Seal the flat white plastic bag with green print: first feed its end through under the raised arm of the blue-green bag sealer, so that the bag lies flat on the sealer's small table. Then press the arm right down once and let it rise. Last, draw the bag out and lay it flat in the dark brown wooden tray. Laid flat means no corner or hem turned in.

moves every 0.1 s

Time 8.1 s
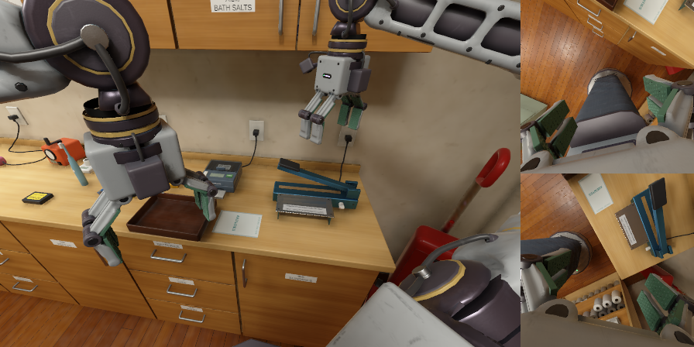C534 R538547358500600500580500560112e620520308 L468560301500600500580500559112e388516241

R500498498 L500499498
R498500498500503501500 L495498495
R495503498499509503496 L489497490
R491507498497516505500 L484496487
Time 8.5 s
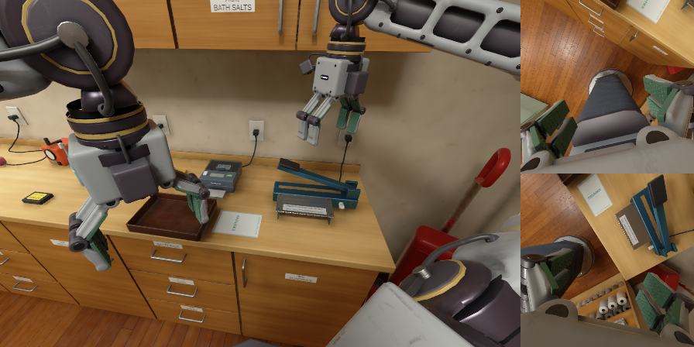C534 R537548358498600499584502555108e620520308 L466559299500600499580501559112e386516239

R488510499495522508496 L483496486
R485513502493528510500e501502500 L483496486
R483516504490533511495e501500499 L483495486
R481517505488535511500e500501500 L483495486
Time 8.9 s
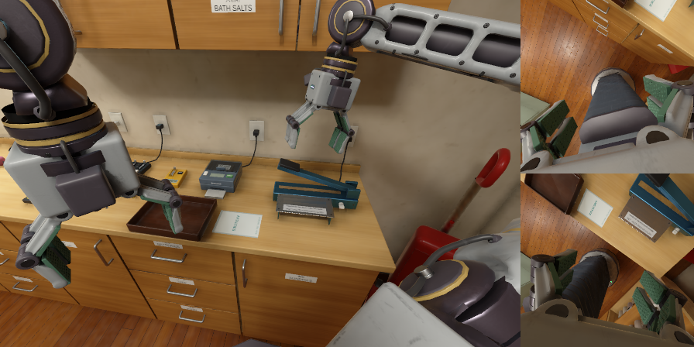C534 R530555360479597491597521507099e621521307 L457558293500600500580500559112e381518232

R480517506487535511496e500502501 L483496486
R480516507486534511500e501502501 L483496485
R480514508486534511496 L483495486
R480514508485534510500 L483496486
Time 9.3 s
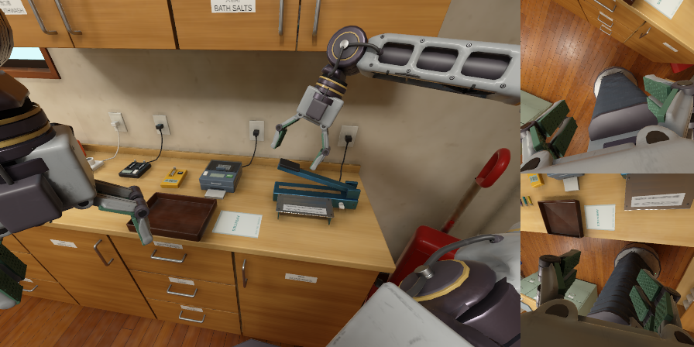C534 R521563364458590486582531452091e621521307 L450557287500600500580500559112e376519224

R480514508483533511496 L484497487
R480514509482533511500e500499499 L489497490
R480513509482533511496e499497498
R481512509481532512500e500499499
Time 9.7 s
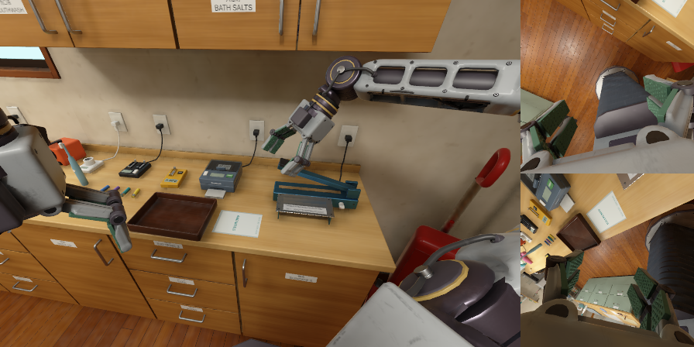C534 R512569369438578489542521412083e621521307 L446556284500600500580500559112e373521219

R481511509480532512496
R481511510480531512500
R482510509480530513496 L499499498
R483509509479530514500
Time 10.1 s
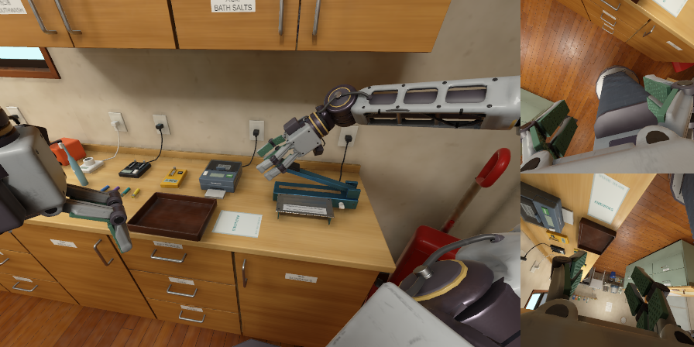C534 R504575374422562499495493400075e621521306 L446556284500600500580501559112e373521219

R484509510479530514497
R485509510478529514500
R486509510478529515496
R487509510478529516500
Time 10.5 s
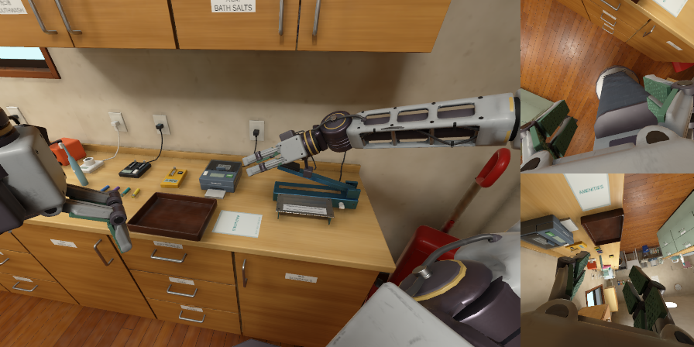C534 R497580380414547518459455420068e622522308 L446556284500600500580501559112e373521219

R489509509478528516496
R490509509477527516500
R492508508477527516496
R494508508477527516500
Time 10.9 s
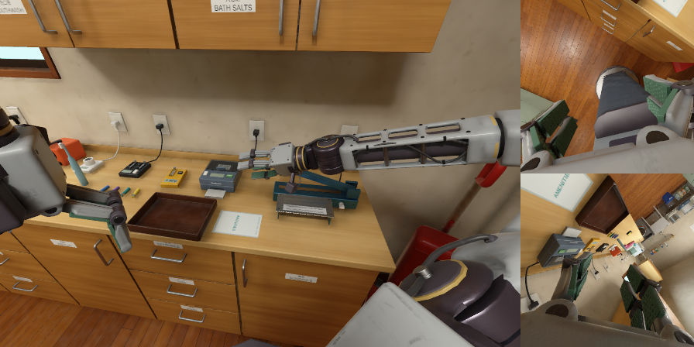C534 R494584384415536539449422463060e622528311 L446556284500600500580501559112e373521219

R495508507477527516500
R496509506477527516500
R497509505476526516500
R497508504476525516500
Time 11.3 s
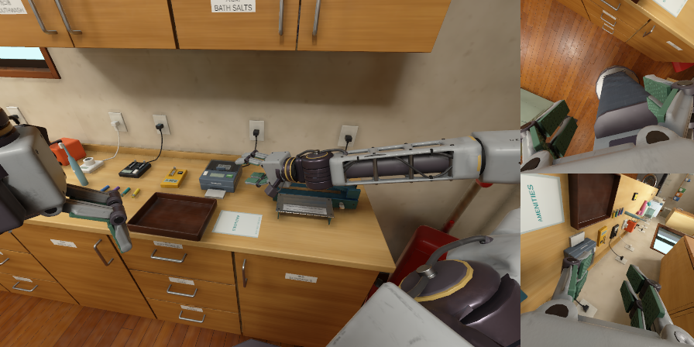C534 R492589388427535558466407514060e623538316 L446556284500600500580501559112e373521219

R498508503477525516500
R499509503476525517500
R500509503477525517500
R500508502477525518500
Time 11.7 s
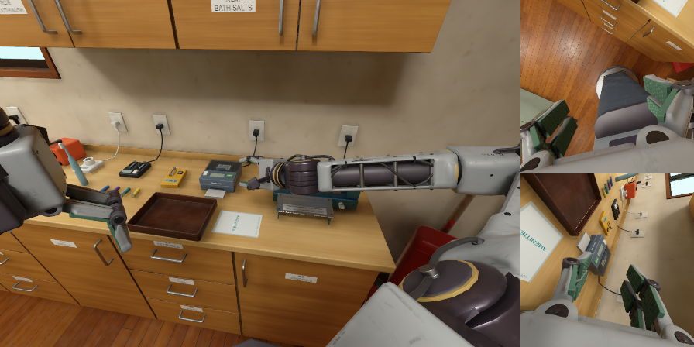C534 R492594390442542570505416555060e621549322 L446556284500600500580501559112e373521219

R500508500477525518500
R500508500478526518500
R499509500478526518500
R499509500479526518500
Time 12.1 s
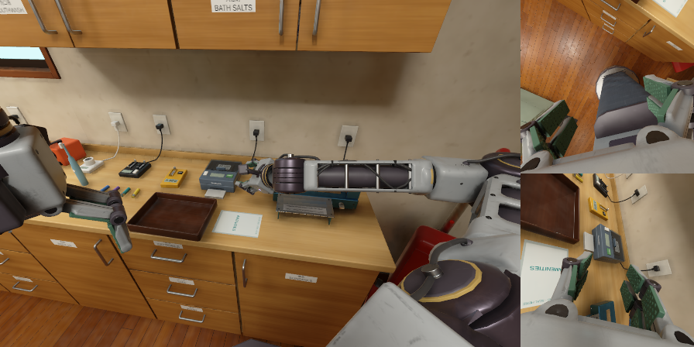C534 R492599391457553573550447568060e616560328 L446556284500600500580501559112e373521219

R500509499479527518500
R499509499480528518500
R498509499481528518500
R498509498481528518500e480523513
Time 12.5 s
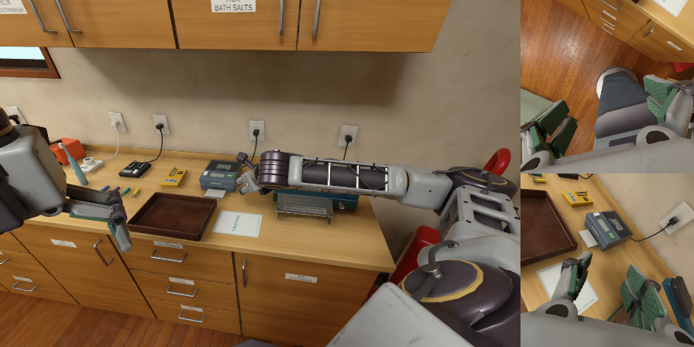C534 R492604391471566569586486550060e608572334 L446556284500600500580501559112e373521219

R498509498481529518500e480521512
R497510498481530517500e477523512
R497510498481530516500
R496509497482530515500
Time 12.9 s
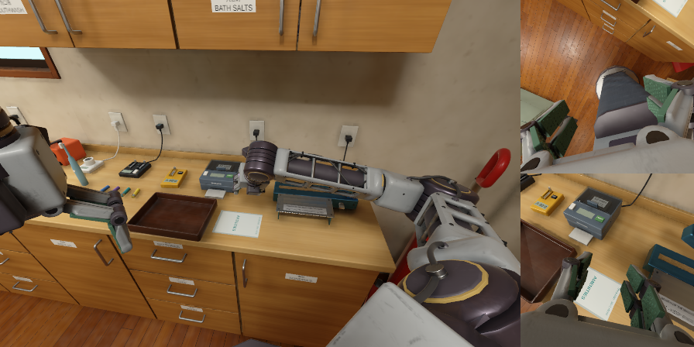C534 R491609391482579558598519505060e600581339 L446556284500600500580501559112e373521219

R496509497482531514500
R495509497482532513500
R494509496482532512500
R493508495483533511500
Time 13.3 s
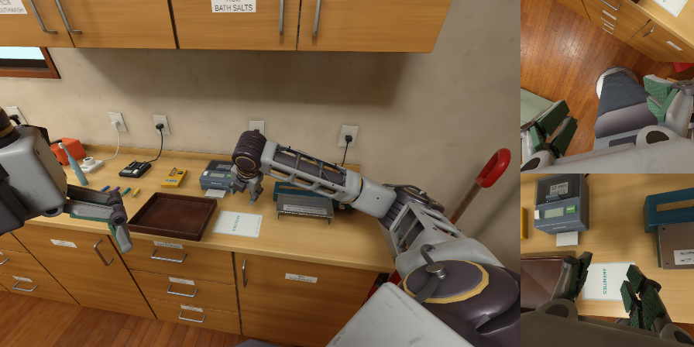C534 R489614389489591540582531452060e589590342 L447556284500600500580501559112e374521219

R492507495483533510500e473516506
R492505494484531508500
R492503494486528507500e477510504
R493501494489522505500e485501505
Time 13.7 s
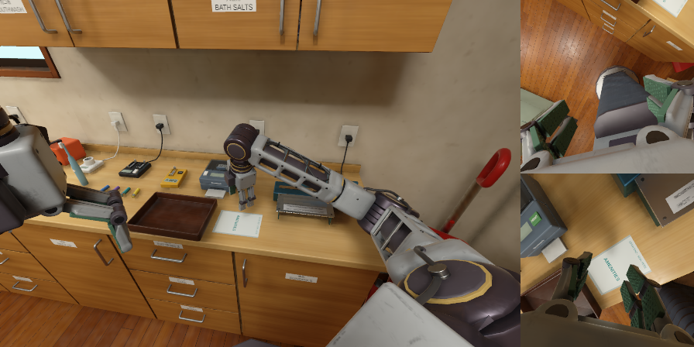C534 R485616387492597522548523415060e579596343 L447556284500600500580501559112e374521219

R495499495492516503500e489495506
R497498496495510501500
hold
hold
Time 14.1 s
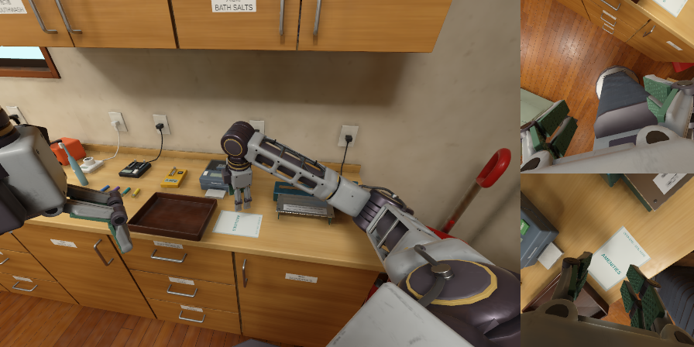C534 R484616386493598516536517409060e576595345 L447556284500600500580501559112e374521219

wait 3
R500497498 L500498497
hold
hold
R500498498
hold
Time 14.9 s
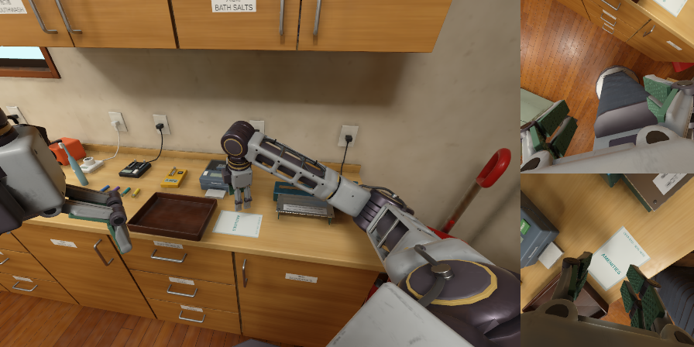C534 R484616386493598516537518409060e576595345 L447556284500600500580501559112e374521219

R500501499500501500460
R501511499497503499460
R501522499495505498460
R501529500494506498460
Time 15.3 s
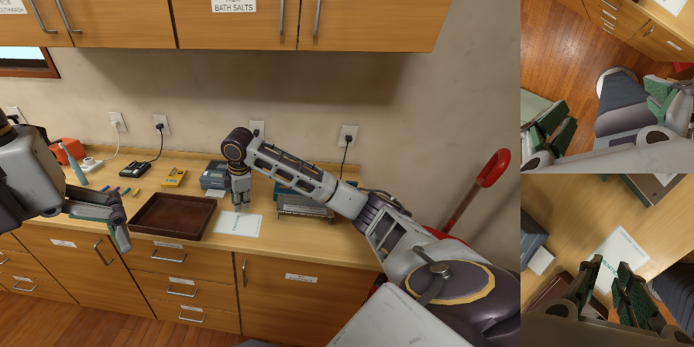C534 R484623387496599511532512406018e575597344 L447556284500600500580501559112e374521219

R502532501493507498472
R502532501493508498500
R502529500494507498500 L500498498
R501521499496504499500
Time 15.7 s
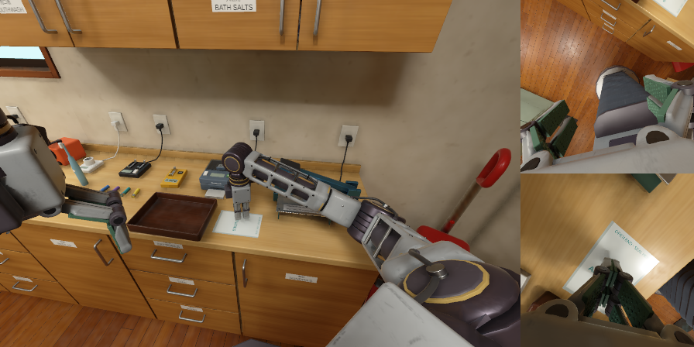C534 R485637387500600501522501402000e573602342 L447556284500600500580501559112e374521219

R501515499498502500500
R500511498500501500500
R500509498
R500506498
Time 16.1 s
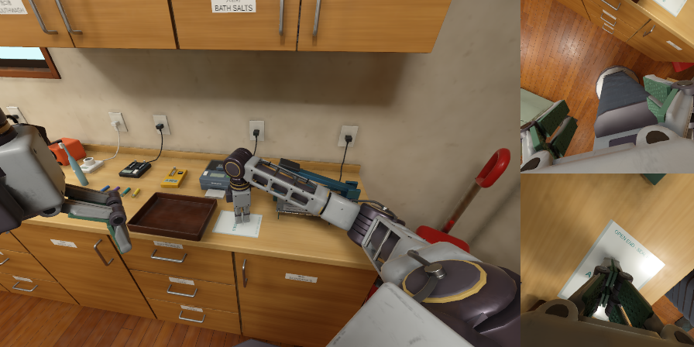C534 R485641388499600500520501402000e573603342 L447556284500600500580501559112e373521220

hold
hold
hold
R500506493500496499500
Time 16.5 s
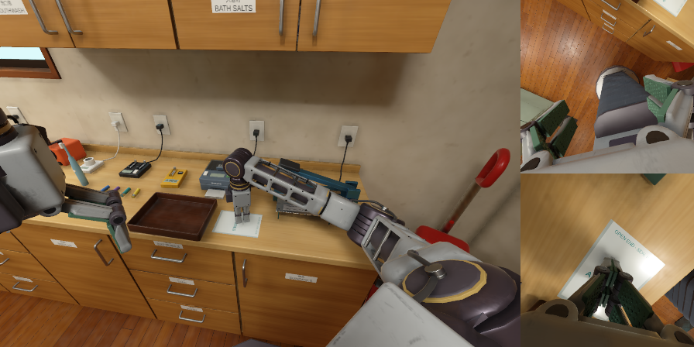C534 R485641388499600500521501402000e572603342 L446556284500600500580501559112e373521220

R501505487500491499500
R502505481499487500500e509498498
R503504477499484500500
R504504475500483499500
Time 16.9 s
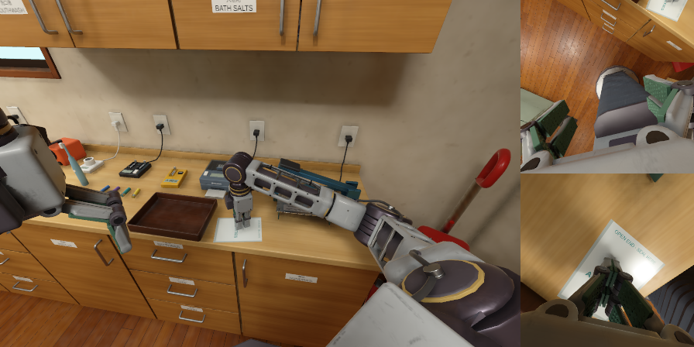C534 R486641380499600500541501409000e576602341 L447556284500600500580501559112e374521219

R504503475500483499500
R503503476499483499500
R502502477499483499500
R503502481499486499500
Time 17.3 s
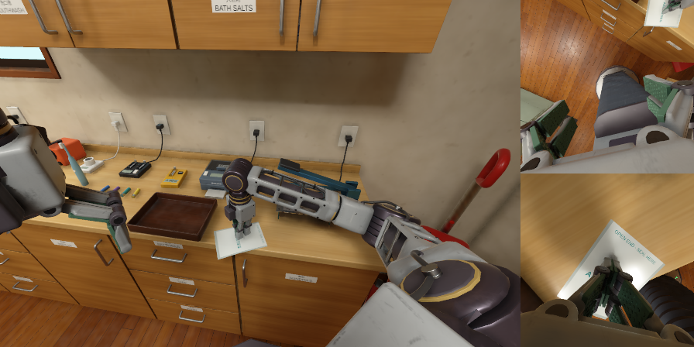C534 R487641371500600500562500422000e580602340 L447556284500600500580501559112e374521219

R502500485500490500500
R502493489503497501500
R502485492506503502532
R501485491509507503500
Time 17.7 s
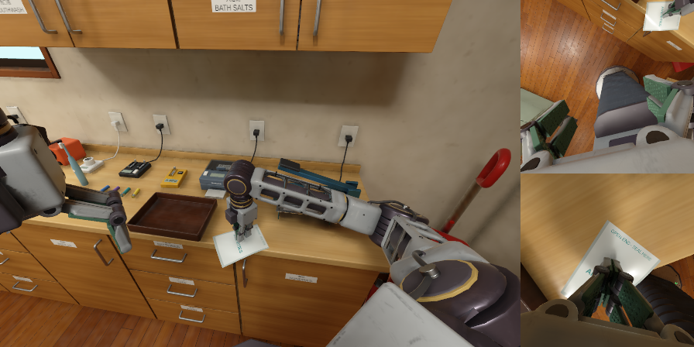C534 R488638367497600507563507423005e584600339 L447556284500600499580501559112e374521219

R500490488511509505500
R501493488513510506500
R501493488514510505500
R501493488514510505500
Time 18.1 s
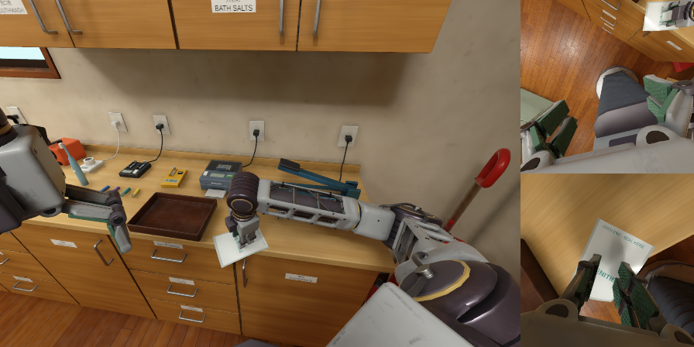C534 R488635362492596528549528418032e590599337 L447556284500600500580501559112e373521219

R501493488513510506500
R501493488513510506500e505500497
R501493487513511505500
R501494487513510505500
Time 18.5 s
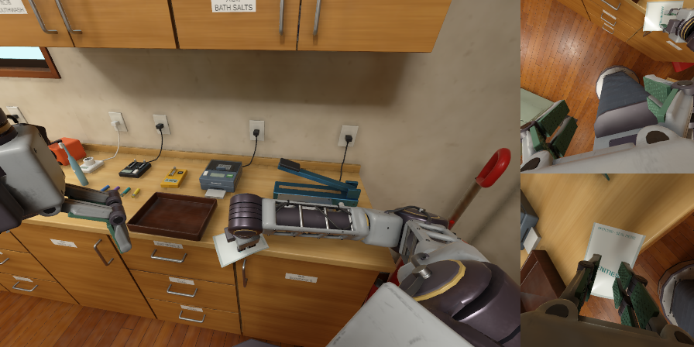C534 R489633357490587548533548419032e593599335 L447556284500600499580501559112e373521219

R501495487514510505500
R501495487514510504500
R500496486514509503500
R499499485515509503500e485529487
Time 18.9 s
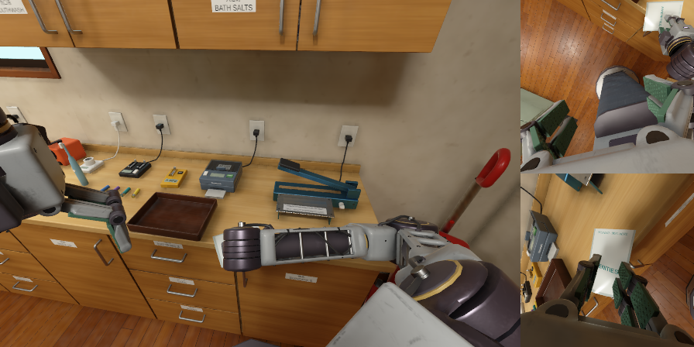C534 R489631352493574567518567428032e590605333 L447555284500600500580501559112e374521219

R499501485516509502500e483536480
R499503483516509500500e481534480
R497505482516508499500e479531480
R496508484515506498500e481533473
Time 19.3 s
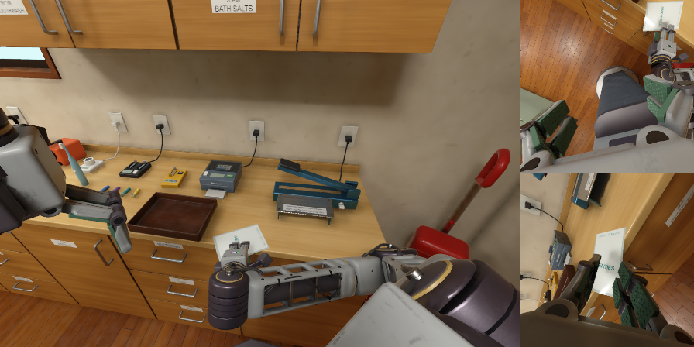C534 R488634345502556583509582444032e583620324 L447556284500600500580501559112e374521220

R497509485514506497500e485535465
R498511486514506496500e486532463
R498514489515507495500e486525467
R498515493514506494500e487519472 L500499499
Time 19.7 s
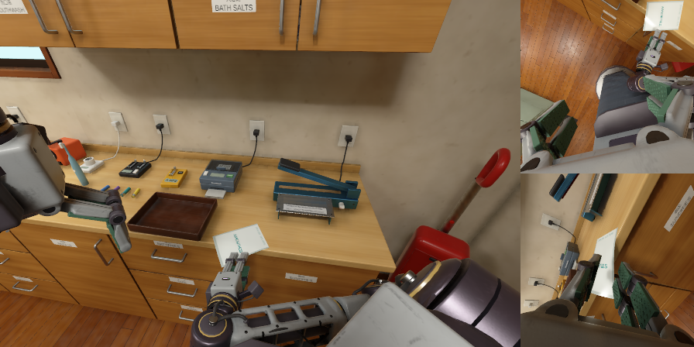C534 R487640340514537592510592461032e577633309 L446555284500600500580501559112e374521220

R498513498510505495500e491513478
R500510501506503496500e494509484
R501505501503501498500e498504492
hold
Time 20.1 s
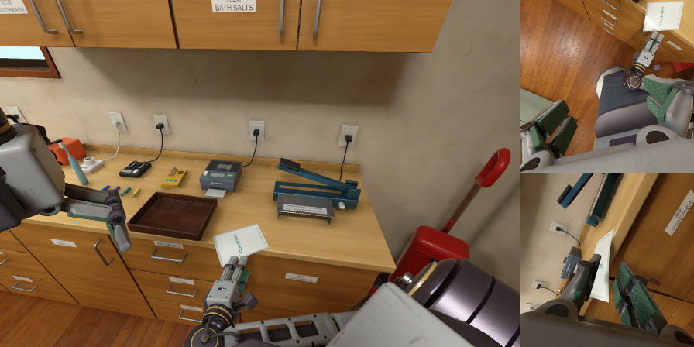C534 R487644341519529594513594469032e574637302 L446556284500600500580501559112e374521220

hold
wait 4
R501499500
hold
hold
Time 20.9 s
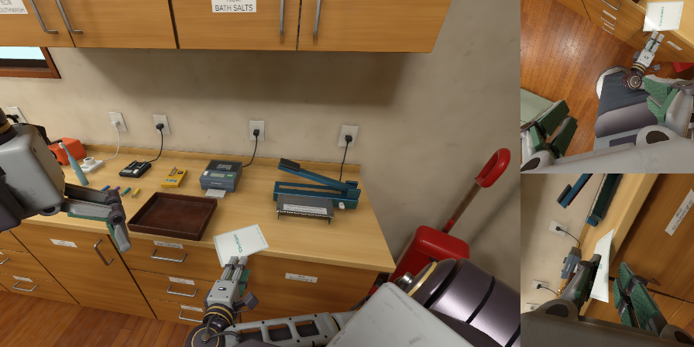C534 R487644341518529594513594468032e575637302 L446556284500600500580501559112e374521220

R500499499
R500499499500500500514
R500502501500501500500
R500505505500502500500e497503492
R500504510e500505487
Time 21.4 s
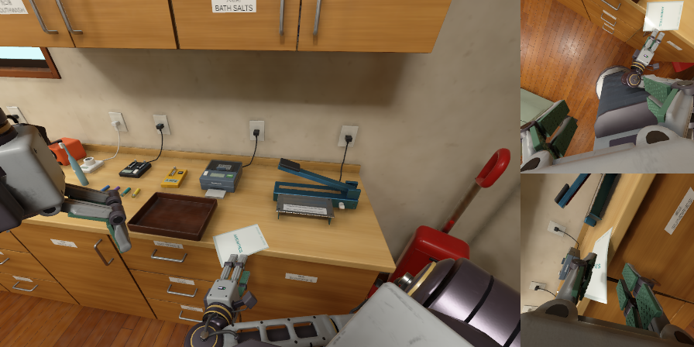C534 R487646343520529594513594468046e574638300 L446556284500600500580501559112e374521220

R502501514e502504487
R503499517e503504488
R503497518e502503488
R502494514e500503490
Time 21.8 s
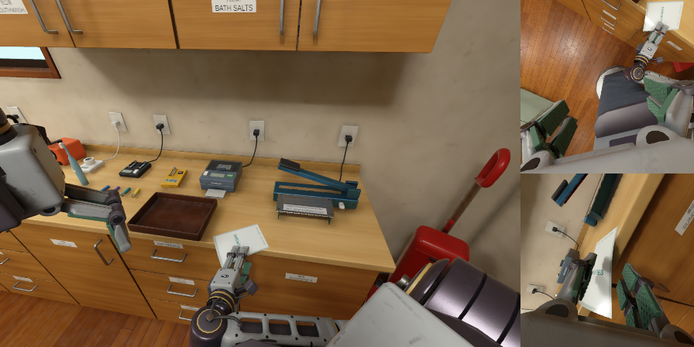C534 R488646350520529593512594468046e575639294 L446556284500600500580501559112e374521220

R501491509e499502493
R501493503
R501496500
hold
R501499499500500500460
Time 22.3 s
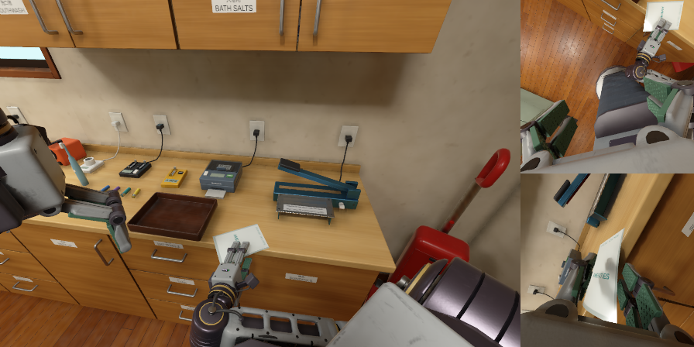C534 R488644352520529594512594468046e575640292 L446556284500600500580501559112e374521220

R501499499500500500460
R500498500500500500460
R500498500500500500464
hold
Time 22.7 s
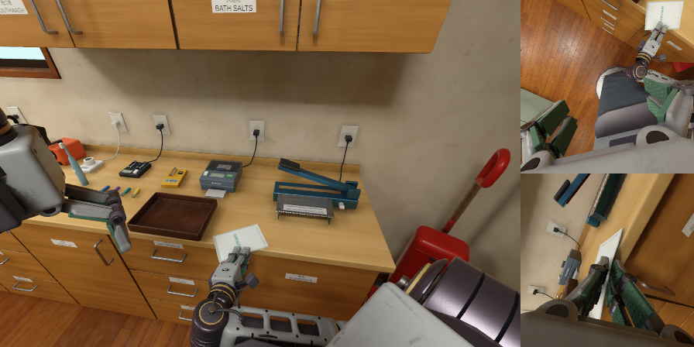C534 R488644352520529593512594468002e575640293 L446556284500600500580501559112e374521220

hold
hold
hold
R500497499
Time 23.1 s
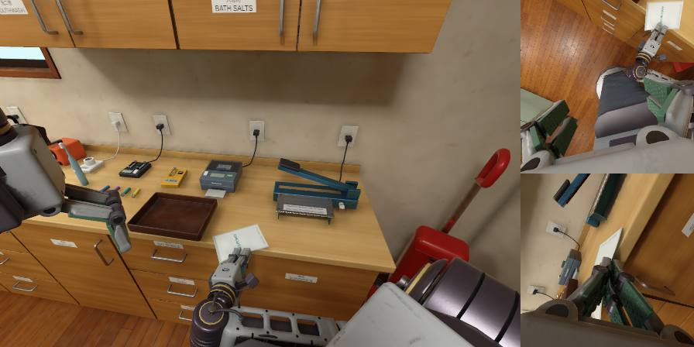C534 R488644352520529593513594468002e575640293 L446556284500600500580501559112e374521220

R499486501496500498500e491506489
R499474504492500497500e482511478
R498467507490500496500e472512476
R497464510489500495500e462511479
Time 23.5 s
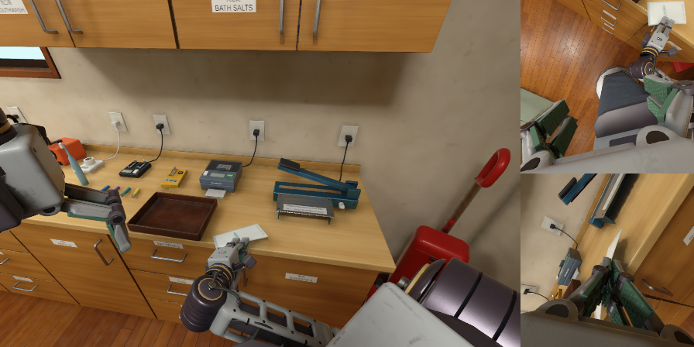C534 R487632355522540589517588456002e568643285 L446556284500600500580501559112e374521220

R497465513490500496500e457508483
R497467516492499496500e456505486
R500468520494496497500e459502488
R503468523496495498500e465500492
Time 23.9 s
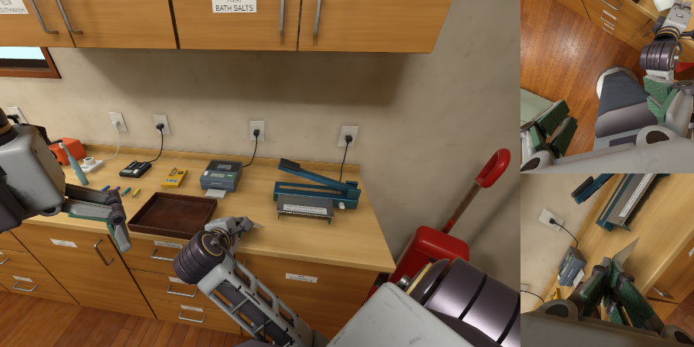C534 R486620362522549584523581446002e550646278 L446556284500600500580501559112e374521220

R506469525498493499500e477498505
R508471526499490499500
R509475527499487499500
R509479525499484499500
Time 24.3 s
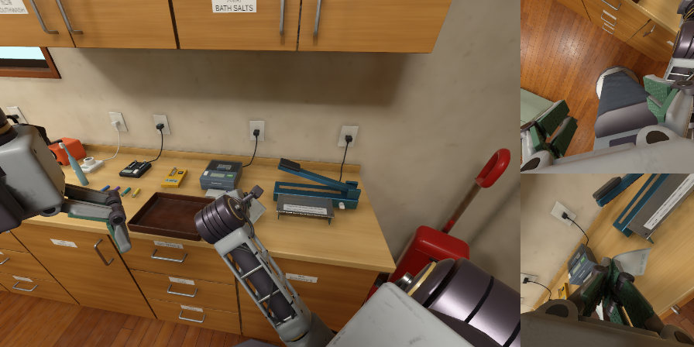C534 R489607375508552585534579448002e544645282 L446556284500600500580500559112e374521220

R509485521500482500500
R509490518500481500500
R509493515501481500500e524499508
R508495513501482500500e525498507
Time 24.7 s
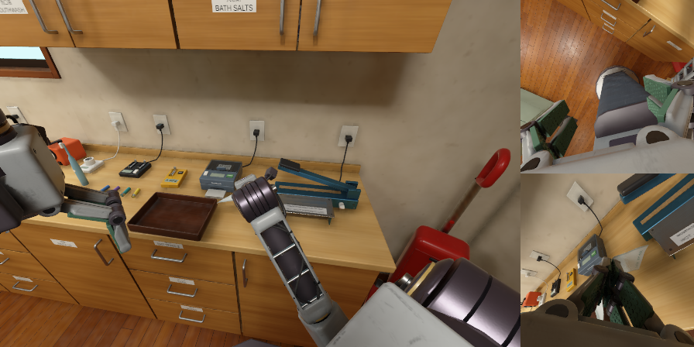C534 R492603383484552584547579460002e551645286 L446556284500600500580500559112e374521220

R510496512500481500500e525498506
R513497511500481500500
R517498509500481500500
R521498506500482500500
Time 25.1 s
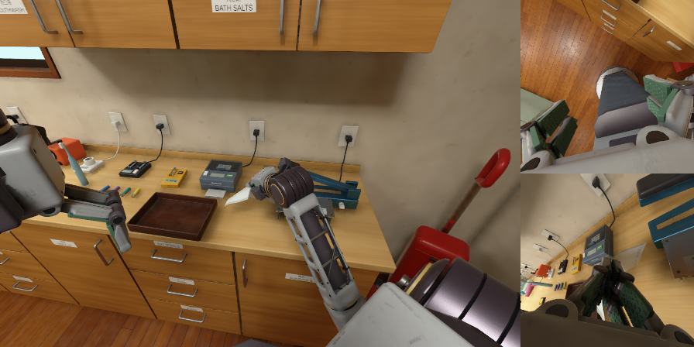C534 R497602388463553577556579473002e563644288 L446556284500600500580500559112e374521219

R527498503500483500500
R532500501500484500500e532494495
R532501499501487500500e535492493
R530502499501490500500e528494491
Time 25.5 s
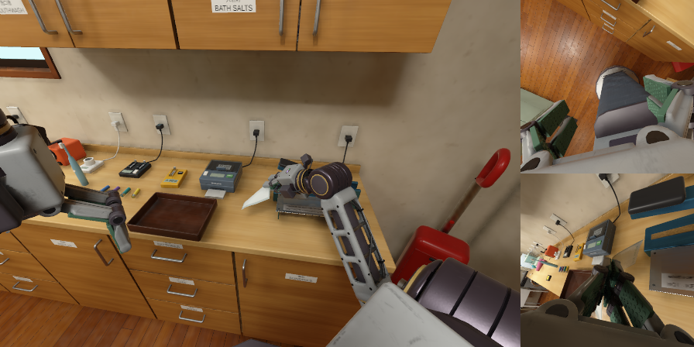C534 R512603389445552565561579489002e577641286 L446556284500600500580501559112e373521219

R526503499501493500500e517496490
R524503499502495500500e512498489
R523504499502496500500e509499489
R523504499502497500500
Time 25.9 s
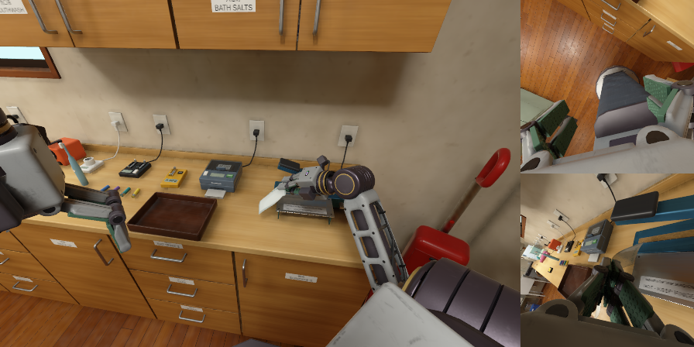C534 R523604389439550562561579496002e583640280 L446556284500600499580501559112e373521220

R522503499502497499500
R520504499
R512502499501499500500
hold
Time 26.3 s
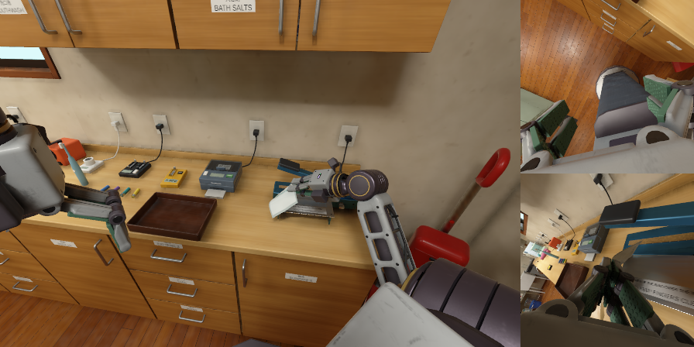C534 R530606389438549561561579499002e585639276 L446555284500600500580501559112e373521220

hold
hold
hold
hold
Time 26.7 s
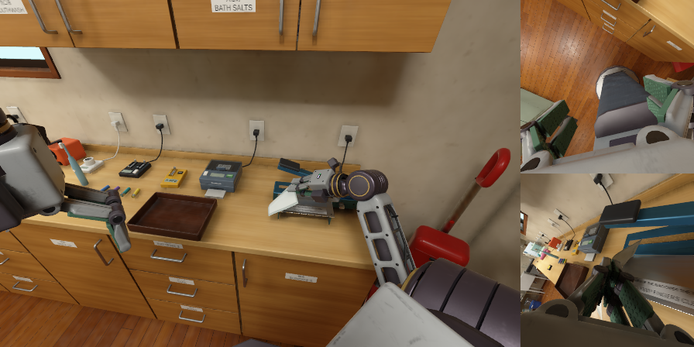C534 R530606389438549561562579499002e585639276 L446556284500600500580501559112e373521220

hold
R499497498
hold
hold
hold
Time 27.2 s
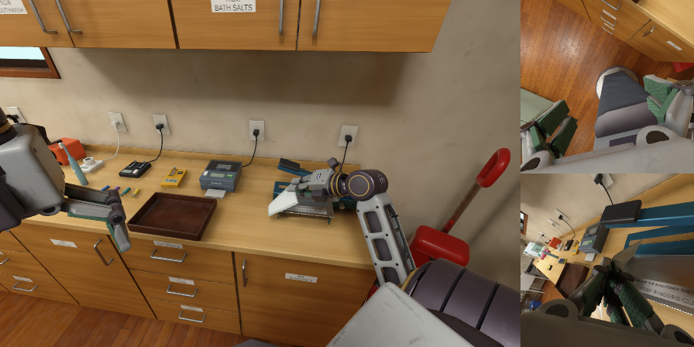C534 R529606389438549561562579499002e585639276 L446556284500600500580501559112e373521220

R501500498
R506505497500499503500
R511510497501499507500
R515513497501498510500
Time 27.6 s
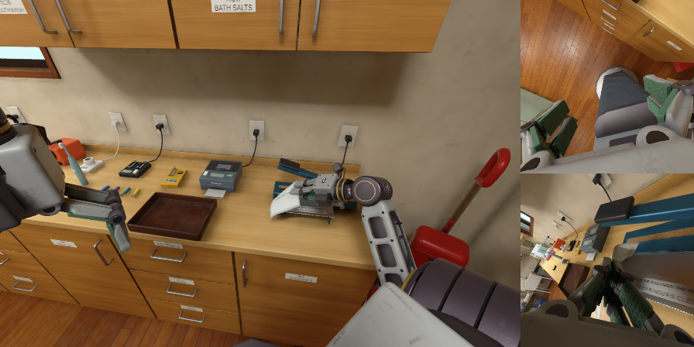C534 R533609388434544561556583500002e584640272 L446556284500600500580501559112e373521220

R516515498501497511500
R516515500501496512500
R515515502501495512500
R511513504501494509500
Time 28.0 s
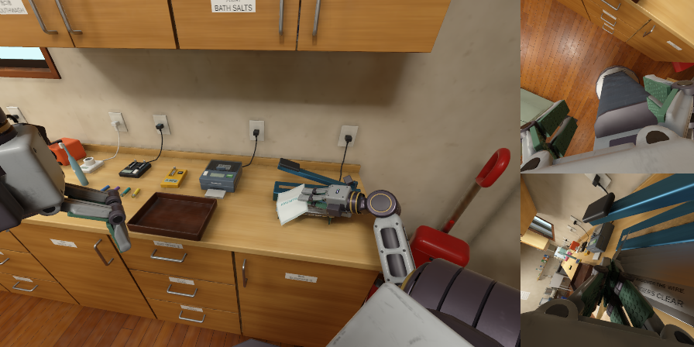C534 R539616389424532557542591504002e580641266 L446556284500600500580501559112e373521220

R507509504500494506500
R504504502500497504500
R502500500
hold
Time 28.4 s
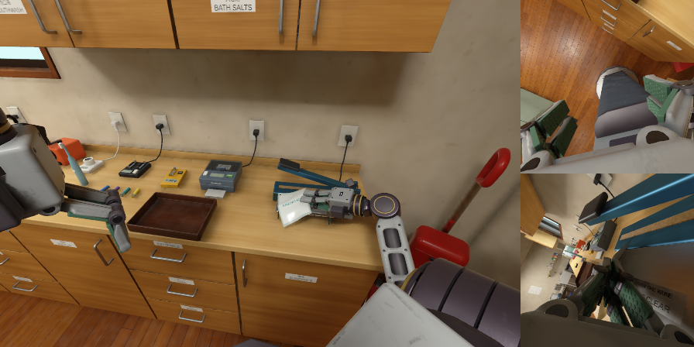C534 R541619391419527553535593506002e579642267 L446556284500600499580501559112e373521219

R499498498500500499500
hold
R500498499
hold
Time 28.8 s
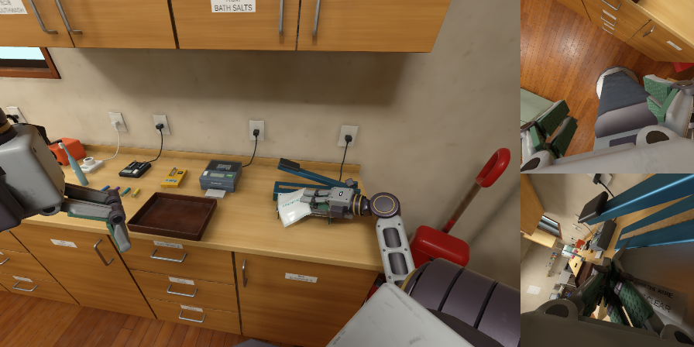C534 R541619391420528553536593506002e579642267 L446556284500600500580501559112e373521220

hold
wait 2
R503500502500497501500
R507501505500494501500
R510502508500492501500
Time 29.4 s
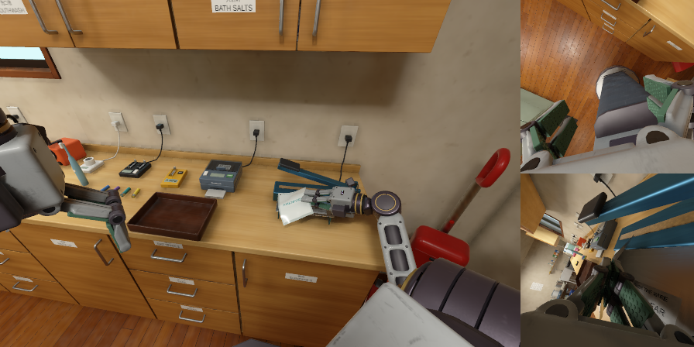C534 R543619392417527549535593507002e581641270 L446556284500600500580501559112e373521220

R510501509500492501500
R509500510500492501500
R507499510500492501500
R506500509500492501500
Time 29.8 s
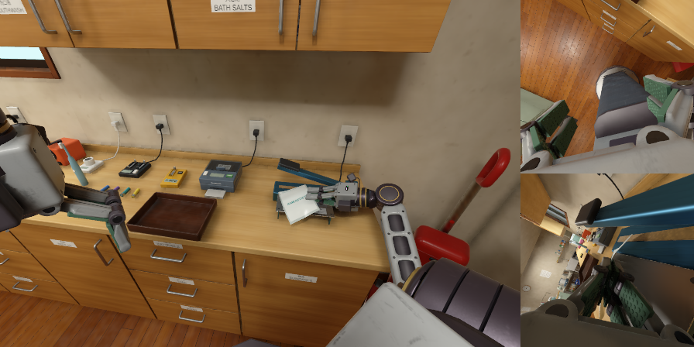C534 R547620397411526538532594511002e585639280 L446556284500600500580501559112e373521219

R505500507500494501500
R503499503
R501498500
R500498499500500500500
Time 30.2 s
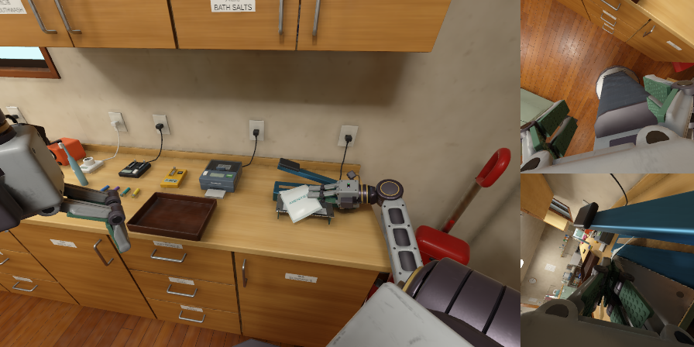C534 R548621399409525533530594513002e587637285 L446556284500600500580501559112e373521219

hold
hold
hold
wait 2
R500499504500501500500
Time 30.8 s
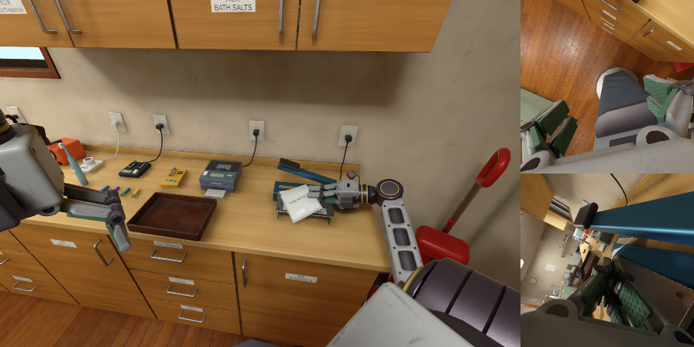C534 R548621399409525533530594513002e587637285 L446556284500600500580501559112e373521219

R500500510500503500500
R500501511500505500500
R500501509500506500500
R500500504
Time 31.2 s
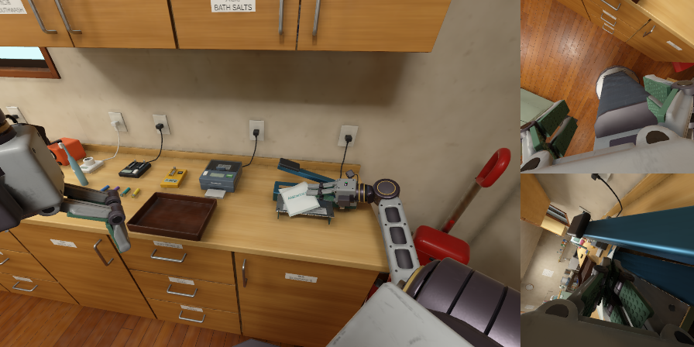C534 R548622404411525538531595510002e585637286 L446556284500600499580501559112e373521219

hold
hold
hold
hold
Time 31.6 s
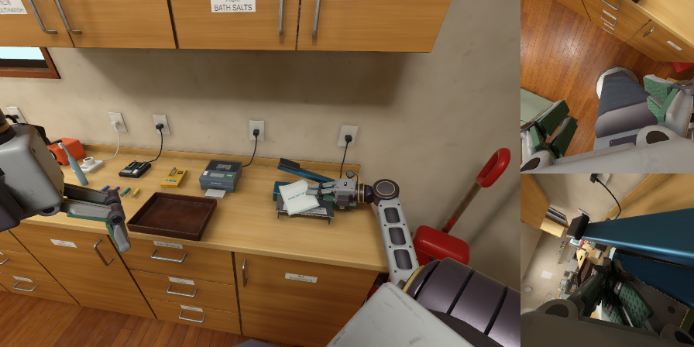C534 R548622405411525539531594510002e585638286 L446556284500600500580501559112e373521219

hold
hold
hold
R499499498500504499500
R497501497499507498500
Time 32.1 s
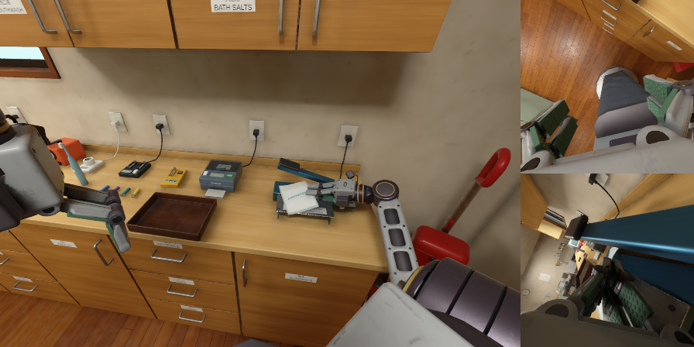C534 R548623404413526543533594508002e585638285 L446556284500600499580501559112e373521219

R496502496499510497500
R495502495499513496500
R494502494498513495500
R493502494498512494500
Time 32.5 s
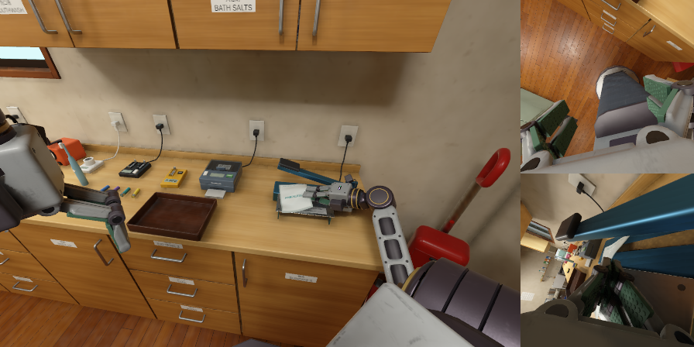C534 R546624403425533557540592499002e583640277 L446556284500600499580501559112e373521219

R494502495498510495500
R496500497499507497500
R497499498
R499498498500501499500
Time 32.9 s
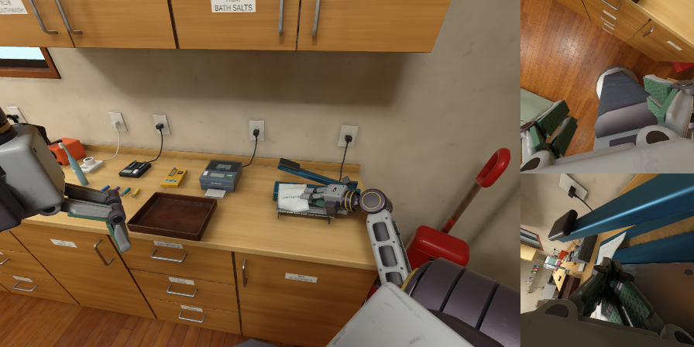C534 R544625402431537562543590494002e582641272 L446556284500600499580501559112e373521220

hold
hold
hold
R499497499500500496518
R499496499499500492500
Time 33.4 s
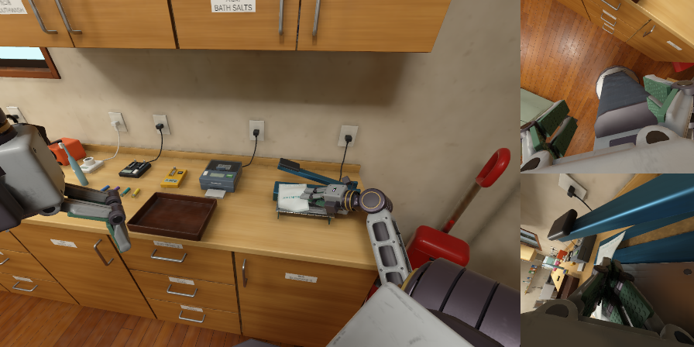C534 R544625402432539562546589494003e582641272 L446556284500600500580501559112e373521220

R499494499498500488500
R499493499498500485521
R499494499498500484500
R500495499498500484500
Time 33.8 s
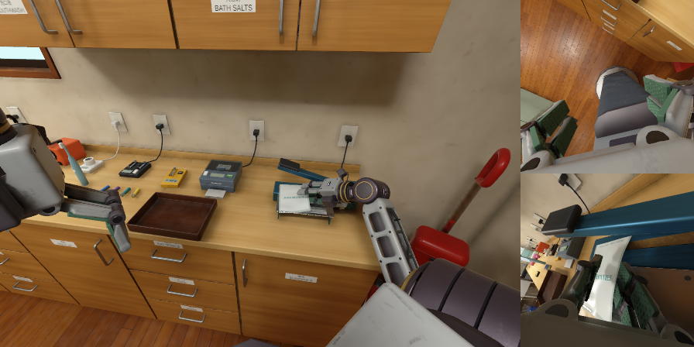C534 R544623402442554561563577492034e589637277 L446556284500600500580501559112e373521220

R499495499498500484500
R499495499498500484500
R499495498498500484500
R500494498498500485500
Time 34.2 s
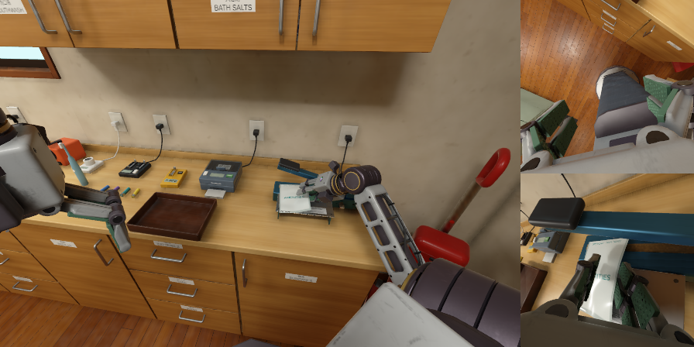C534 R543622402458568559580559489034e596632285 L446556284500600500580501559112e373521219

R504494498498500485500
R509494498498500486500
R513494497498500489500
R513495496498500492500
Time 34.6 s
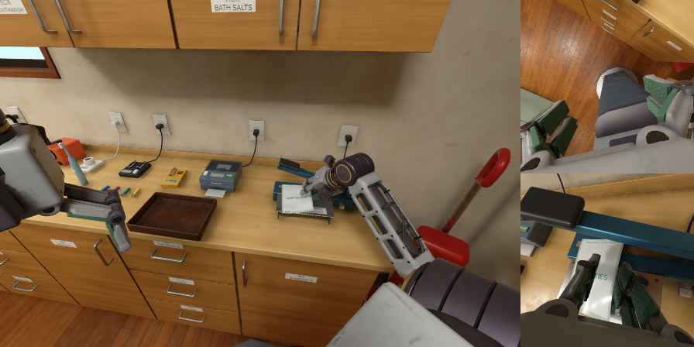C534 R547620401473577557590541488034e602626291 L446556284500600500580501559112e373521219

R508496497
hold
hold
hold
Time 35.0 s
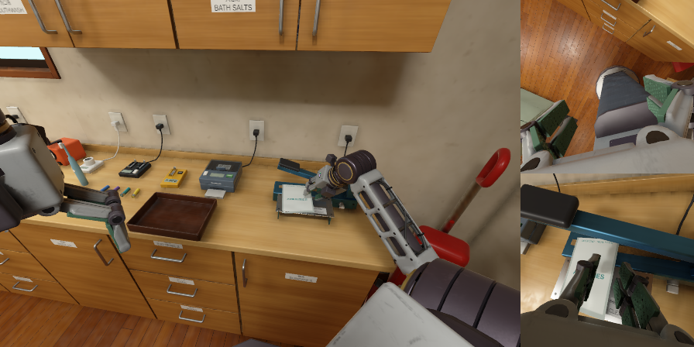C534 R549620401475579557592538487034e603625292 L446556284500600500580501559112e373521219

R498491498500503502500
R496483497500507505500
R494476496500511508500
R492472495499514510500
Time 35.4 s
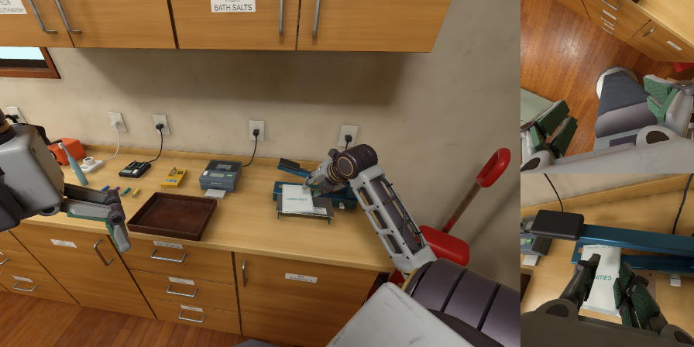C534 R547612400476577559586546476034e601627294 L446556284500600500580501559112e373521219

R491471497499514510500
R490472499499514510466
R488474501499514510500
R487475502499514510500e488496523
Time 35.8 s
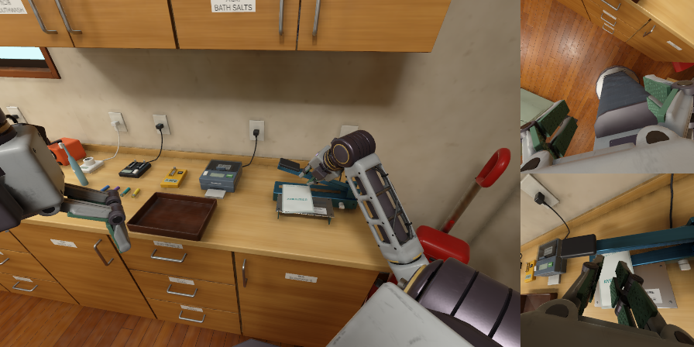C534 R542601400477574563570557457014e595628301 L446556284500600500580501559112e373521219

R486475504499514510500
R485477505499514510500
R484479507499514510500
R485482510499514510500
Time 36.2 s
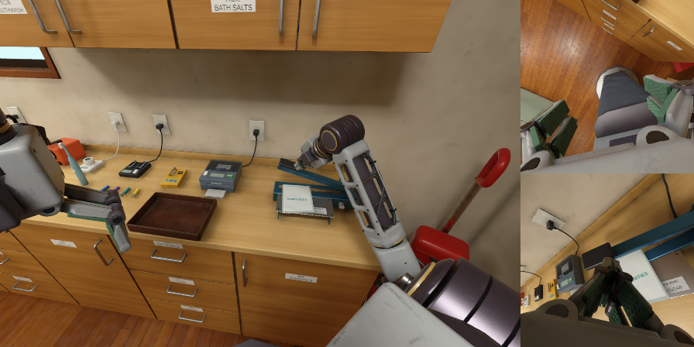C534 R536592404480573566549565443000e588626312 L446556284500600500580501559112e373521219

R486486515499514510500
R487491519499513510500
R487497525499514510500e482496516
R488505528500513510500e483498512
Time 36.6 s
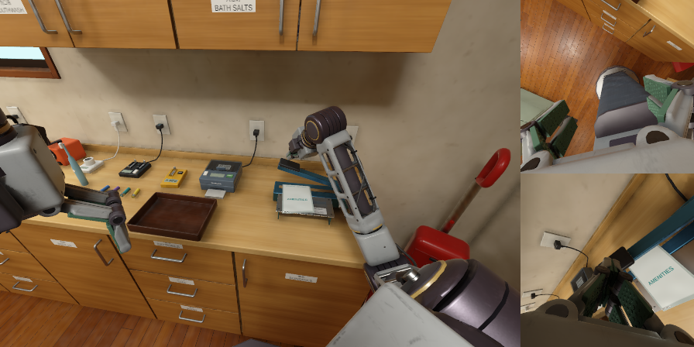C534 R530590414484572568525570433000e580624320 L446556284500600500580501559112e373521219

R491516523500510507500e487504502
R493526514500506504500
R495530505
R496533500
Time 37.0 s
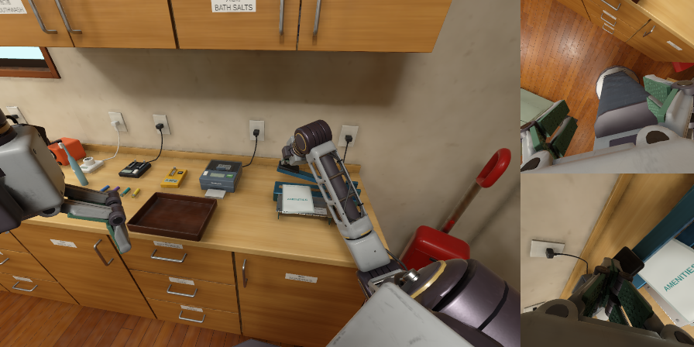C534 R527602420485571569515570431000e576627318 L446556284500600500580501559112e373521219

R497532498501500500500
R496530498
R496526499e503507487
R498521499
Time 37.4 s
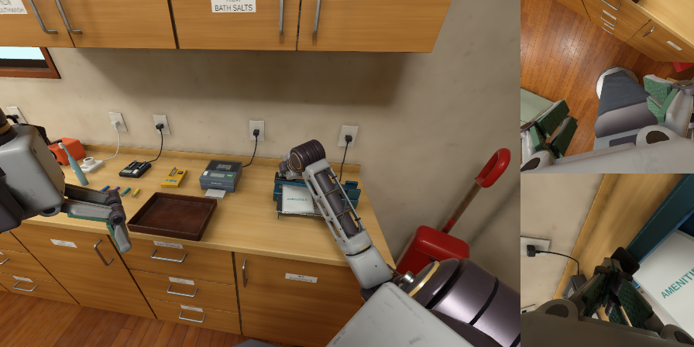C534 R525615420485570569515571431000e577632310 L446556284500600500580501559112e373521219

R499517498
R499514498
R499508499
hold
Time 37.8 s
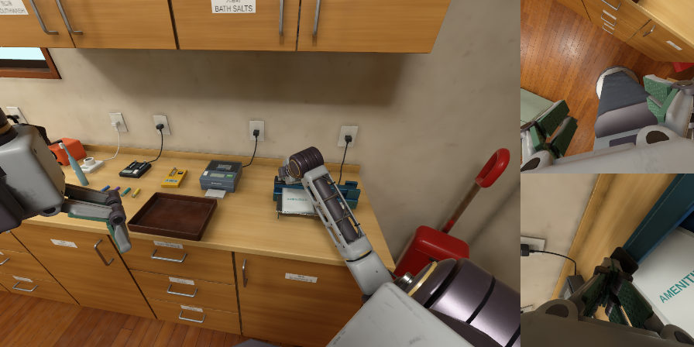C534 R525618421485569570515572432000e577633308 L446556284500600500580501559112e373521220

hold
hold
R501493499
R502480498
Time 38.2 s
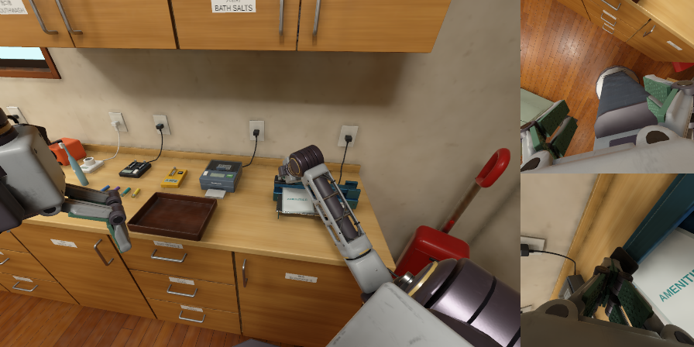C534 R525616420485570569515571431000e577633308 L446556284500600499580501559112e373521220

R503466498e499490519
R504460498e499487522
R505456498e497485524
R504456496e497485523
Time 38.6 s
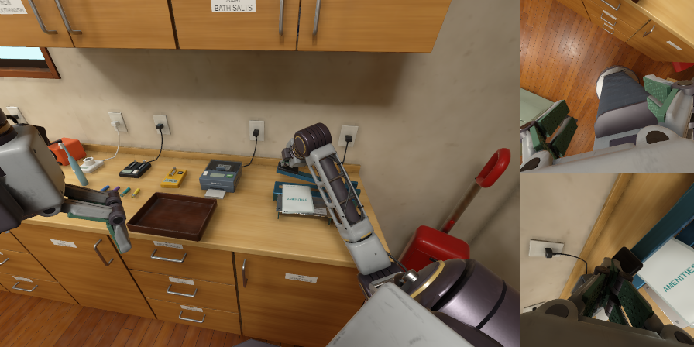C534 R527599420485571569515571431000e576628317 L446556284500600500580501559112e373521219

R501465484503504500500e498493511
R497476471506509501500e499504495
R495495460509512501500e503515476
R496510455512514501540e508521461
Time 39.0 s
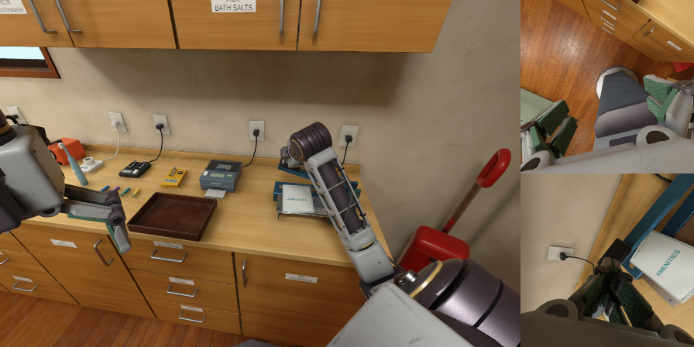C534 R526594406494563578505578438000e577629314 L446556284500600499580501559112e373521219

R498522460512512500540
R500527466511510500540
R502530469510510499500
R502531469511509499500e518506450
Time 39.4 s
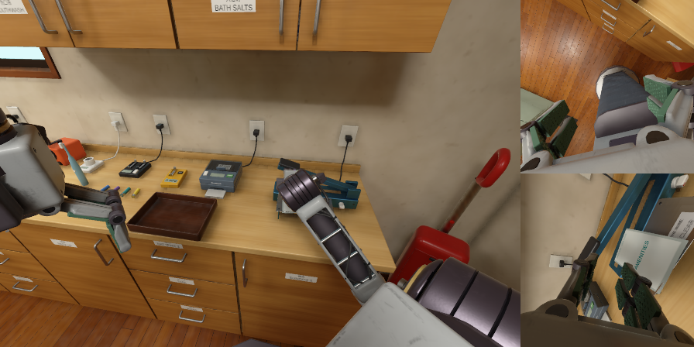C534 R527606392508549587497587451041e583637292 L446555284500600500580501559112e373521219

R503532469511508499500e521501448
R505531472510505499500e520497451
R507531475510502499500e523492453
R510529479509499499500e526486456
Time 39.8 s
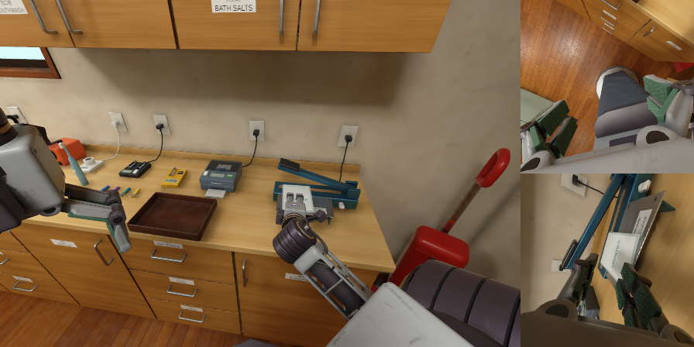C534 R529621381514534593495594466041e593636270 L446556284500600500580501559112e373521220

R511527482507496499500e524483459
R511524485506496500500e514486459
R509519488505496500500e503490462
R505510493503497499500e499495477
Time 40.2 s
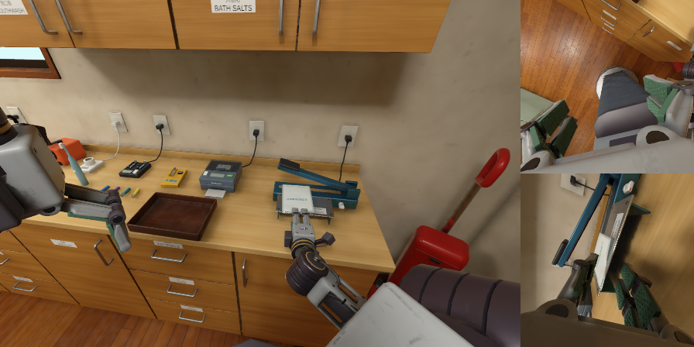C534 R533631375508526596498596474041e600629252 L446556284500600500580501559112e373521220

Re499499494
hold
hold
hold
R501498500
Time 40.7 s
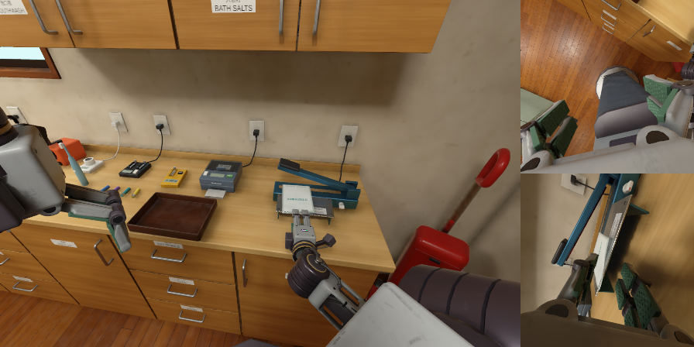C534 R533631375508526596498597474041e600629249 L446556284500600499580501559112e373521220

R502499508e490507502
R502500517e482513504
R502501522
R502501521500500500483
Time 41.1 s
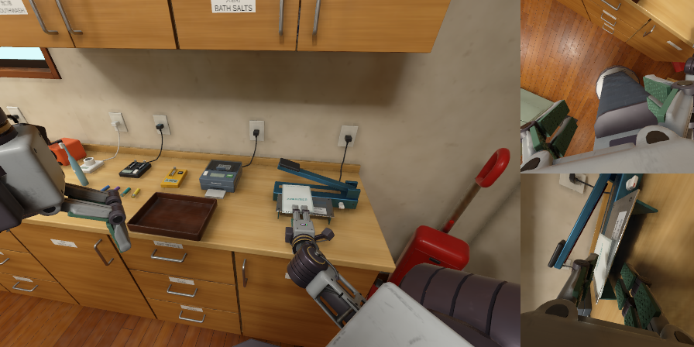C534 R534631382508526596498597474041e595633252 L446556284500600500580501559112e373521220

R502503516
R501506509
R501508503
R500507500
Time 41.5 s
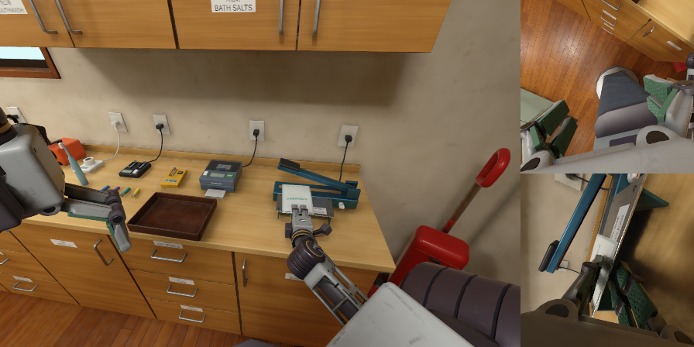C534 R535634387508526596498597474024e594634255 L446556284500600500580501559112e373521220

R500504499
hold
hold
hold
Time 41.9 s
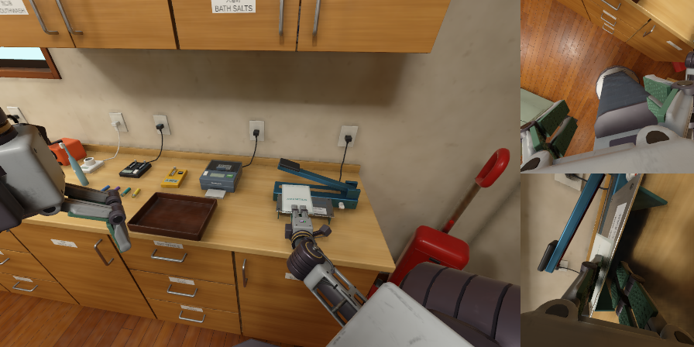C534 R535635388508525597498597475026e593634255 L446556285500600500580501559112e373521220

R499502491e502497495
R499502483e503495488
R499500480e503495486
R499498480e502496487
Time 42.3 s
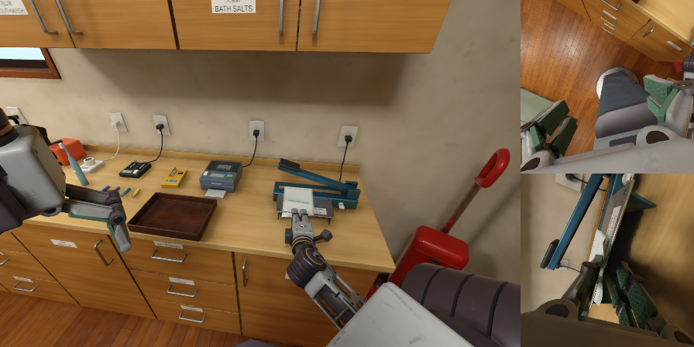C534 R534635383508525596498597475025e594633250 L446556284500600500580501559112e373521220

R499494483e502496489
R499490487e501497493
R499492492e501499497
Re500501500
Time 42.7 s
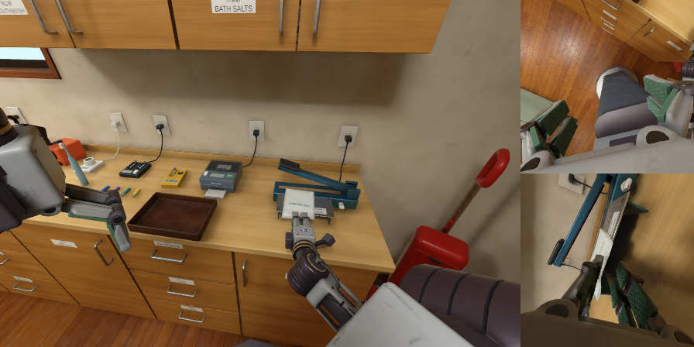C534 R534633377508526596498597474024e595631246 L446556284500600500580501559112e373521220

hold
R500498499501500500476
hold
hold
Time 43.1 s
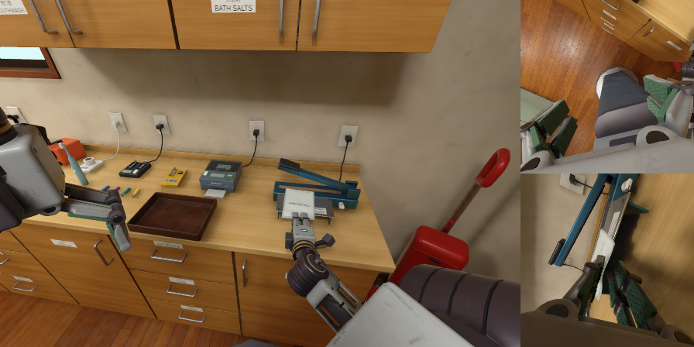C534 R534633377508525596498597475013e595631246 L446556284500600500580501559112e373521220

hold
hold
hold
hold
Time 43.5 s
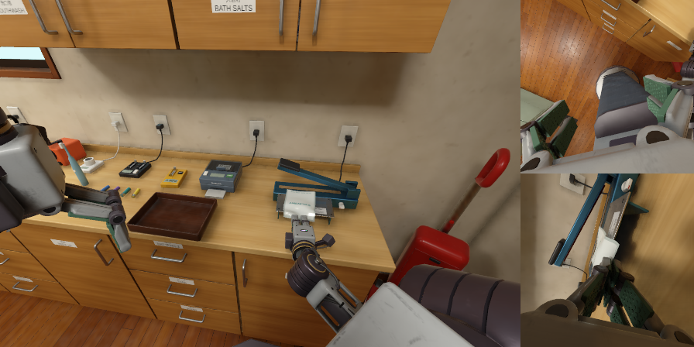C534 R534633377508525596498597475002e595631246 L446556284500600500580501559112e373521220

hold
hold
hold
hold
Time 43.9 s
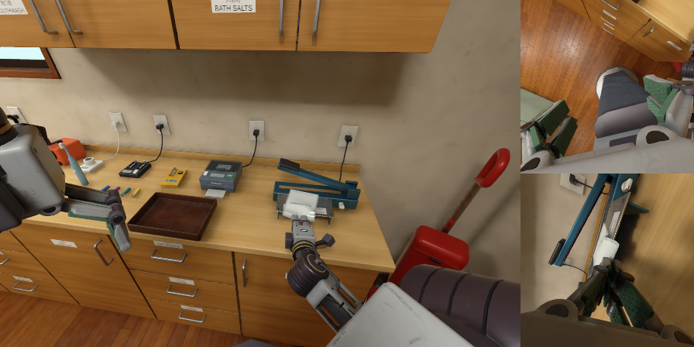C534 R534633377508525596498597475002e595631246 L446556284500600500580501559112e373521220

hold
hold
hold
R500498499500501500500
R498497495500505500500
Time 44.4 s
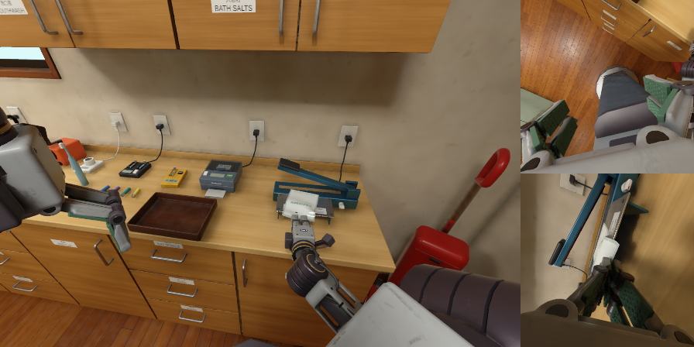C534 R534632377509525596498597475002e595631246 L446556284500600500580501559112e373521220

R496495492500509501500
R493491492498513501500e466518505
R490486494496515501500
R489480501493513502500
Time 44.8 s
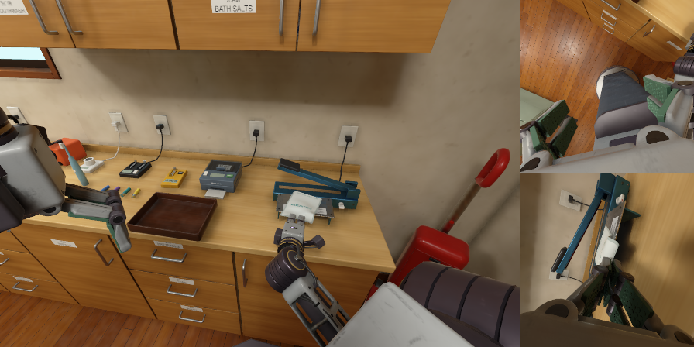C534 R530628374527530591491595471002e581638248 L446556284500600500580501559112e373521220

R489476508490509503500
R489474511489505504500e453517538
R488472511489503504500e455512542 Le500498498
R486471511488500504500e454507544
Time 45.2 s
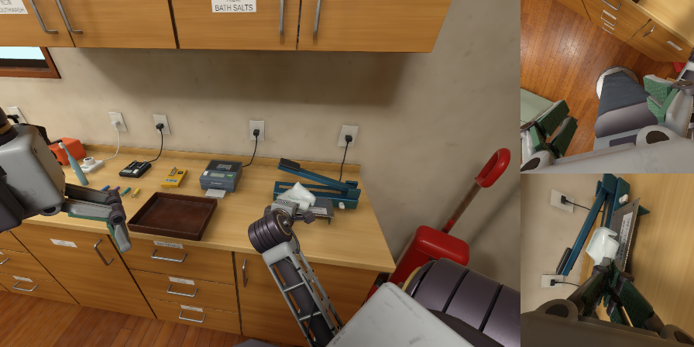C534 R525617379531546583484589457002e560646262 L446556284500600500580501560112e374520219

R484470510488496504500e456502544
R482469510488493504500e458497546
R479469510489491504500e460493547
R475470510490490503500e462488546
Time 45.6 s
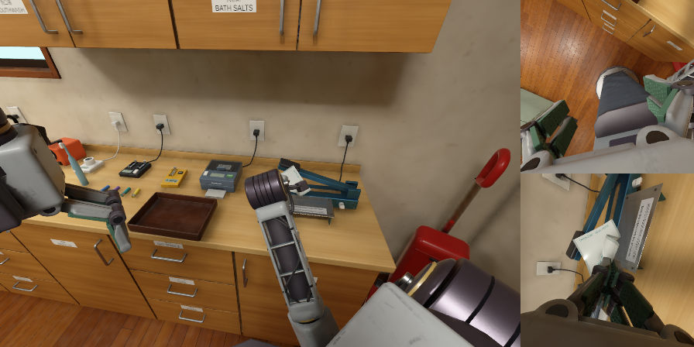C534 R516604384519562576485578440002e541645282 L446556284500600500580501559112e374520219

R472471510491488502500e460485538
R469472509493486501500e453481527
R466475507495485501500
R464478505496484501500
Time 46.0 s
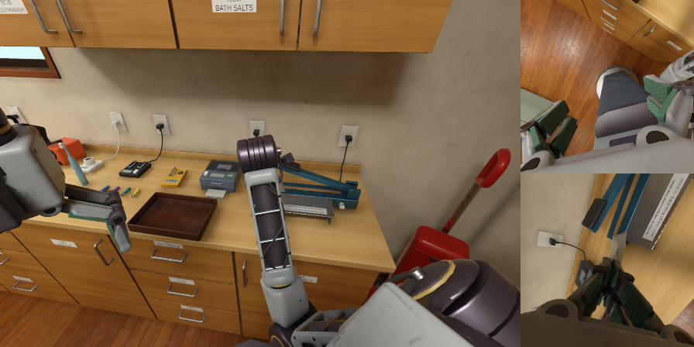C534 R501593388503570571498571430002e523638295 L447556284500600500580501559112e374520219

R465482504496483500500
R466487504497483500500
R466491503498482500500
R466495502498482499500
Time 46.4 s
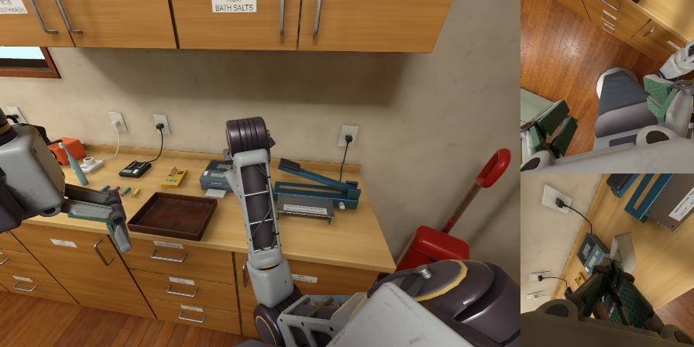C534 R485588389485574566518568429002e515631302 L447556284500600500580501559112e374520219

R467498501499482499500
R467499501499482499500
R468500501499482499500e494493507
R467500500499482499500e498494510
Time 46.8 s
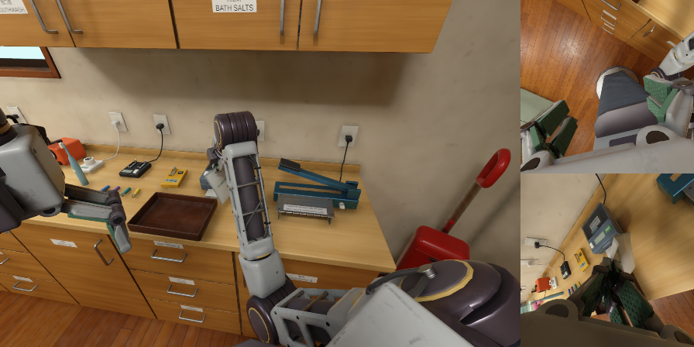C534 R470589390470576558539565435002e511628304 L447556284500600500580501559112e374520219

R468500500499483500500e500494511
R468501500499482500500e497492510
R468501501499482499500e494491509
R468501500499483499500
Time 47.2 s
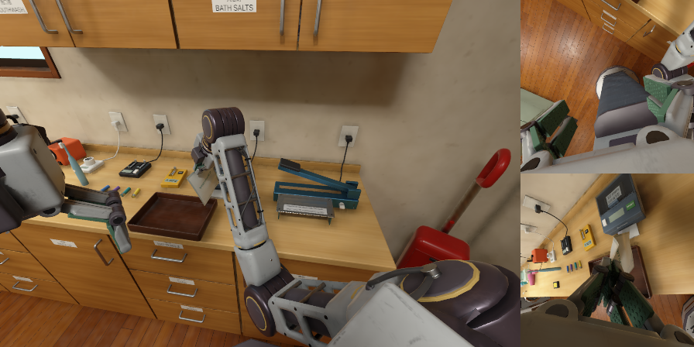C534 R456589390457577546556563446002e510625309 L447556284500600500580501559112e374520219

R467501500499482499500
R467501500499482499500
R468501500499482499500
R467502500499482500500
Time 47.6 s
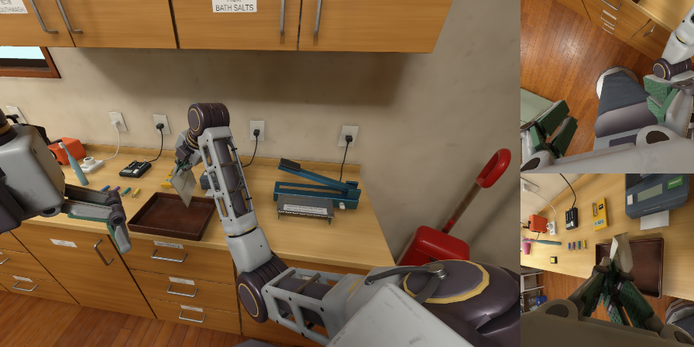C534 R440590391447579531570561463002e506619313 L447556284500600500580501559112e374520219

R466503501499483500500
R467504502499483499500
R468506502500484499500
R469507502500486500500
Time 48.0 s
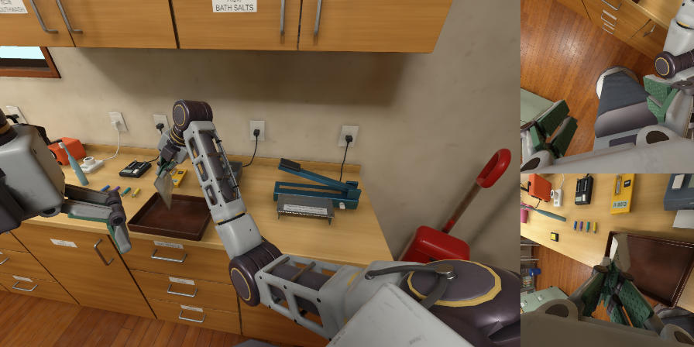C534 R425593392443580516578559481002e501612317 L447556284500600500580501559112e374520219

R471508502499488500500
R473509503499489500500
R477510503500491500500
R482509503500493500500
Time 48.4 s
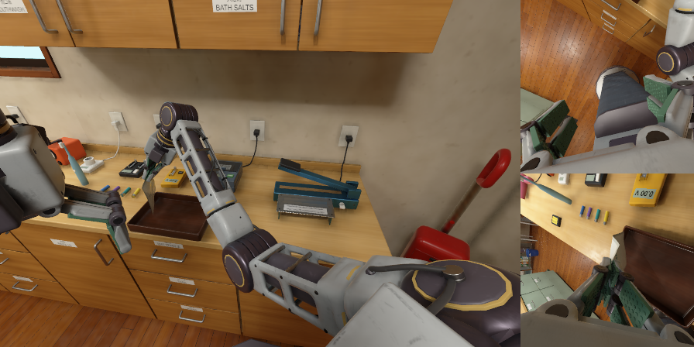C534 R413597393441581505581559493002e498605321 L447556284500600500580501559112e374520219

R492505502
R499501500
hold
hold
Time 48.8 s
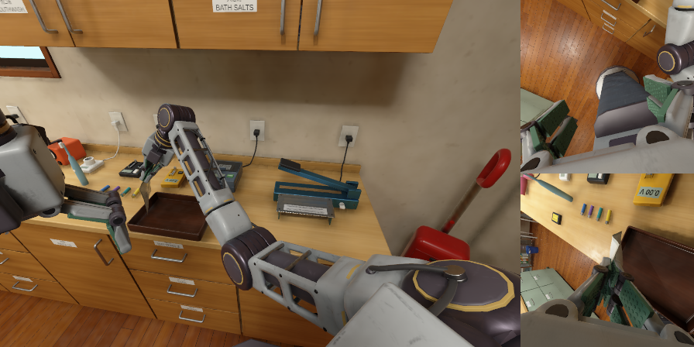C534 R412598393441581504581559494002e497604321 L447556284500600500580501559112e374520219

hold
hold
R502499501
hold
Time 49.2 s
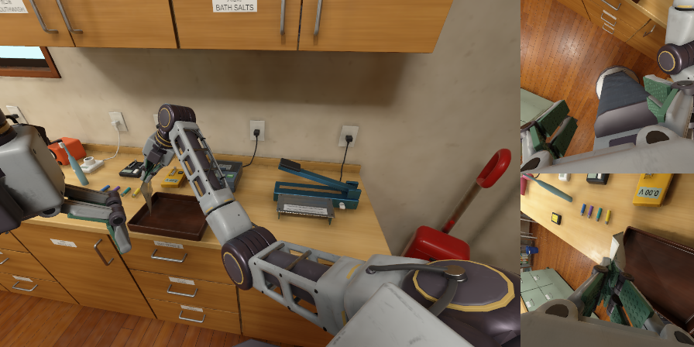C534 R412599394441581504581559494002e498604321 L447556284500600500580500559112e374520219

hold
hold
hold
hold
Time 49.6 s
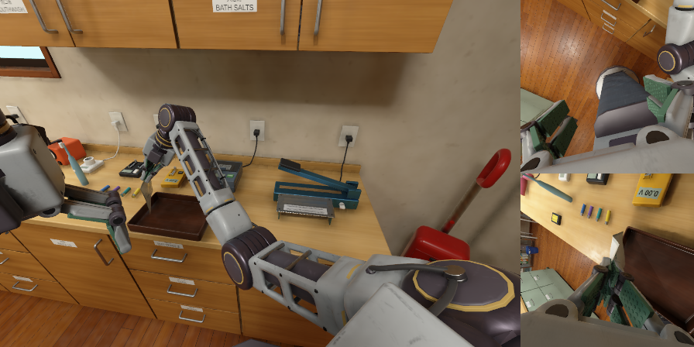C534 R412599394441581504581559494002e498604321 L447556284500600500580500559112e374520219

hold
hold
hold
R506499500496499500500
R510499500492499499500
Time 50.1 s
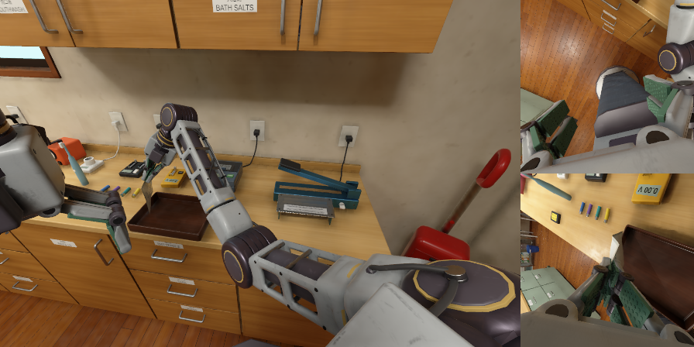C534 R414599394441581501581558492002e498603322 L447556284500600500580500559112e374520219

R514504500491499498500
R516509498491499497500
R519514497494499496500
R521517496498500495500
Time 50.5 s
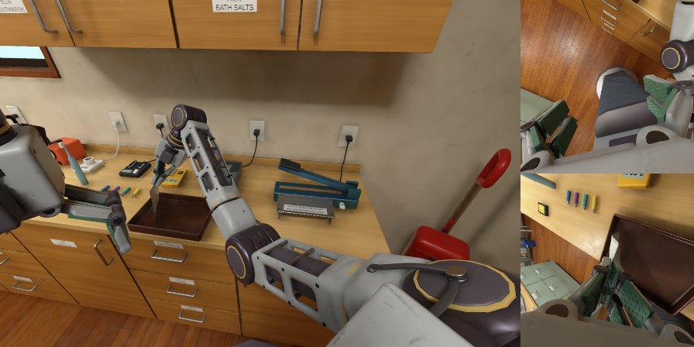C534 R421604393446583491584553487002e499603323 L447556284500600500580501559112e374520219

R522519496499500494500
R521519496499500495500
R520520496499500496500
R519522496
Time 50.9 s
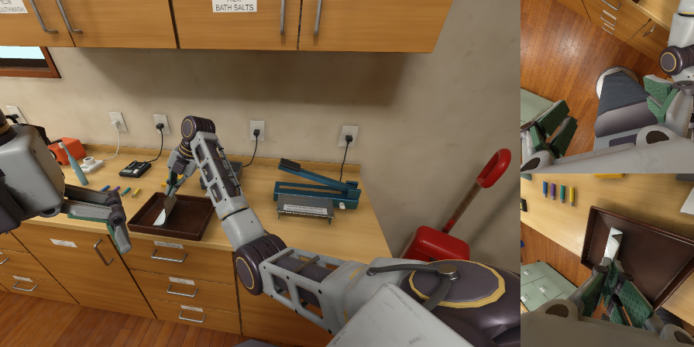C534 R430613392451587491587547486002e504610322 L447556284500600500580500559112e374520219

R518522496500500500500
R519521496500500502500
R519520496500500504500
R518520496501499505500
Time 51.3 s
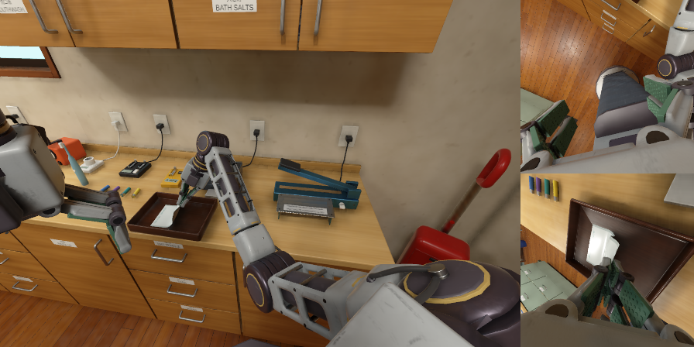C534 R438623391447585491585551486002e510619317 L447556284500600500580500559112e374520219

R516520497501499506500
R515519497501500506500
R513517497501500505500
R510514497500500503500
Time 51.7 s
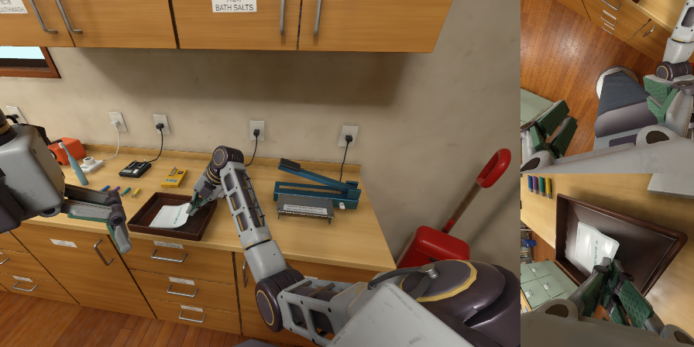C534 R444632390441580492580558487002e515627311 L447556284500600500580501559112e374520219

R505507498
hold
hold
hold
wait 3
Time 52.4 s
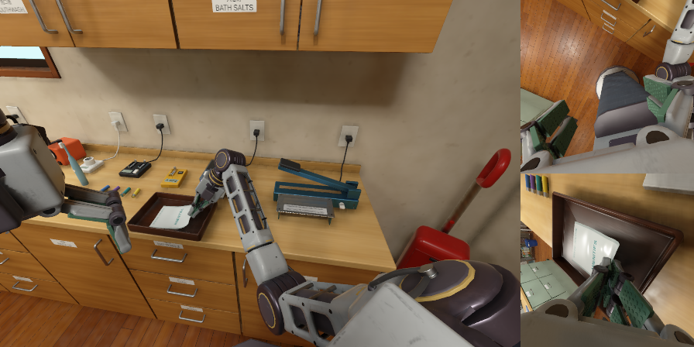C534 R444633390441580492580558487002e516628310 L447556284500600500580501559112e374520219

R500497499500500496532
R500496498499500492500
R501495498498500488500
R505494498498500486500
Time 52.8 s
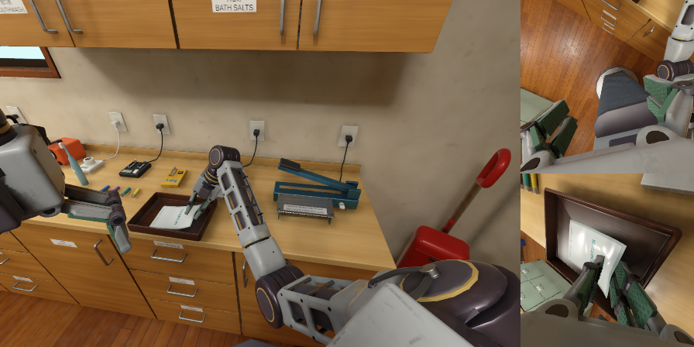C534 R444632389450586491586549486031e515625313 L447556284500600500580501559112e374520219

R510493498498500488500
R512494497499500491500
R508496498
hold
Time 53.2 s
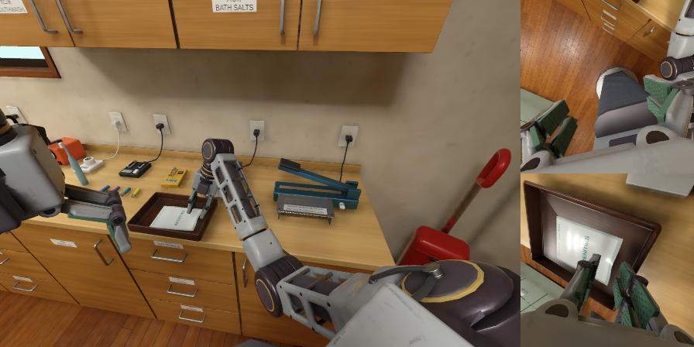C534 R448631389462592489592536485034e515623316 L447556284500600500580501559112e374520219

hold
hold
R502485499500500503500
R505470498501500508540
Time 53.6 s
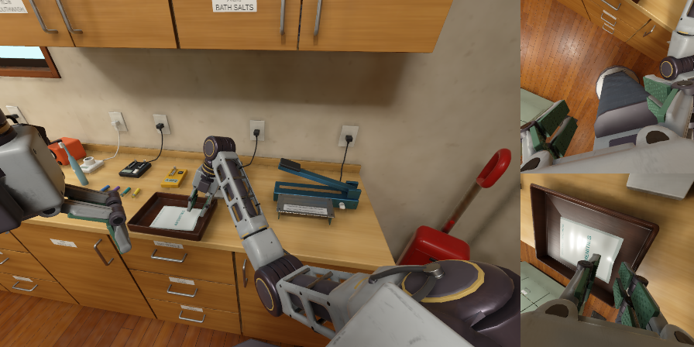C534 R449626389459590489591540485034e515622317 L447556284500600500580501559112e374520219

R510459498502500511540e507499506
R514454496502500512540e520500514
R520453496501500512540e529499519
R523456496501500511540e530498519
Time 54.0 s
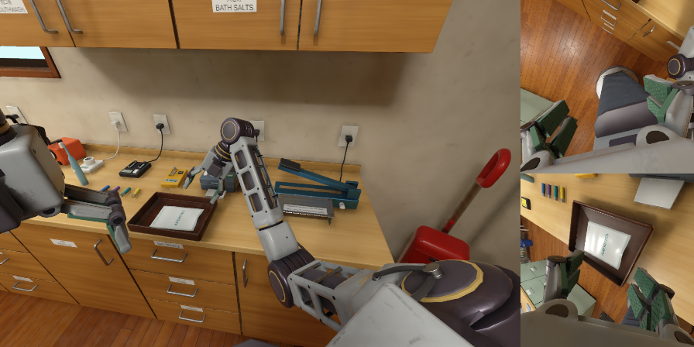C534 R456607387444582492582555487090e523623321 L447556284500600500580500559112e374520219

R520464497501499508529e523497515
R514474497500499506500e515496511
R507485497e508497506
R502494498
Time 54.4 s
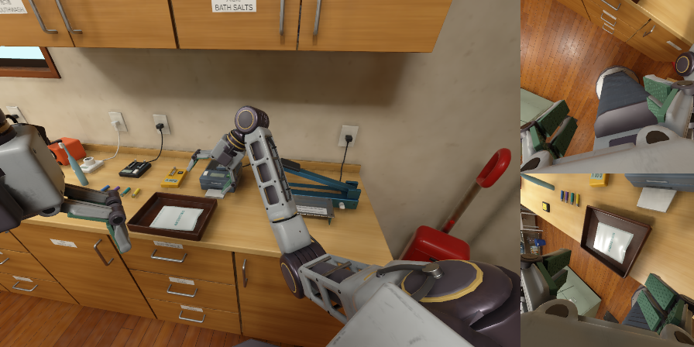C534 R461598387438578492578561488112e530622326 L447556284500600500580501559112e374520219

R500498499500500501500
hold
R501499499500500500500
hold
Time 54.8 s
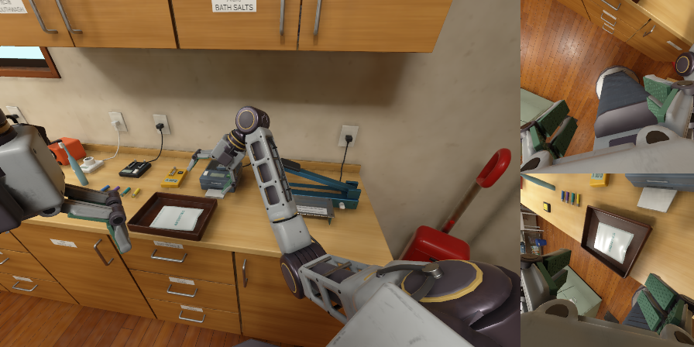C534 R461598387437578492578562487112e530622325 L447556284500600500580501559112e374520219

hold
hold
hold
hold
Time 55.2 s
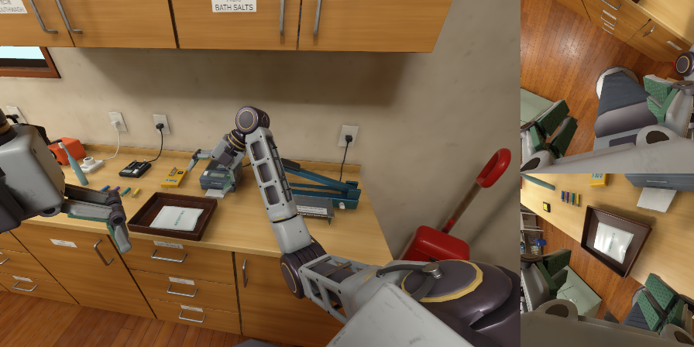C534 R461598387437578492578561487112e530622326 L447556284500600500580501559112e374520219

hold
hold
hold
hold
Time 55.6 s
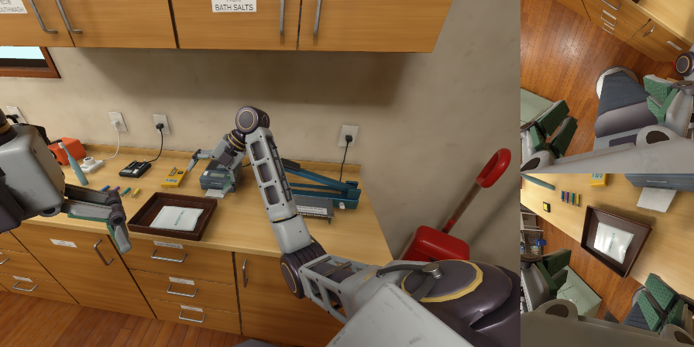C534 R461598387437578492578561487112e530622326 L447556284500600500580501559112e374520219

done
